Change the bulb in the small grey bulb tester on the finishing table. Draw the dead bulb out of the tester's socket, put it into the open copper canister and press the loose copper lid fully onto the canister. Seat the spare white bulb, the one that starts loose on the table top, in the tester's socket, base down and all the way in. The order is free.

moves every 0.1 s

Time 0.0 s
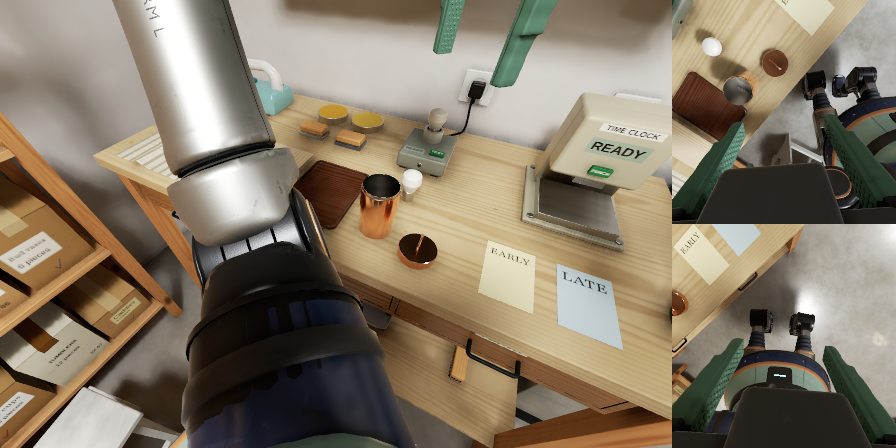C547 R569522257500600500530500405080e544486194 L527528324500600499531499405080e462494327

hold
L503504508501499499500e501506509
L507511522502497497500e502514519
L511518535502495496500
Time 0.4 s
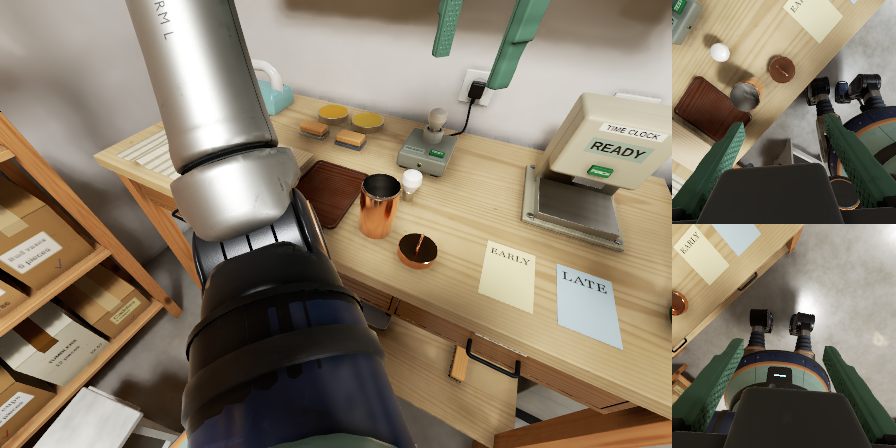C547 R569522257500600500530500405080e544486194 L529530328502600501533500405080e462497332

L513522543503493495500
L515524546504492494500
L515524547504493493500
L515524548504493493500
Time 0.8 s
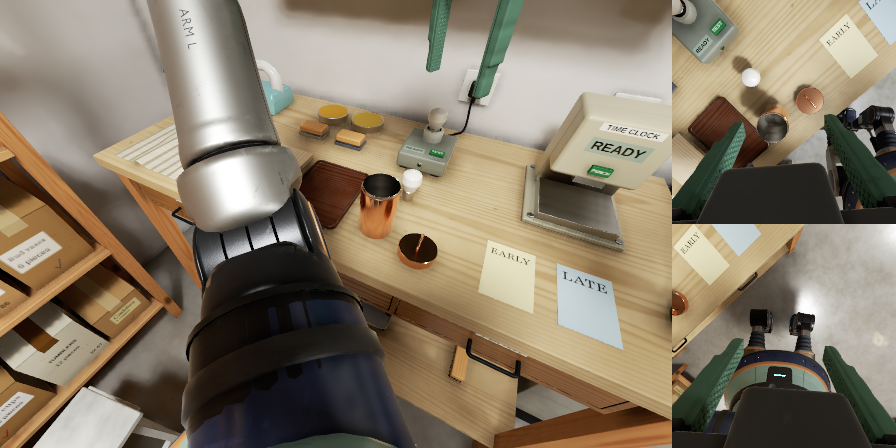C547 R569522257500600500530500405080e544486194 L536542350512599507544501410080e462504340

L515524548504493494500
L515524547504493494500
L515524547505492494500
L515523548505492493500e505511510
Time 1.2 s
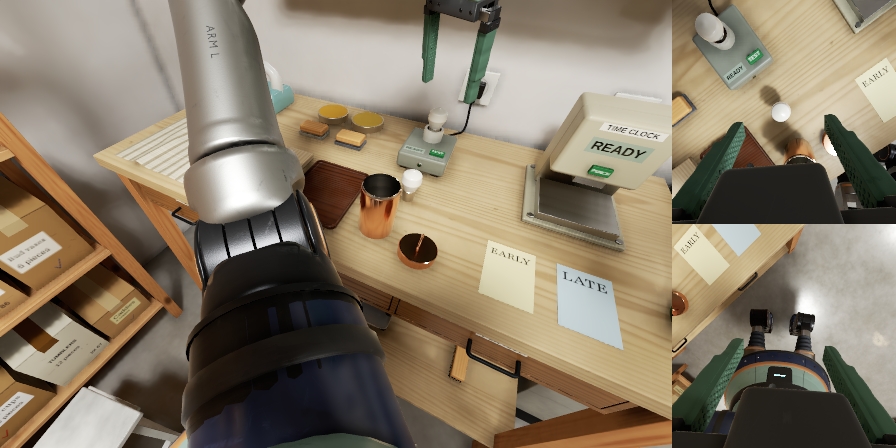C547 R569522257500600500530500405080e544486194 L541551368518597513552502415080e464511346

L515523548504493493500
L515523547504493494500
L515524547504493494500
L515524547504493493500
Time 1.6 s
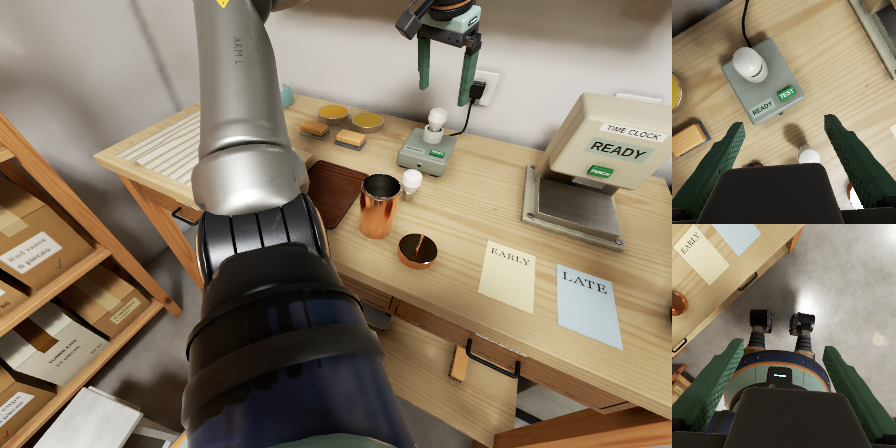C547 R569522257500600500530500405080e544486194 L549563392526594522562501422080e468517351

L515525547504493493500
L513523539504494494500
L510521528503495496500
L506514516502497498500
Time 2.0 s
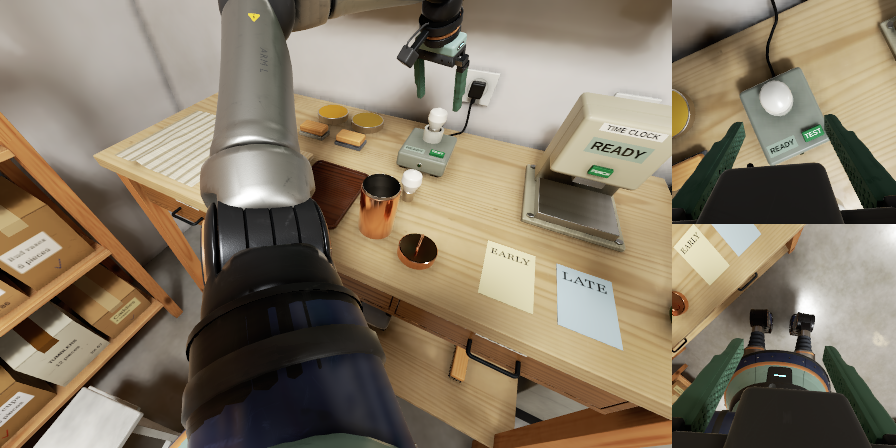C547 R569522257500600500530500405080e544486194 L553574407530591528569500427080e473521354

L502506506
hold
hold
L501500501500500499495
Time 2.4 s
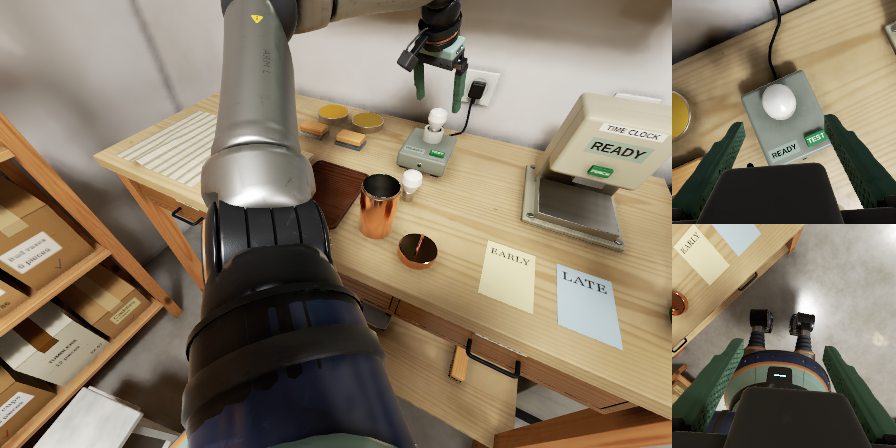C547 R569522257500600500530500405080e544486194 L553574408530591529569500428080e474522354

L505502507
L508505513500500500495
L509512513
L508518509500500500495
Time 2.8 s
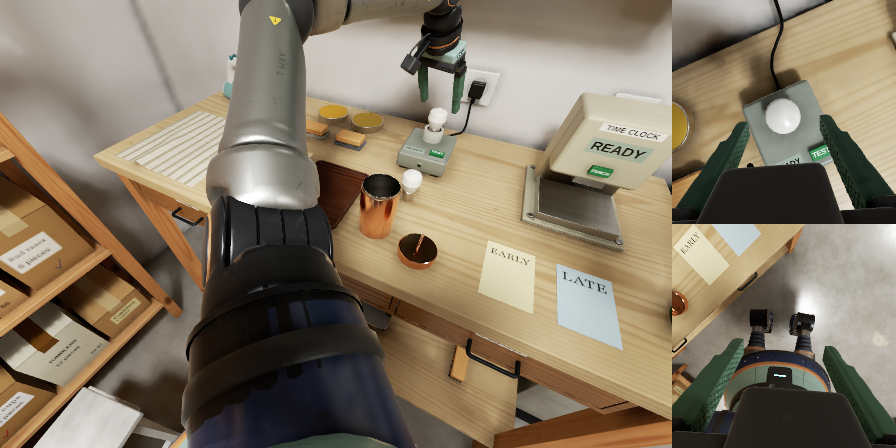C547 R569522257500600500530500405080e544486194 L556578412530591529569500428067e479522355

L506518506
L505515505500500500495
L503509503
L501503501500500500495
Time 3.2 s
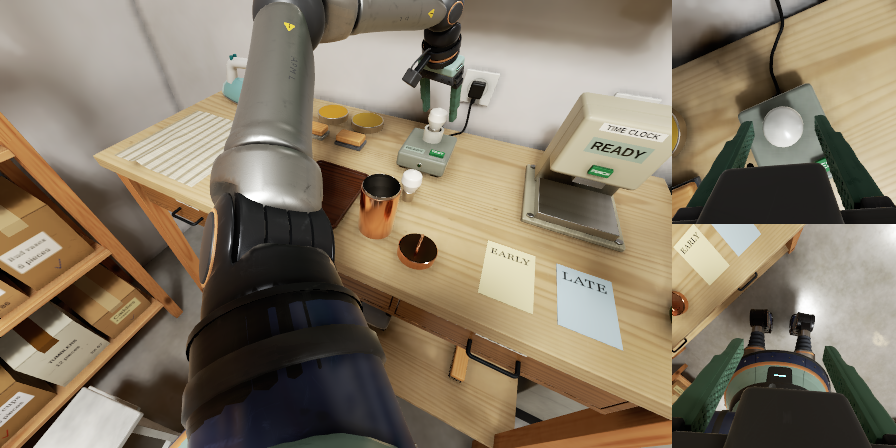C547 R569522257500600500530500405080e544486194 L558583414530591529569500428057e482524356

hold
L500500500500500500495
hold
L500500500500500500495
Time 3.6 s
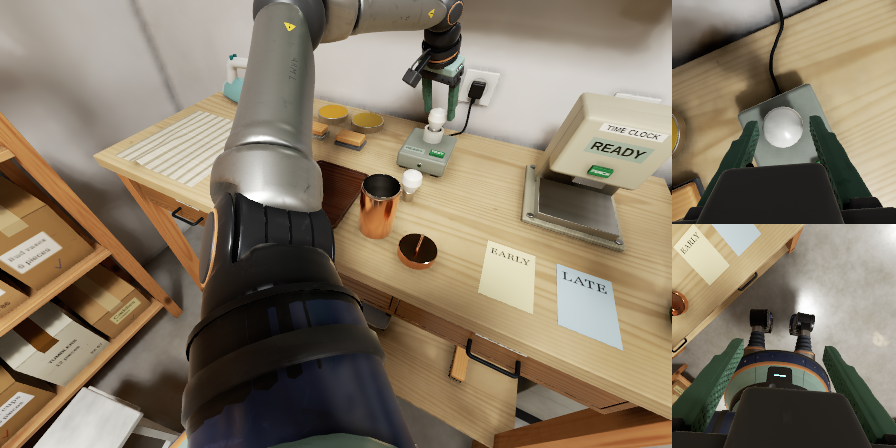C547 R569522257500600500530500405080e544486194 L558583414530591529569500428051e482524356

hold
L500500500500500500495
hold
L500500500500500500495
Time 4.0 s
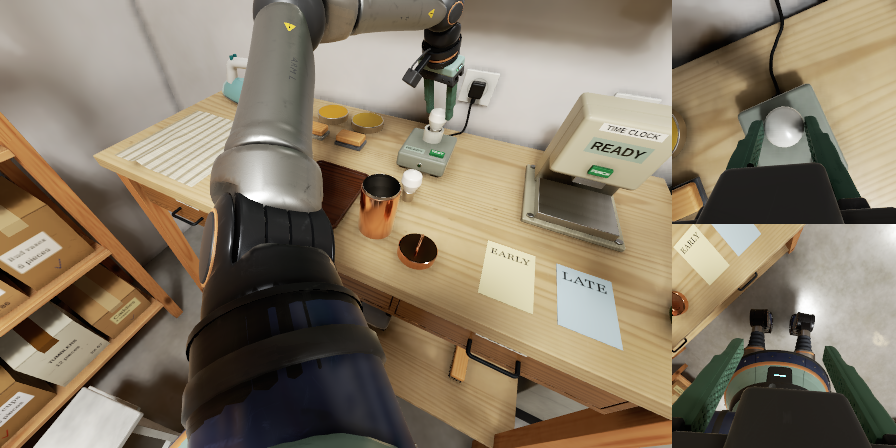C547 R569522257500600500530500405080e544486194 L558583414530591529569500428041e482524356

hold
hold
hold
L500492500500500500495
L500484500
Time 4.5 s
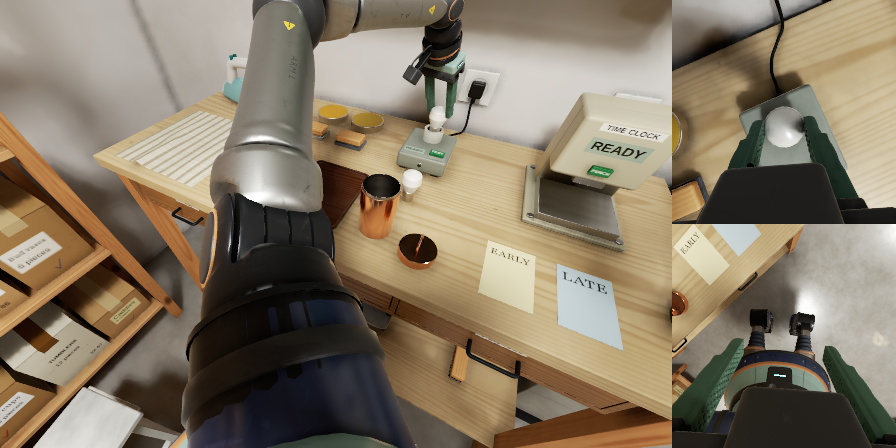C547 R569522257500600500530500405080e544486194 L558581414530591529569500428039e482524356

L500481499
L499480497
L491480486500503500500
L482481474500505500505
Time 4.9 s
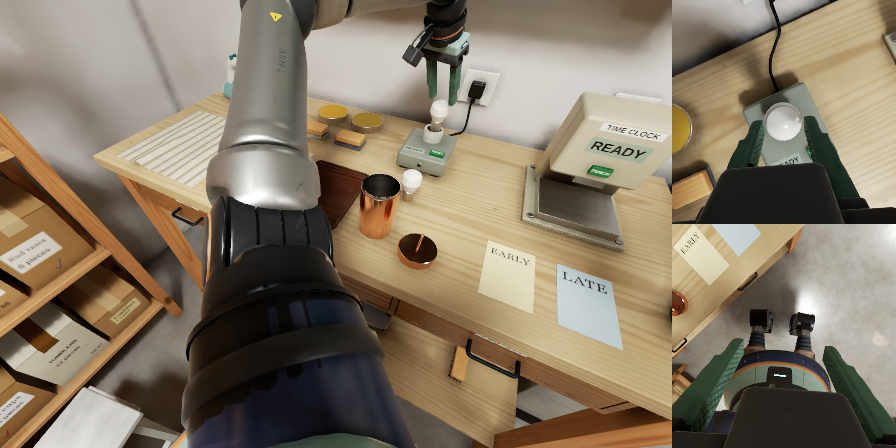C547 R569522257500600500530500405080e543486194 L555573410531591528567500426040e479521355

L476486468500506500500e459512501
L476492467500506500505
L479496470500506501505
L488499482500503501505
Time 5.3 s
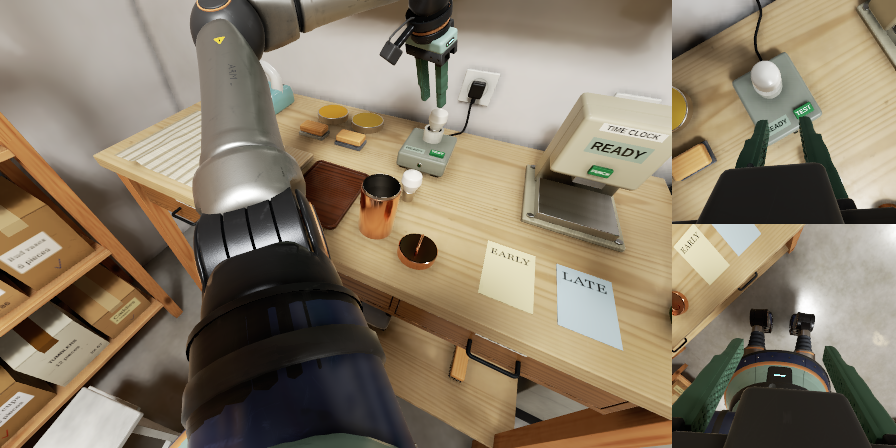C547 R569522257500600500530500405080e544486194 L547569396534590526560500420028e463528355

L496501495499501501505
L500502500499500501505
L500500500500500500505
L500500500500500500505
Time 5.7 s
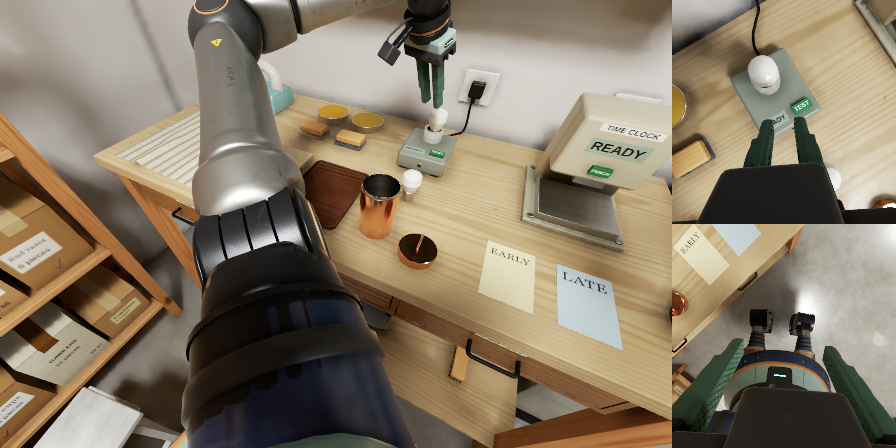C547 R569522257500600500530500405080e544486194 L547569396534591525560500420018e462529355

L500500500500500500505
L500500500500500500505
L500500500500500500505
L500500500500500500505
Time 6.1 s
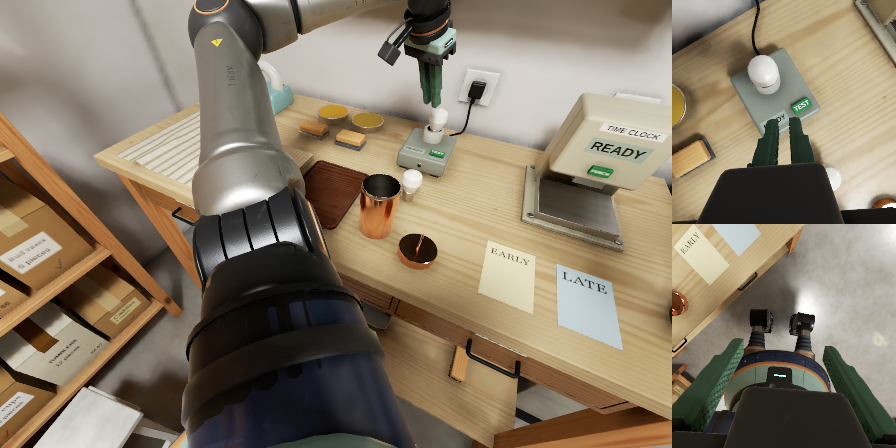C547 R569522257500600500530500405080e544486194 L547569396534591525560500420010e462529355

L500500500500500500505
L500500500500500500505
L500500500500500500505
L503500505500500500540
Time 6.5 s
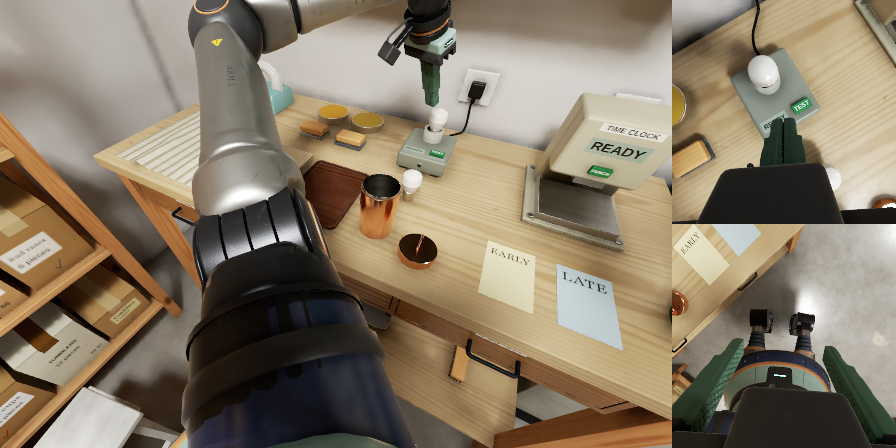C547 R569522257500600500530500405080e544486194 L547569396534591525560500420000e462529355

L507501514500499500540
L512502522500499500540
L516504528500498500540
L515506527500498499540
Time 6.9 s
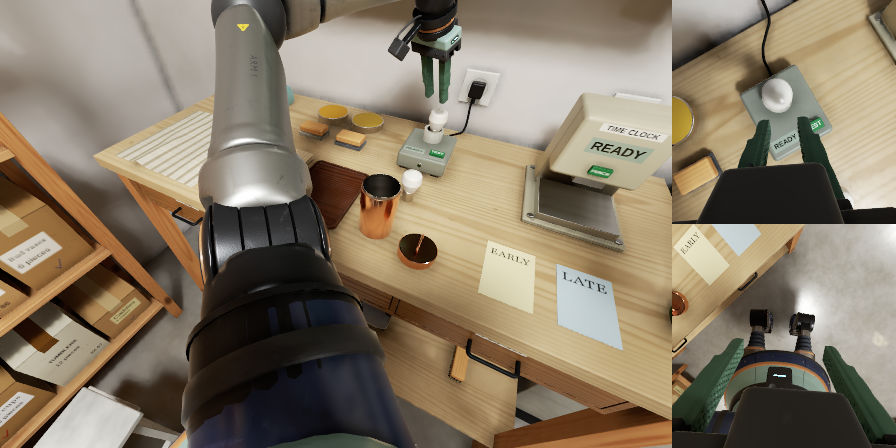C547 R569522257500600500530500405080e544486194 L551570405533591526562500421027e470524355

L510508520500499499540
L505507512500500500532
L502503504501500500500
hold
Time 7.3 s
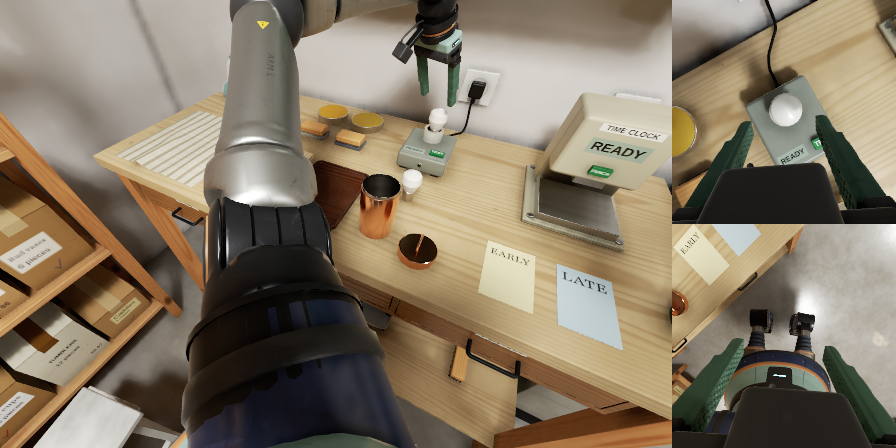C547 R569522257500600500530500405080e544486194 L554573411533591526562500422067e476524356

L500500500
hold
L502505501500500500495
L505513503
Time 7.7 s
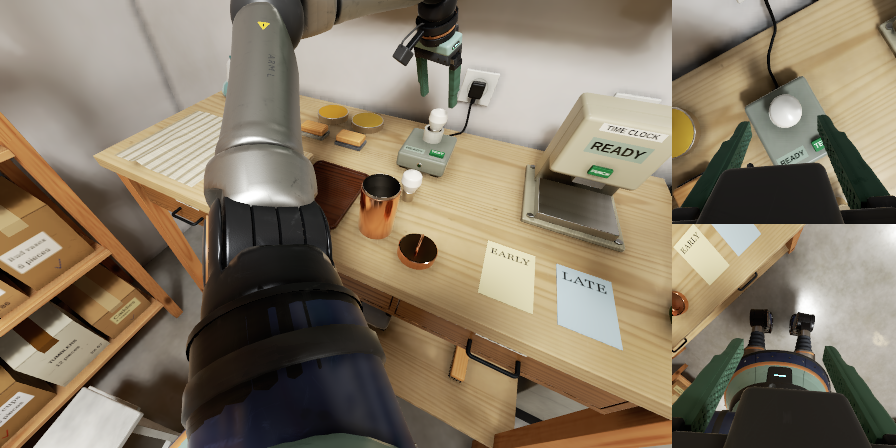C547 R569522257500600500530500405080e544486194 L555574411533591527562500422063e476524356

L507518504
L508519505500500500495
L507517504
L506515504
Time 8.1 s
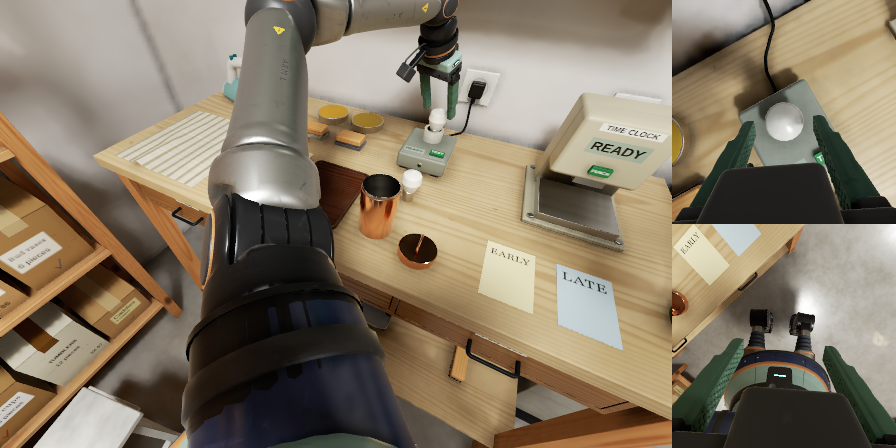C547 R569522257500600500530500405080e544486194 L558582413533591527562500422058e479526357

L504511503
L502505501
hold
hold
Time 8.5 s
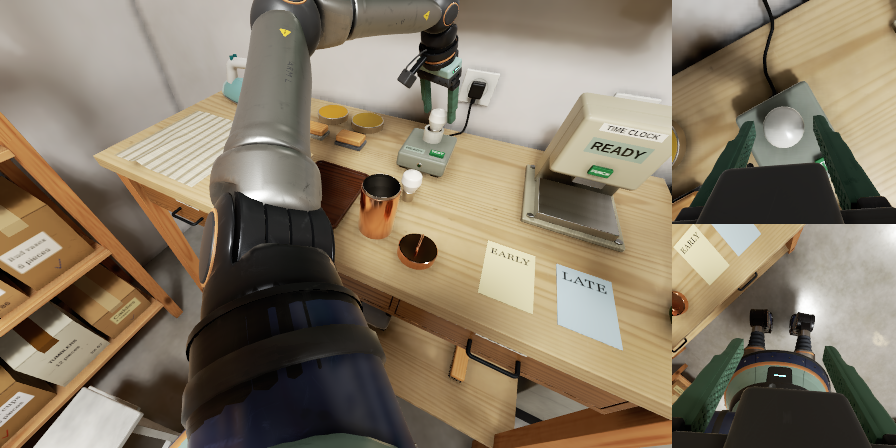C547 R569522257500600500530500405080e544486194 L558584414533591527562500422058e481526357

L500500500500500500495
hold
L500500500500500500495
hold
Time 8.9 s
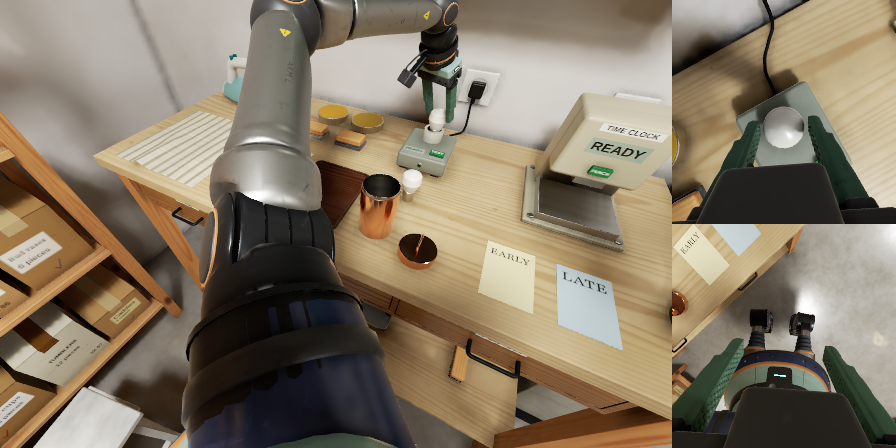C547 R569522257500600500530500405080e544486194 L558584414533591527562500422048e481526357

L500500500500500500495
hold
L500500500500500500495
hold
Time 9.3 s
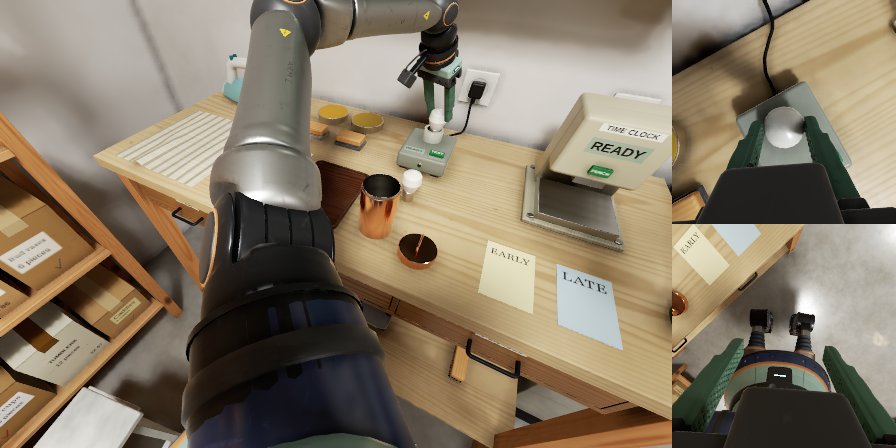C547 R569522257500600500530500405080e544486194 L558584414533591527562500422040e481526357

L500500500499500500495
hold
L500500500500500500500
hold
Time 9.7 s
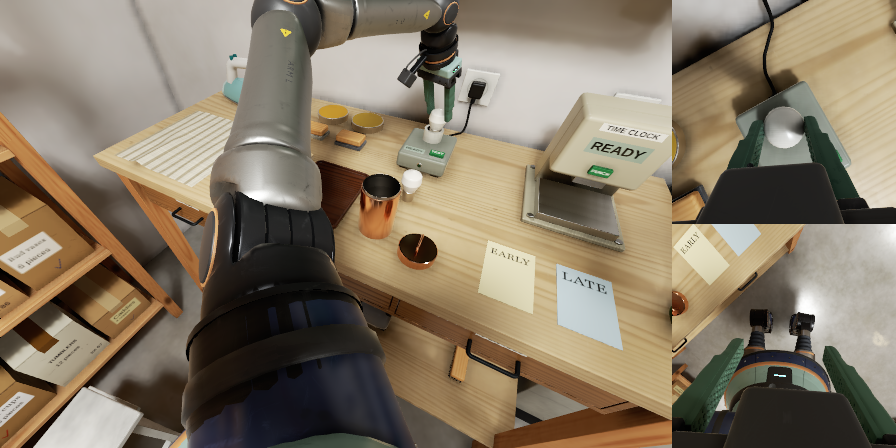C547 R569522257500600500530500405080e544486194 L558584414533591526562500422040e481526357

hold
L500492500
L500484500
L500480500e501499500
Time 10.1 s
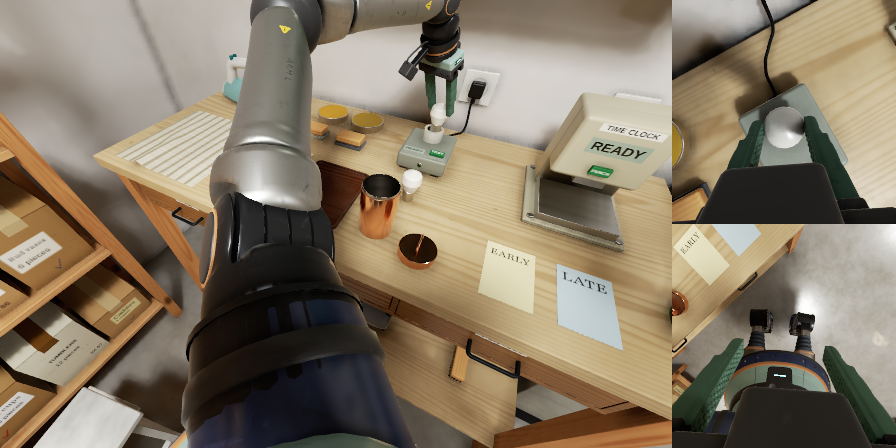C547 R569522257500600500530500405080e544486194 L558581414533591526562500422040e481525356

L498480498e496503501
L490481487500502500500
L481481473500504500500
L473485462500505500500e461530505
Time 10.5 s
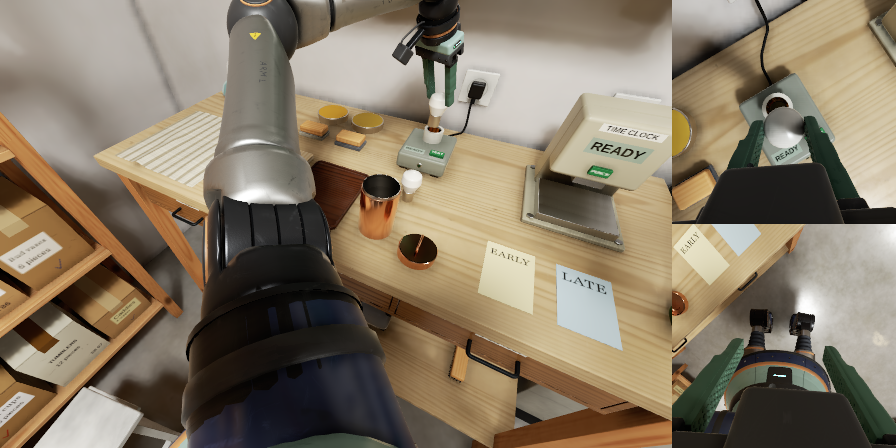C547 R569523257500600500530500405080e544486194 L553571406534590525559500419040e473528357

L469492457499506501500e465556508
L468496455499507501500
L469496454499507501500
L469495452499506501500e504557499
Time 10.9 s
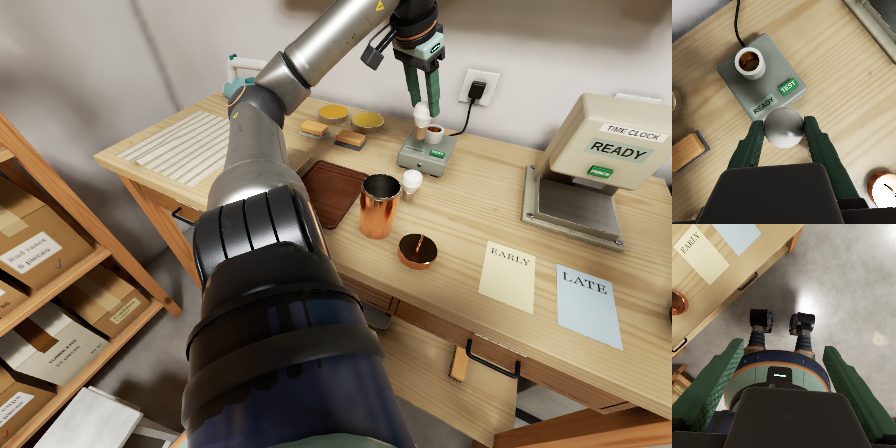C547 R569522257500600500530500405080e544486194 L541568385538590521550500413040e465557359

L469496454499506501500e499533496
L473497460499506502500e488514495
L478497466500506502500e481499495
L480497469500505501500e478495494
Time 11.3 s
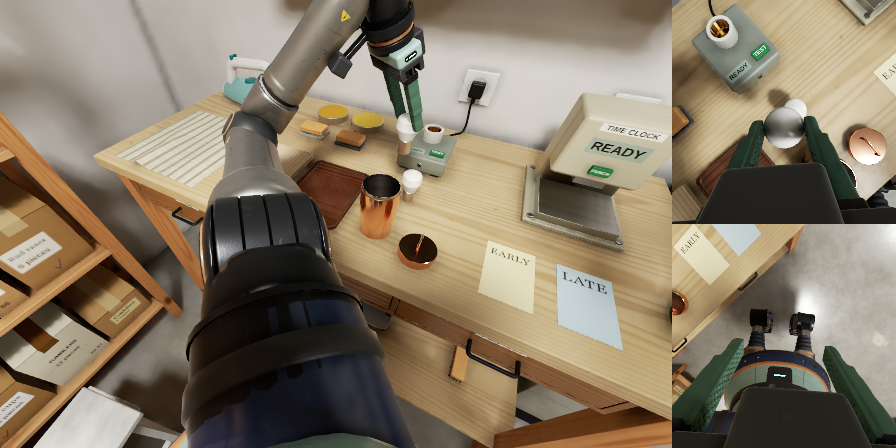C547 R569522257500600500530500405080e544486194 L530566369538590519543501410040e460565357

L480497467499505500500e478496493
L479497464499506501500e476493492
L479499465499506501500e479497492
L481504469499505501500e484502492
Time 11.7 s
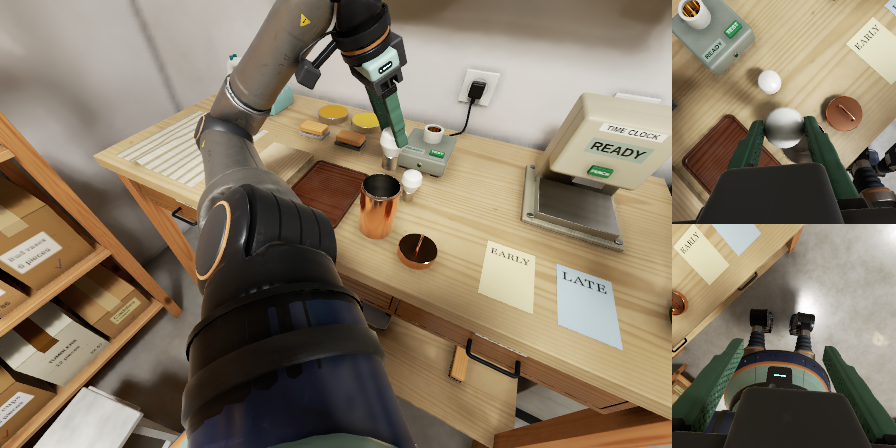C547 R569522257500600500530500405080e544486194 L521565356540590516537501407040e451564354

L486506478499504500500e486505492
L493504488
hold
hold
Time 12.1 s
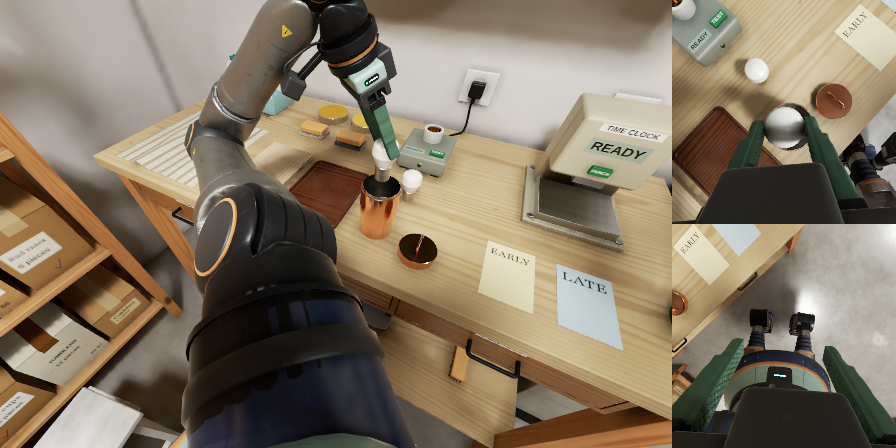C547 R569522257500600500530500405080e544486194 L518567350540590514534500406040e447566352

L501510497
L502520495
L501527497
L500531499500500501500
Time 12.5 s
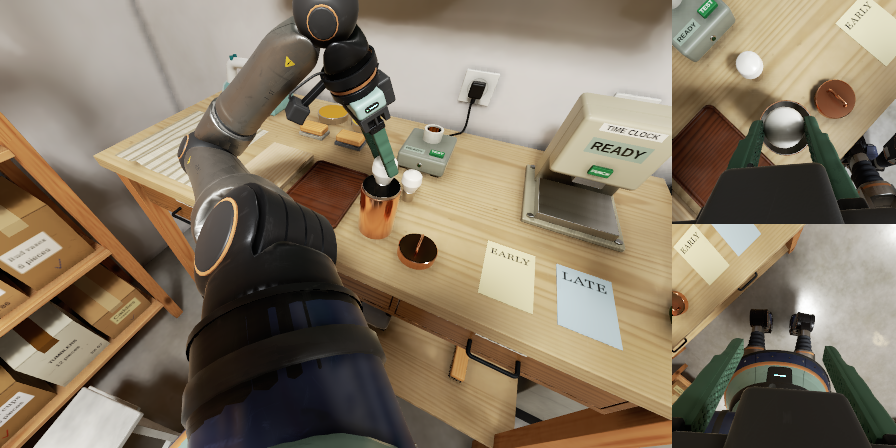C547 R569522257500600500530500405080e544486194 L518576348540591514533500406040e444570349

L499530500
L499525500
L500515500
hold
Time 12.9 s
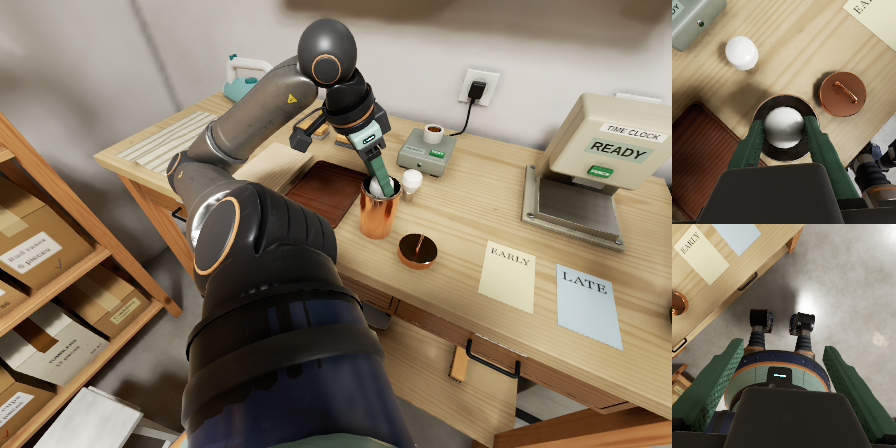C547 R569522257500600500530500405080e544486194 L518585348540591514533500406040e439575344

hold
hold
L500500500500500500510
hold
hold
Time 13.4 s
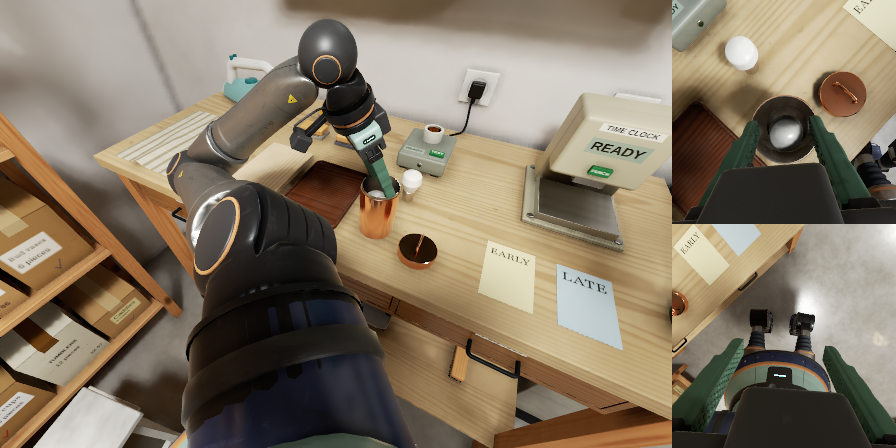C547 R569522257500600500530500405080e544486194 L518585348540591514533500406050e439575344

hold
L500496500
L500489500e503492505
L506484496499494501500
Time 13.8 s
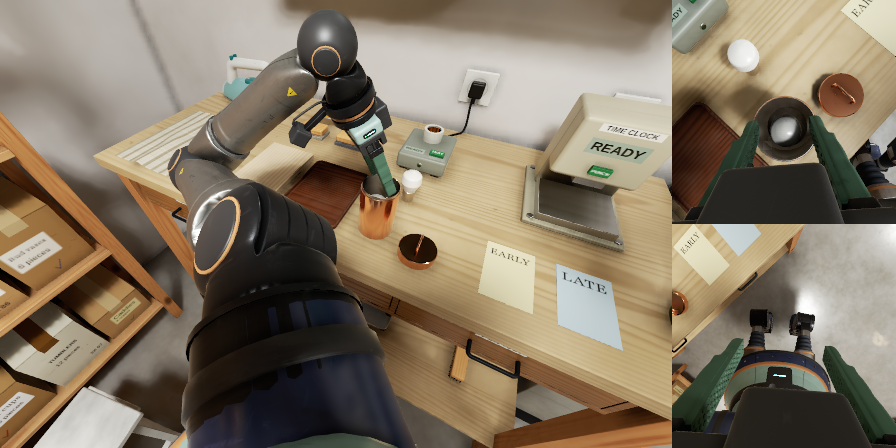C547 R569523257500600500530500405080e544486194 L518582348539591514535500406050e440574345

L515484489496483504500
L523488483494475506495
L526495480493472507500
L526503479493470508495
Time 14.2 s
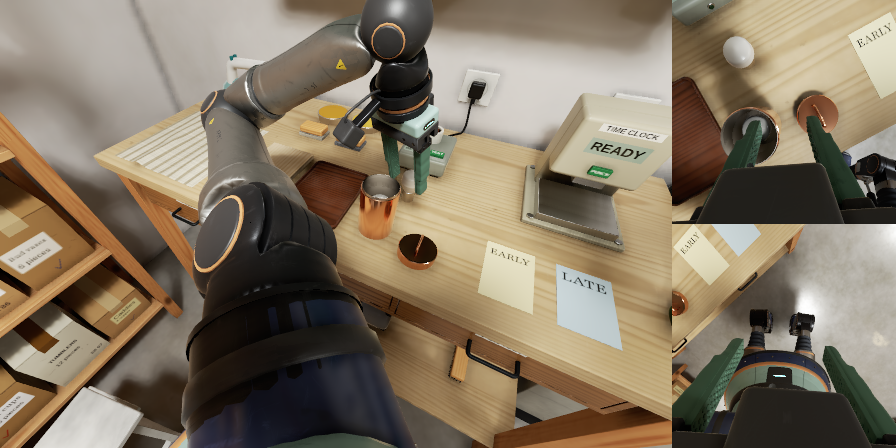C547 R569523257500600500530500405080e544486194 L526578342526595518562498422045e455557356

L526510479493470507495
L523521481494474506500e536471506
L517534486495480504500e522482502
L510536493497487502500
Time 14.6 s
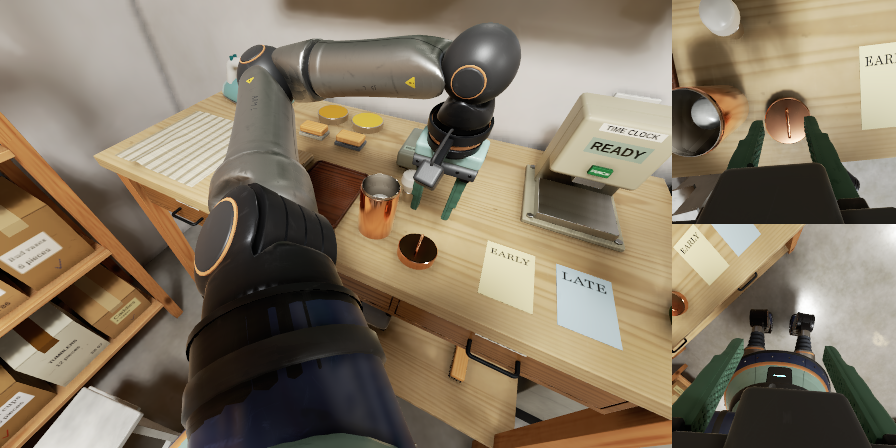C547 R569522257500600500530500405080e543486194 L536587334509598517587500451040e471544360

L504532497
L501521499
L500509500
L500502500
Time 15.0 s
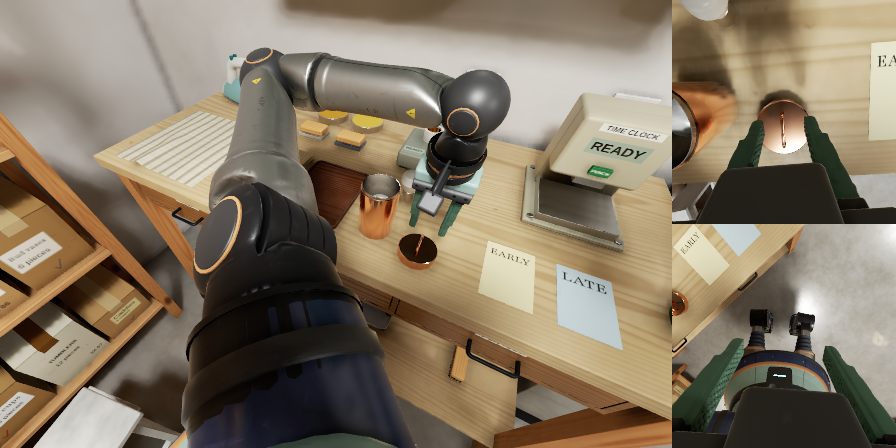C547 R569522257500600500530500405080e544486194 L537597333507599516589500455040e472545361

hold
hold
L497510498500500500483
L496520497500500500478
L497522498
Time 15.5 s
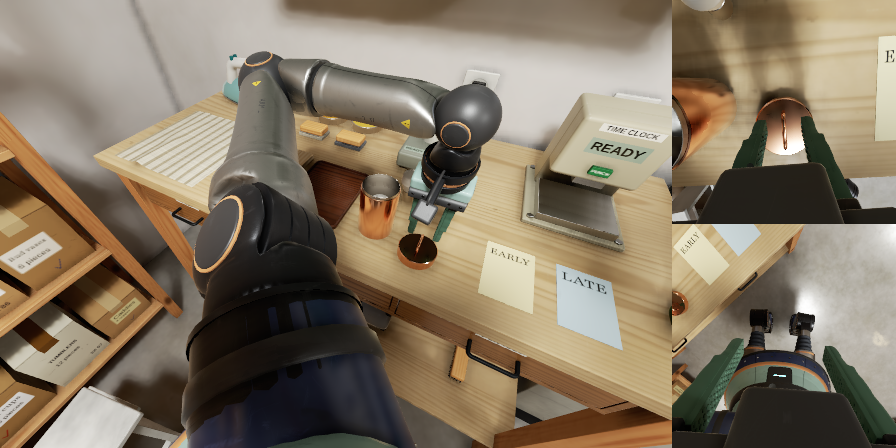C547 R569522257500600500530500405080e544486194 L536601333508599515589500455029e471546361

L498519499
L499511499
hold
L500500500
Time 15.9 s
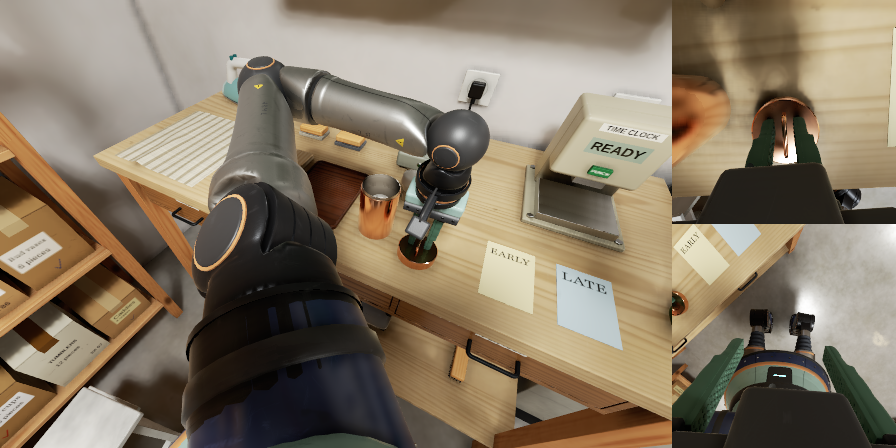C547 R569522257500600500530500405080e544486194 L535606332508599515589500455018e470548361

L500500500500500500482
hold
hold
hold
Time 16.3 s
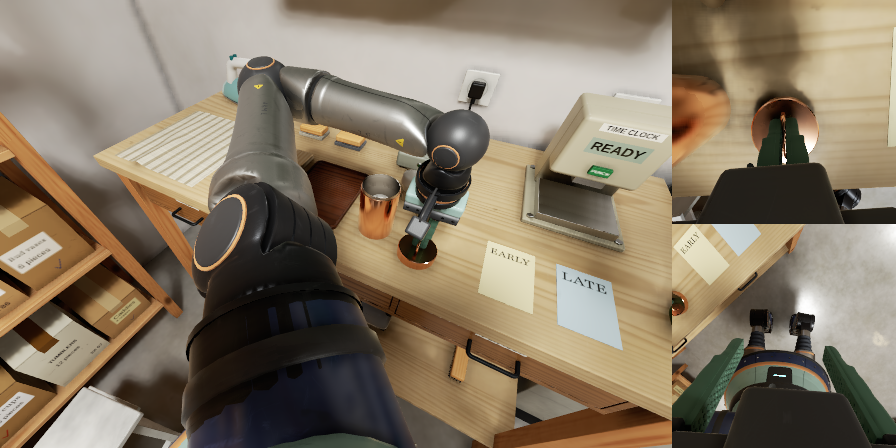C547 R569522257500600500530500405080e544486194 L535606332508599515589500455003e470548361

hold
hold
L500492500
L500482500
L500469499
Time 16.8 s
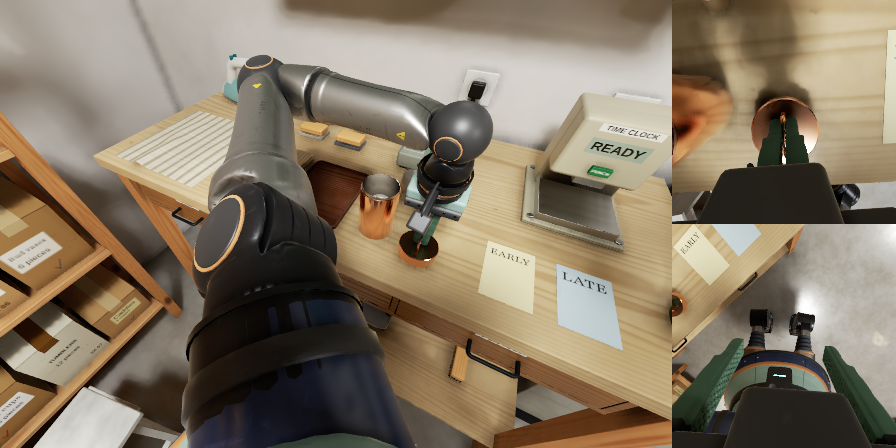C547 R569522257500600500530500405080e544486194 L535603332508599515589500455003e470547361

L500457499
L500450500
L498447502500499500500
L490451510500495500500
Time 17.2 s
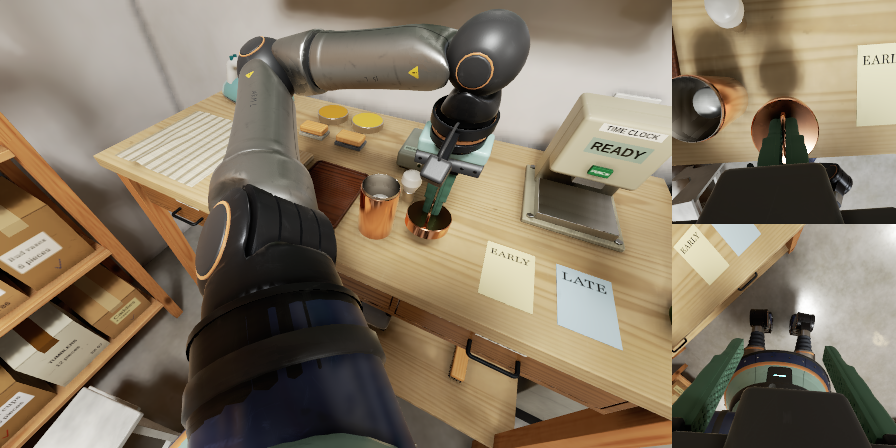C547 R569522257500600500530500405080e544486194 L535582333508598516590500456003e472540360

L483460517500492500500
L484477516500493500500
L489492512500495501500
L493499509500497501500
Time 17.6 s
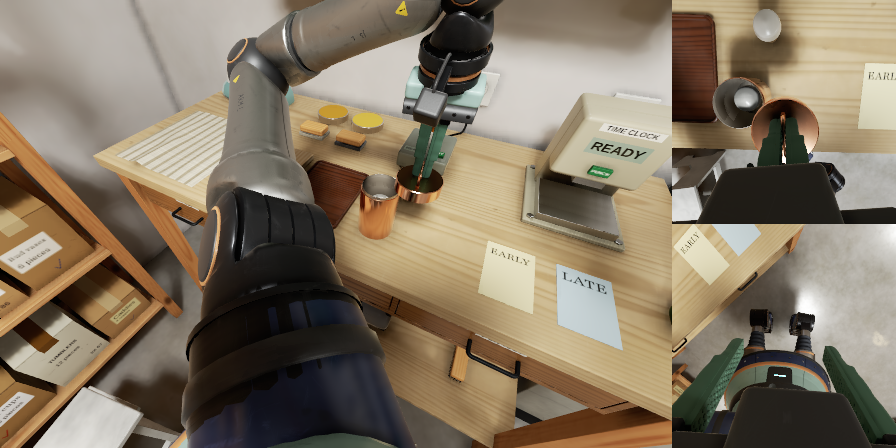C547 R569522257500600500530500405080e544486194 L529570339506599516594500465003e469542360

L493500509501497500500
L492499508501496500500
L492499508500496500500
L493499508500497500500
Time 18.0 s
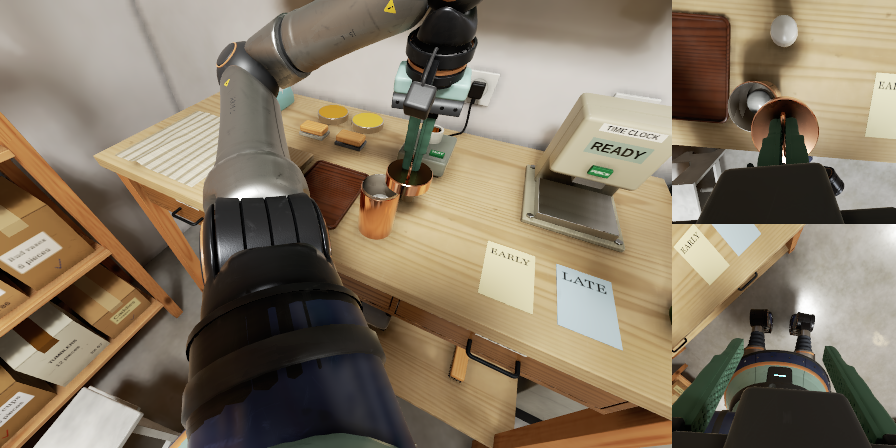C547 R569522257500600500530500405080e544486194 L526570342505599516595500470003e464542359

L493499508501497500500
L493499508501496500500e487495496
L492500509500496500500e485493494
L490503510500496500500e484498494
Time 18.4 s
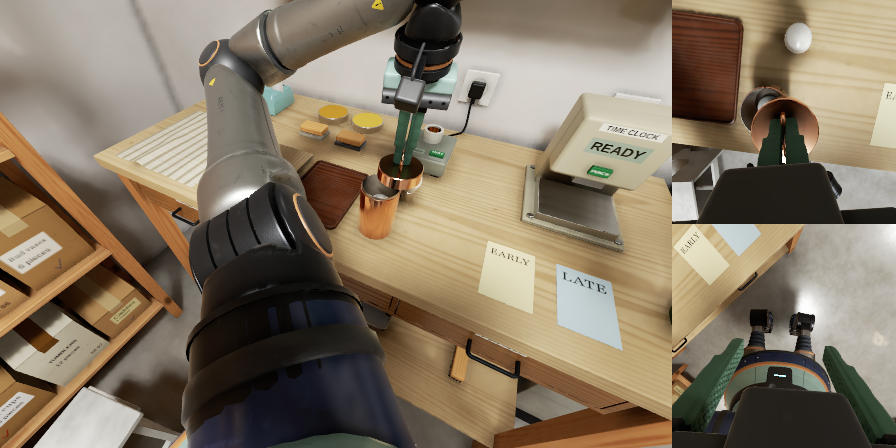C547 R569522257500600500530500405080e544486194 L523570345505598517596500474003e459541357

L489506511500496500500e483498493
L490507511500495500500
L493505508
L496502503
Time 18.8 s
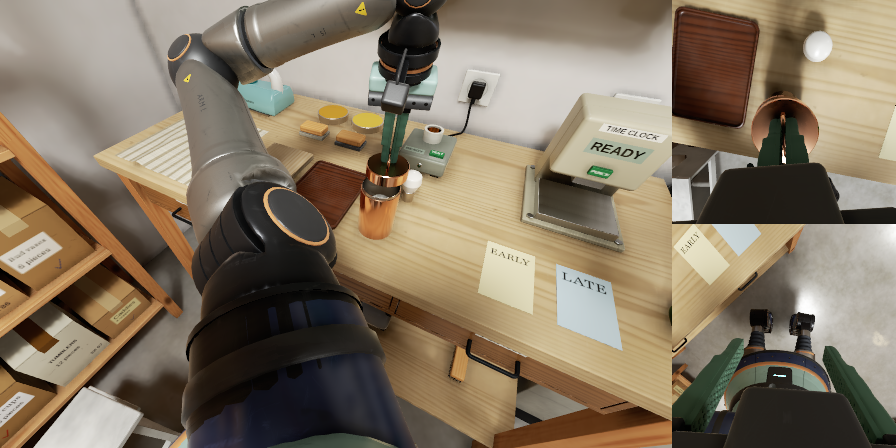C547 R569523257500600500530500405080e544486194 L519573350504598517598500480003e451539354

hold
hold
L499507499e493491494
L497515499e486486489
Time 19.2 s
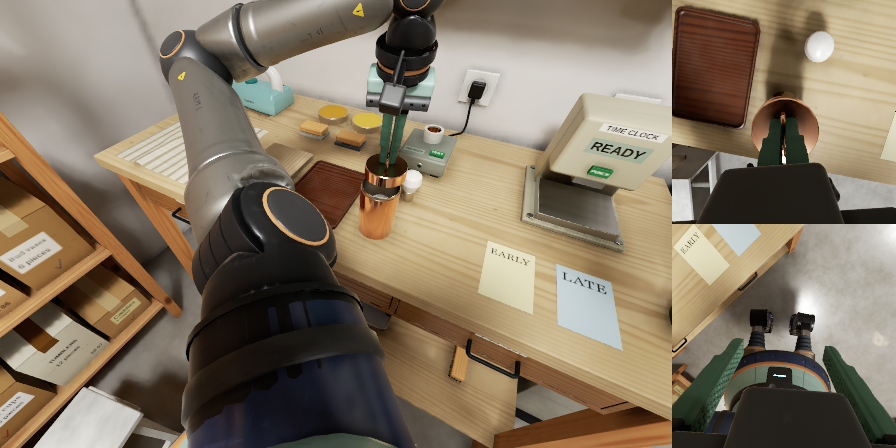C547 R569523257500600500530500405080e544486194 L518574350504598517598500480003e449537352

L497518499e488489490
L499517500
L500515501
L500513500
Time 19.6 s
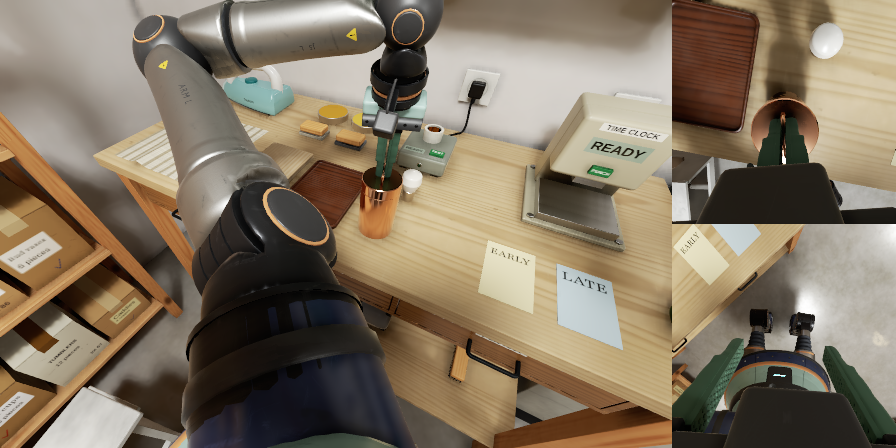C547 R569522257500600500530500405080e544486194 L518580350504598517598500480003e445533349

hold
L500511500
hold
hold
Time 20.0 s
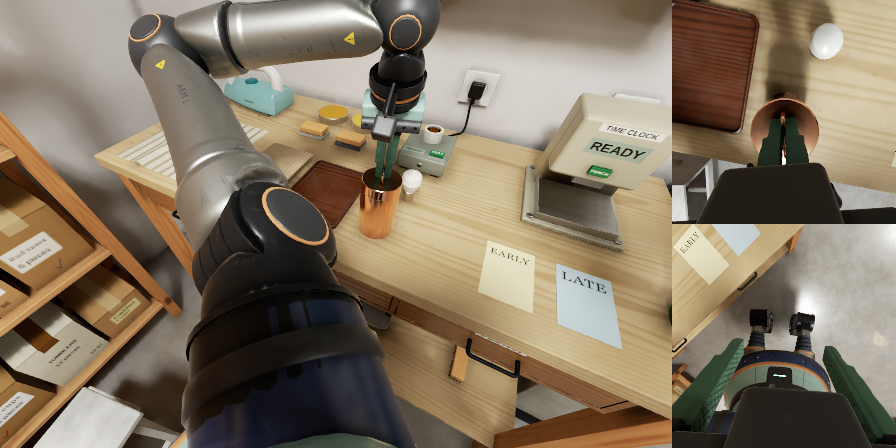C547 R569522257500600500530500405080e544486195 L518581350505598518598499480003e445533349

L501517501
L501523501
L501524501
L501523501
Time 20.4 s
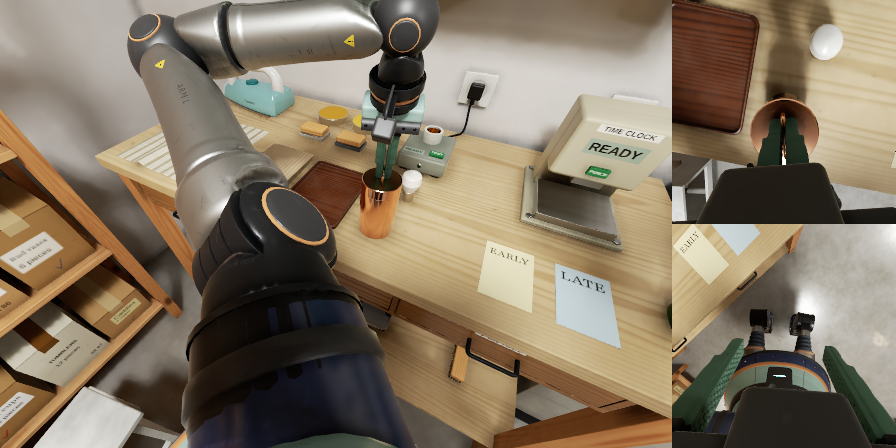C547 R569522257500600501530501405080e544486195 L518581351505598519598499480003e445533350

L500516501498500502500
L500507501
L500500500
L500493500
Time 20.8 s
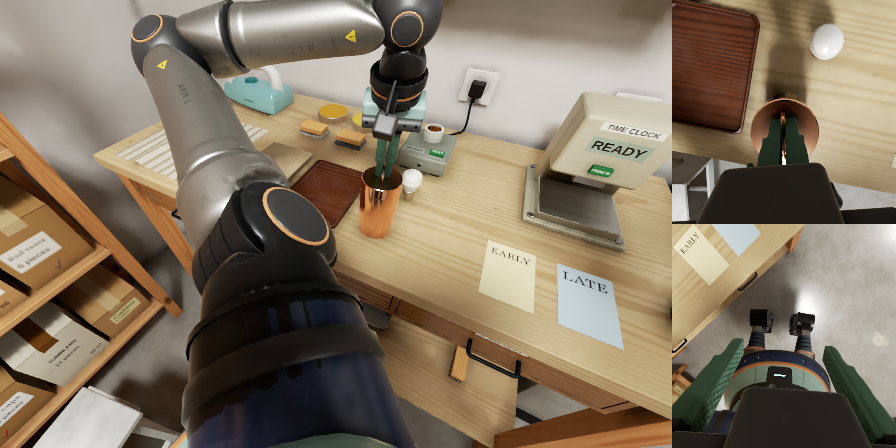C547 R569522257500600500530500405080e544486194 L517580350504598517598500480003e445533349

L500492500
hold
hold
hold
L500503499
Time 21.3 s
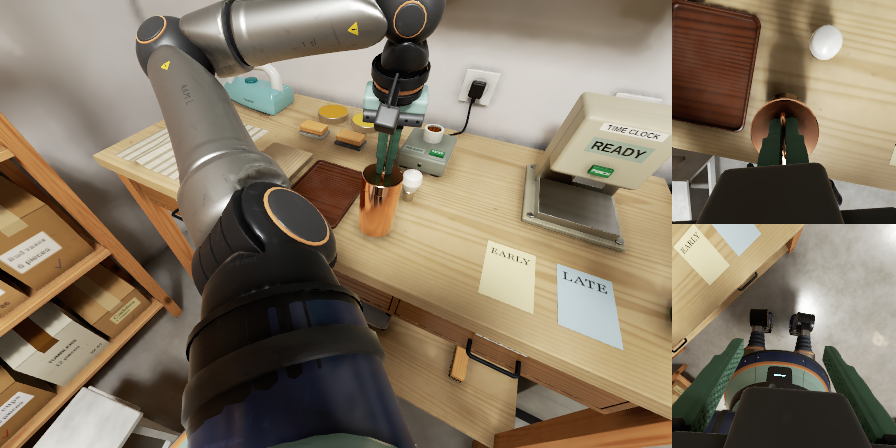C547 R569522257500600500530500405080e544486194 L518579350503598517598500480003e446534350

L500507499
L500505500
L500502500500500500522
L500501500
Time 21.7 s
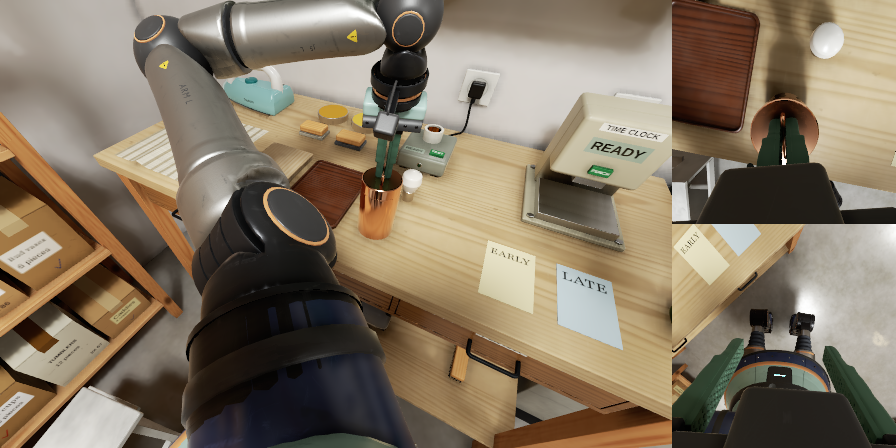C547 R569522257500600500530500405080e544486194 L518581350504598517598500480008e446533349

hold
hold
L500499500
L500488500
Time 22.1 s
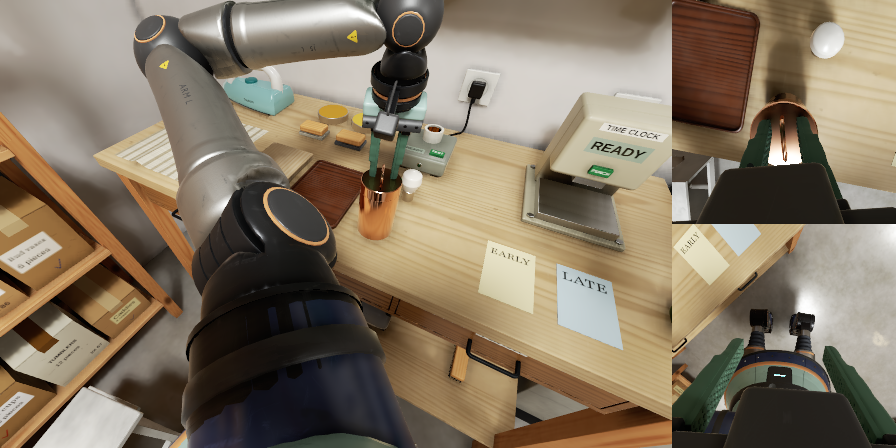C547 R569522257500600500530500405080e544486194 L518580350503598517598500480025e446533349

L502477502e504489499
L514476511502499500500e512477499
L527481521503499499537e524480505
L535494528504499499500e530484507
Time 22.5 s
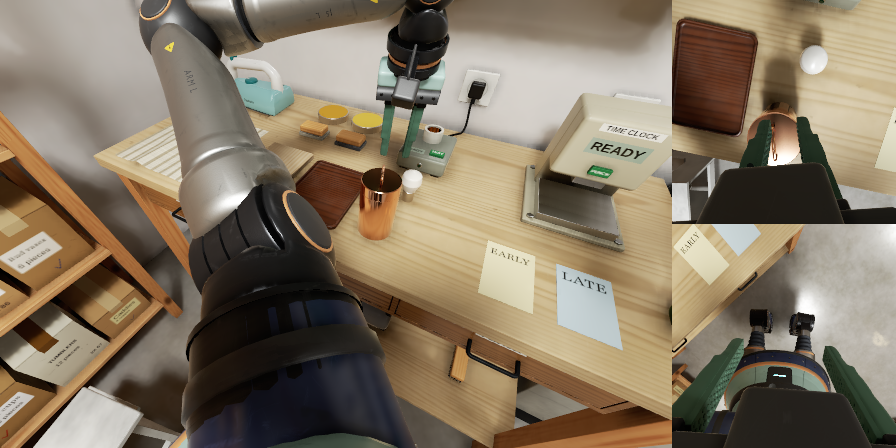C547 R569522257500600500530500405080e544486194 L523571355503598519598500482025e452527351

L537506531505498499500e530484505
L531523525504498499500
L521537517503499499500
L510538509
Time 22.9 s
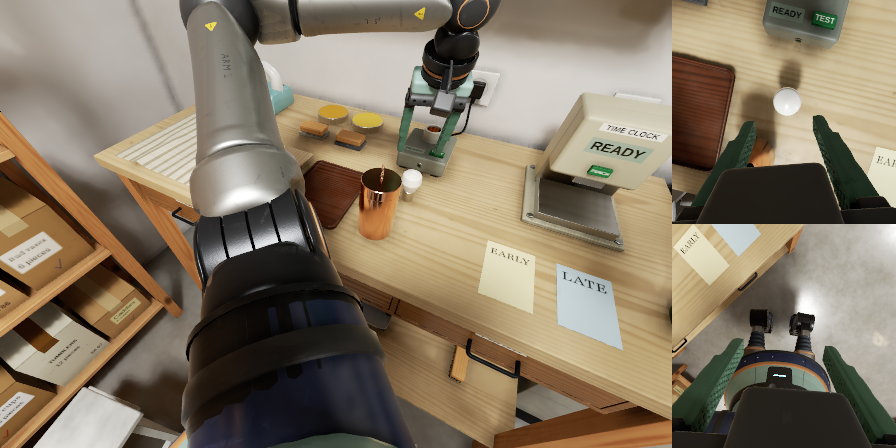C547 R569522257500600500530500405080e543486194 L535578365503597524599501484057e463524353

L503531503
L501518500
L500507500
hold
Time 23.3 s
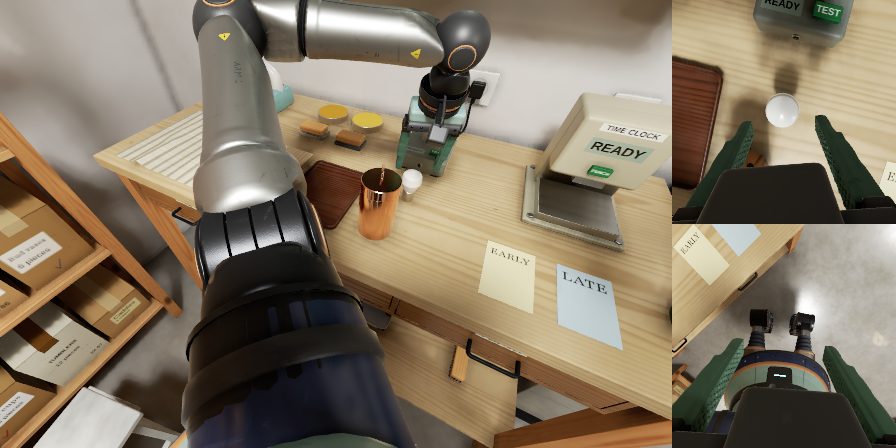C547 R569522257500600500530500405080e544486194 L537589367504597525599500484062e464527355

hold
L500510503
L500520505500500500495
L500523506
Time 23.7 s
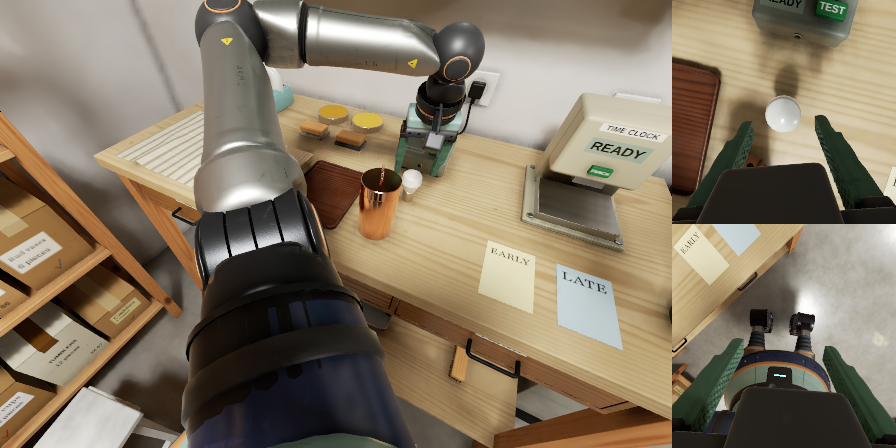C547 R569522257500600500530500405080e544486194 L537593368504597525599500484057e464530356

L501521506
L501519505
L500517504
L500510503
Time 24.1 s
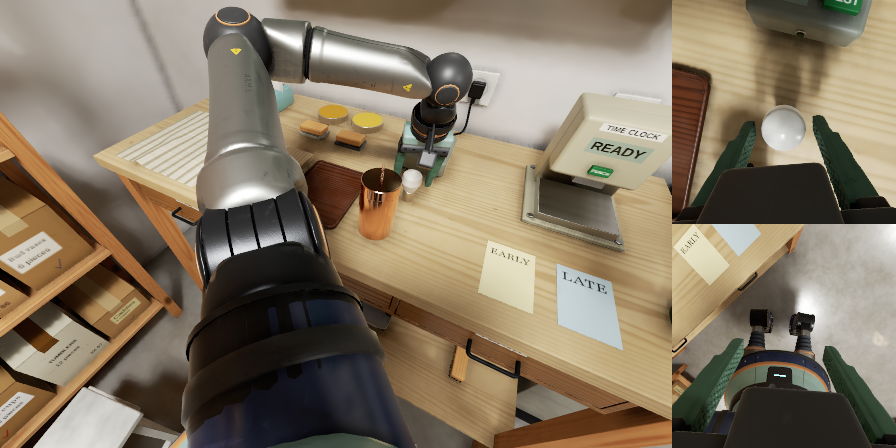C547 R569522257500600500530500405080e544486194 L537601370504597525599500484057e464533357

hold
hold
L500500500501500500495
hold
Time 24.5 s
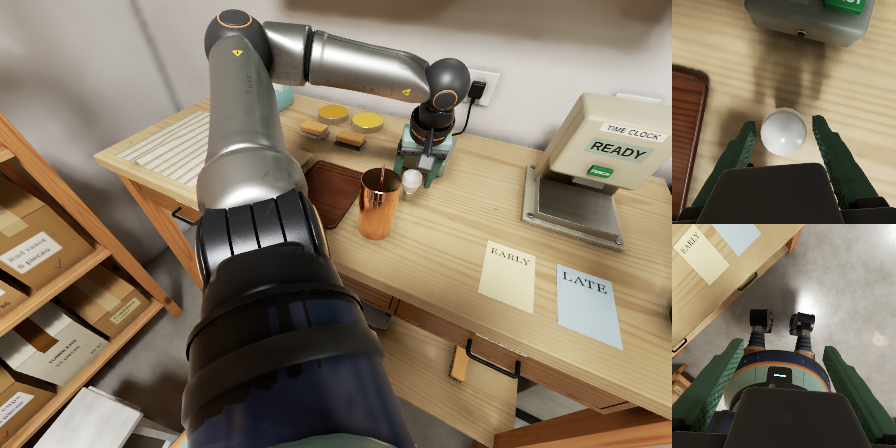C547 R569522257500600500530500405080e544486194 L537602370504597526599500484056e464534357

L500500500500500500500
L500500500500500500495
hold
L500500500500500500495
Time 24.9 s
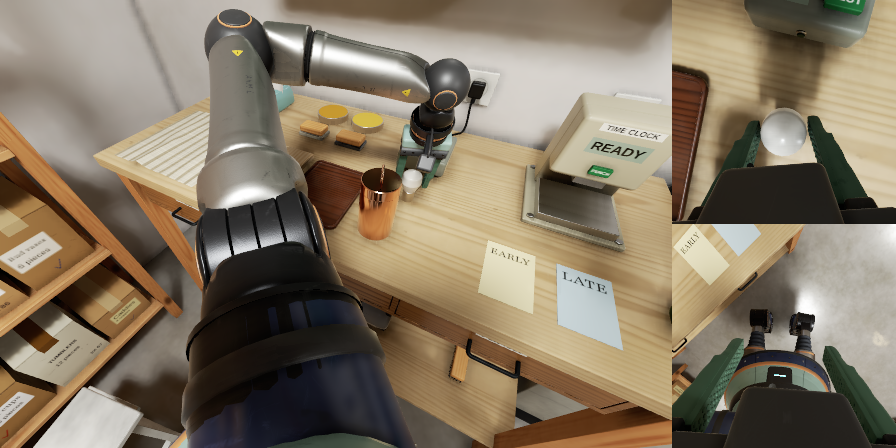C547 R569522257500600500530500405080e544486194 L537602370504596526599500484047e464533357

hold
L500500500500500500495
hold
hold
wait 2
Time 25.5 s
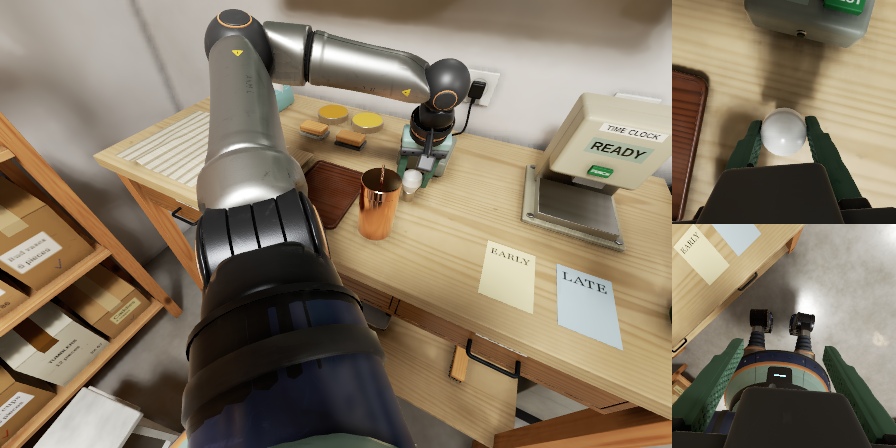C547 R569522257500600500530500405080e544486194 L537602370504596526599500484042e464533357

L500492500
L500482500
L502471504500501500500
L506464510499503500500
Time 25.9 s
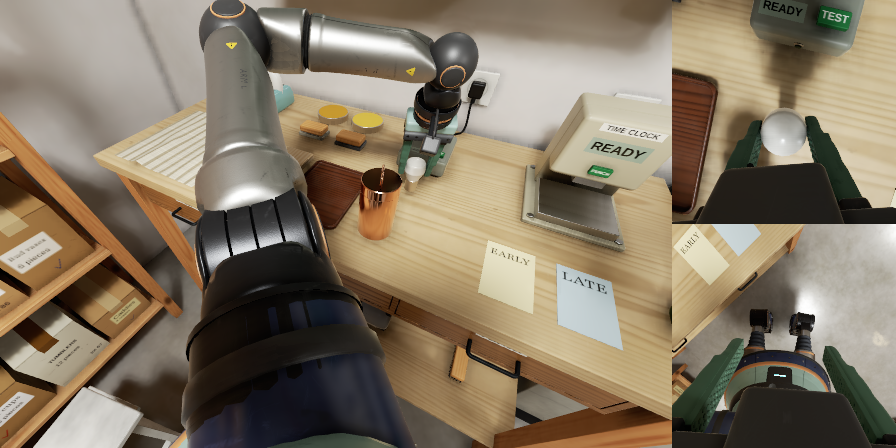C547 R569522257500600500530500405080e544486194 L538593371504597526599500483042e464531356

L511466521499506500500
L516472532500508500500
L520481539500510500500
L521488542500511500500
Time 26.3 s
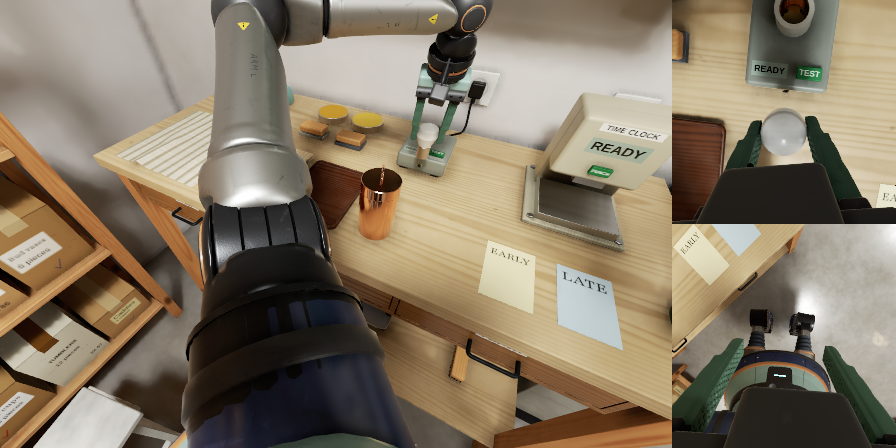C547 R569522257500600500530500405080e544486194 L544583384507597524596500473042e470524355

L522491543501511500500
L522492543501511499500
L522492543500512499500
L520494541500511499500
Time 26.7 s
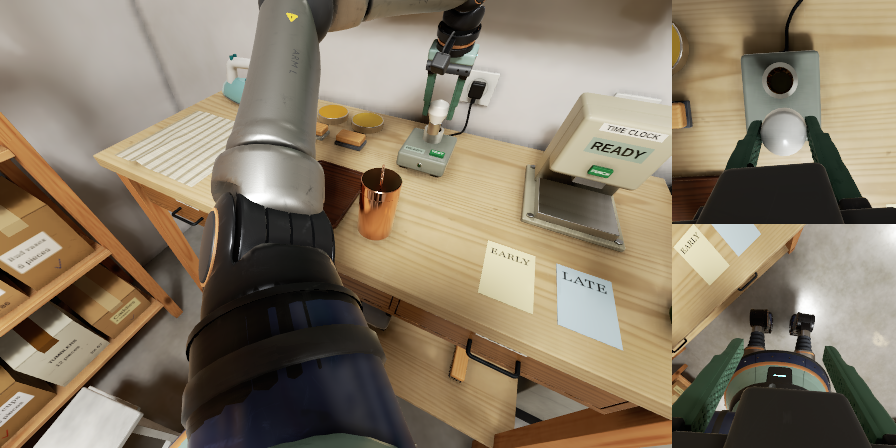C547 R569522257500600500530500405080e544486194 L553579403511597522590500457042e485521355

L517500533501509499500
L512505524501506500500
L505504513501503500500
hold
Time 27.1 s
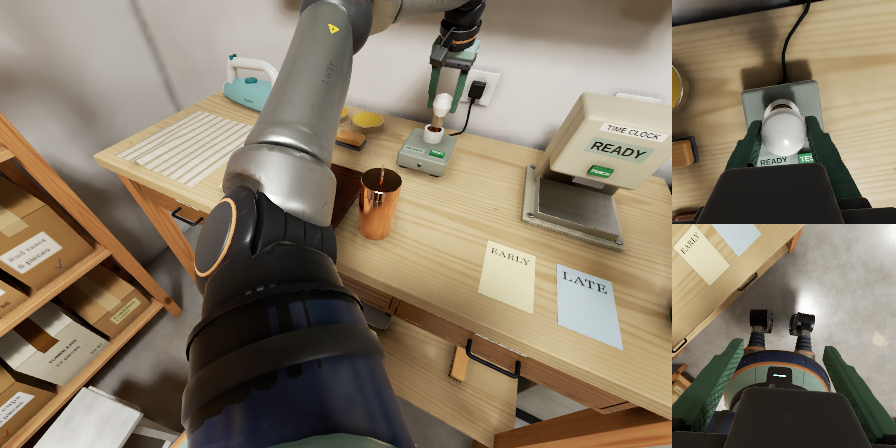C547 R569522257500600500530500405080e543486194 L558579414513597522586500448042e496524354

L500500501
L500500500
L500501500
L499506502
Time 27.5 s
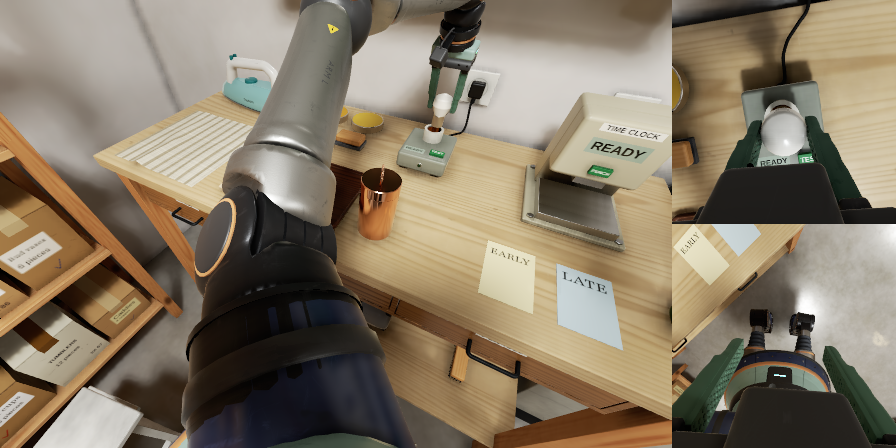C547 R569522257500600500530500405080e544486194 L558579414513597522586500448042e496524354

L499511504
L499515503
L499515501
L499515500
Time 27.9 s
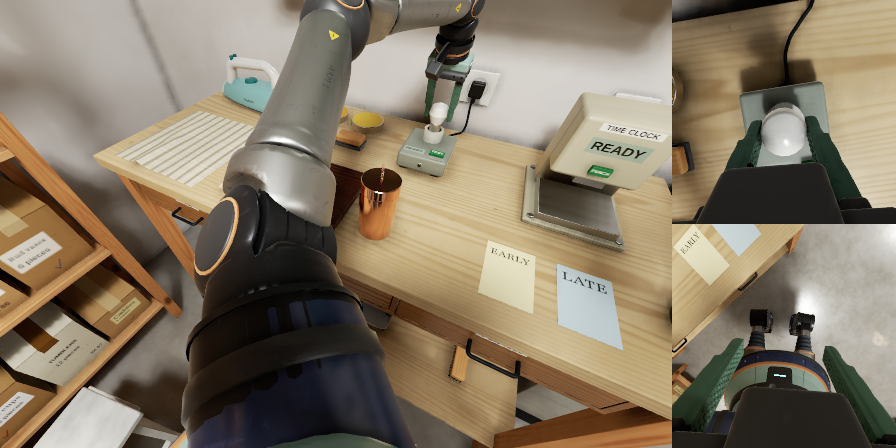C547 R569522257500600500530500405080e544486194 L558586415513597522586500448042e496526355

L500514500
L500509500
hold
hold
hold
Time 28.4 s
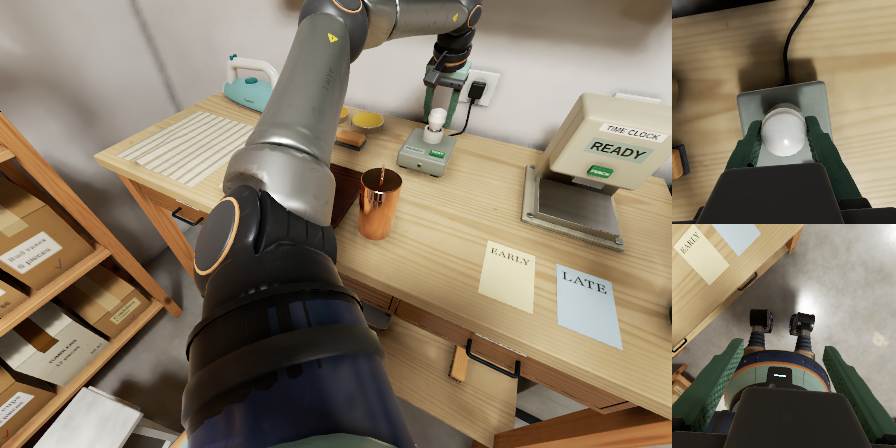C547 R569522257500600500530500405080e544486194 L558588415514596523586500448042e496527356

L500502500499500500520
hold
hold
L500500500
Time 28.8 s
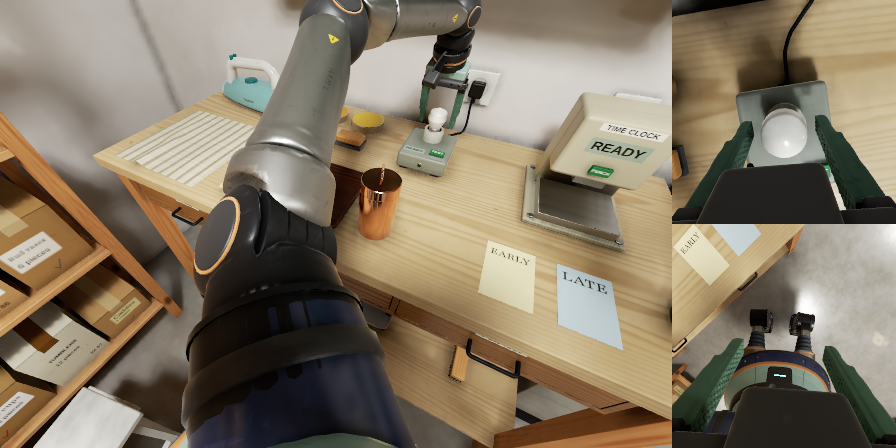C547 R569522257500600500530500405080e544486194 L558589415514597522586500448062e496527356

hold
hold
L499492498500500500518
L496478495
L492466488
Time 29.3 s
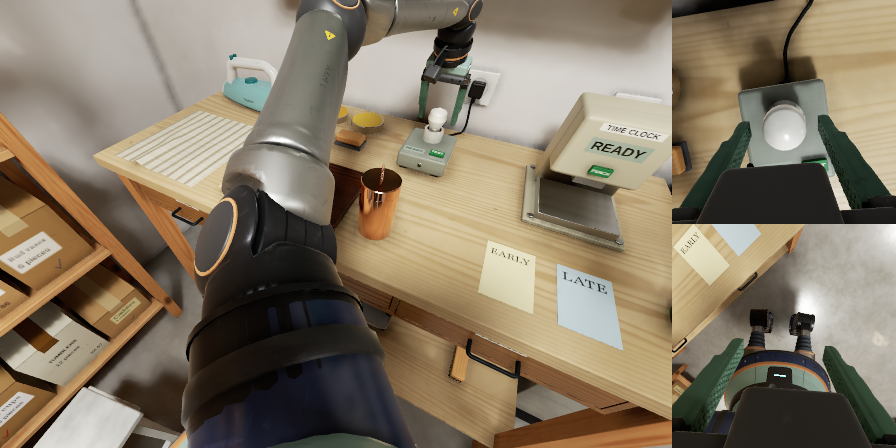C547 R569522257500600500530500405080e544486194 L557585414514597522586499448072e494525355

L488461480
L485465477
L485472478500500501500e476492498
L490483484
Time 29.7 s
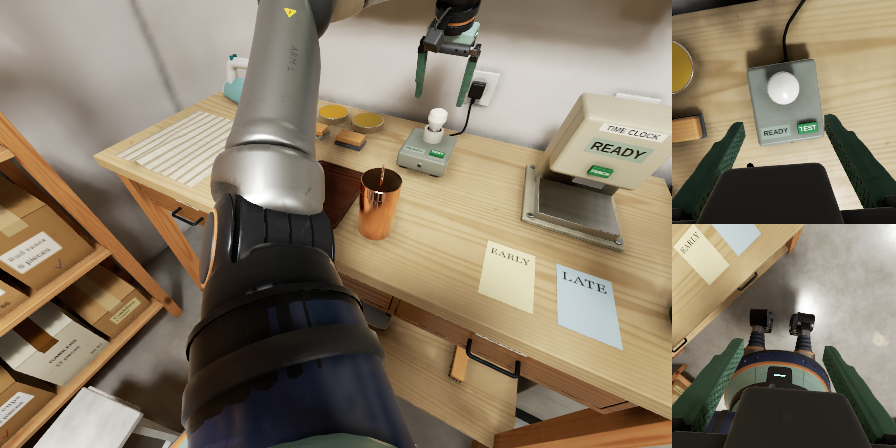C547 R569522257500600500530500405080e544486194 L552571406514597522586499448080e484520354

L496493493
hold
hold
hold
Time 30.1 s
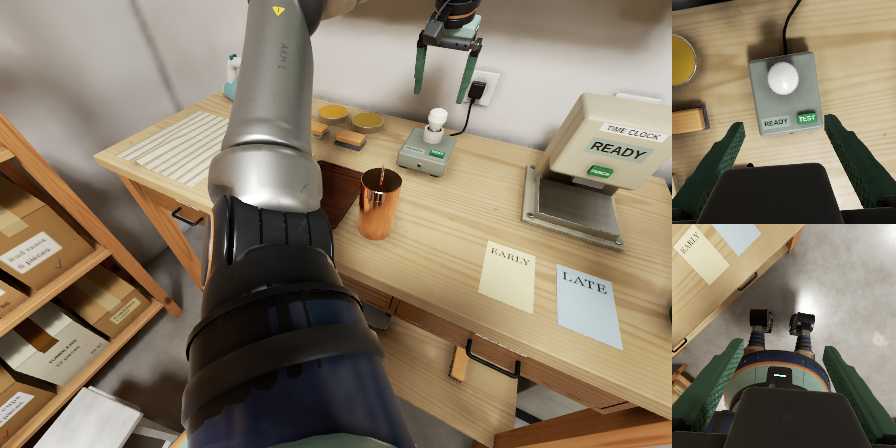C547 R569522257500600500530500405080e544486194 L550568403513597522586500448080e482519354

hold
hold
hold
hold
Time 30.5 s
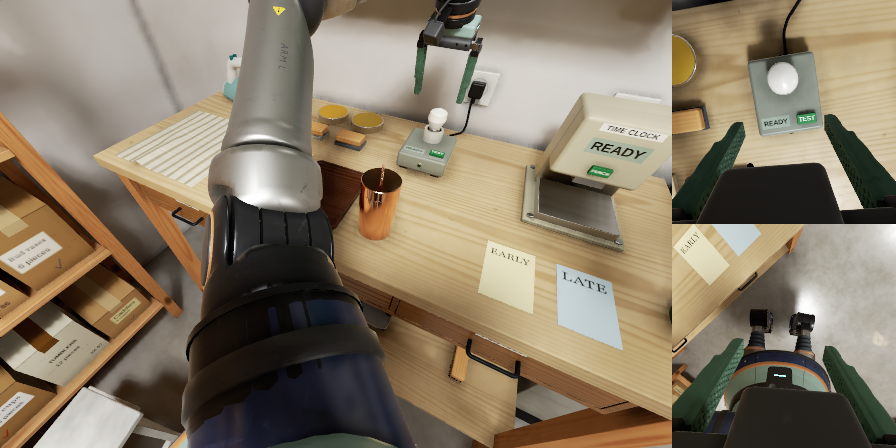C547 R569522257500600500530500405080e544486194 L551568403513597522585500448080e482519354

hold
hold
hold
hold
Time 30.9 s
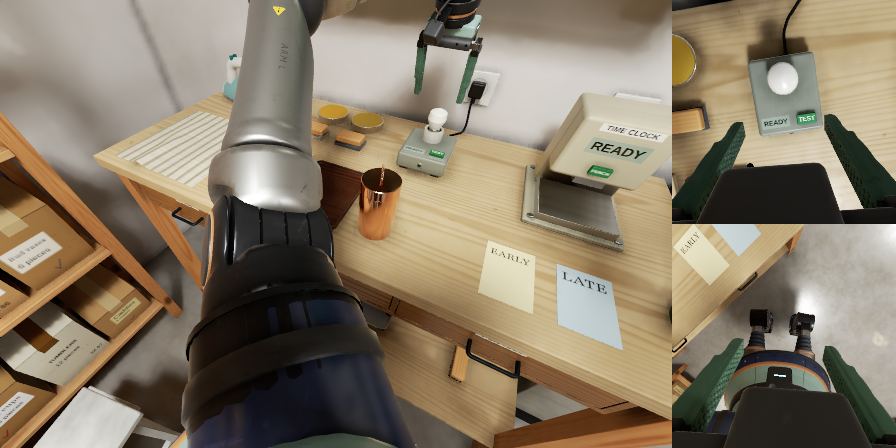C547 R569522257500600500530500405080e544486194 L551568403513597522585500448080e482519354

done
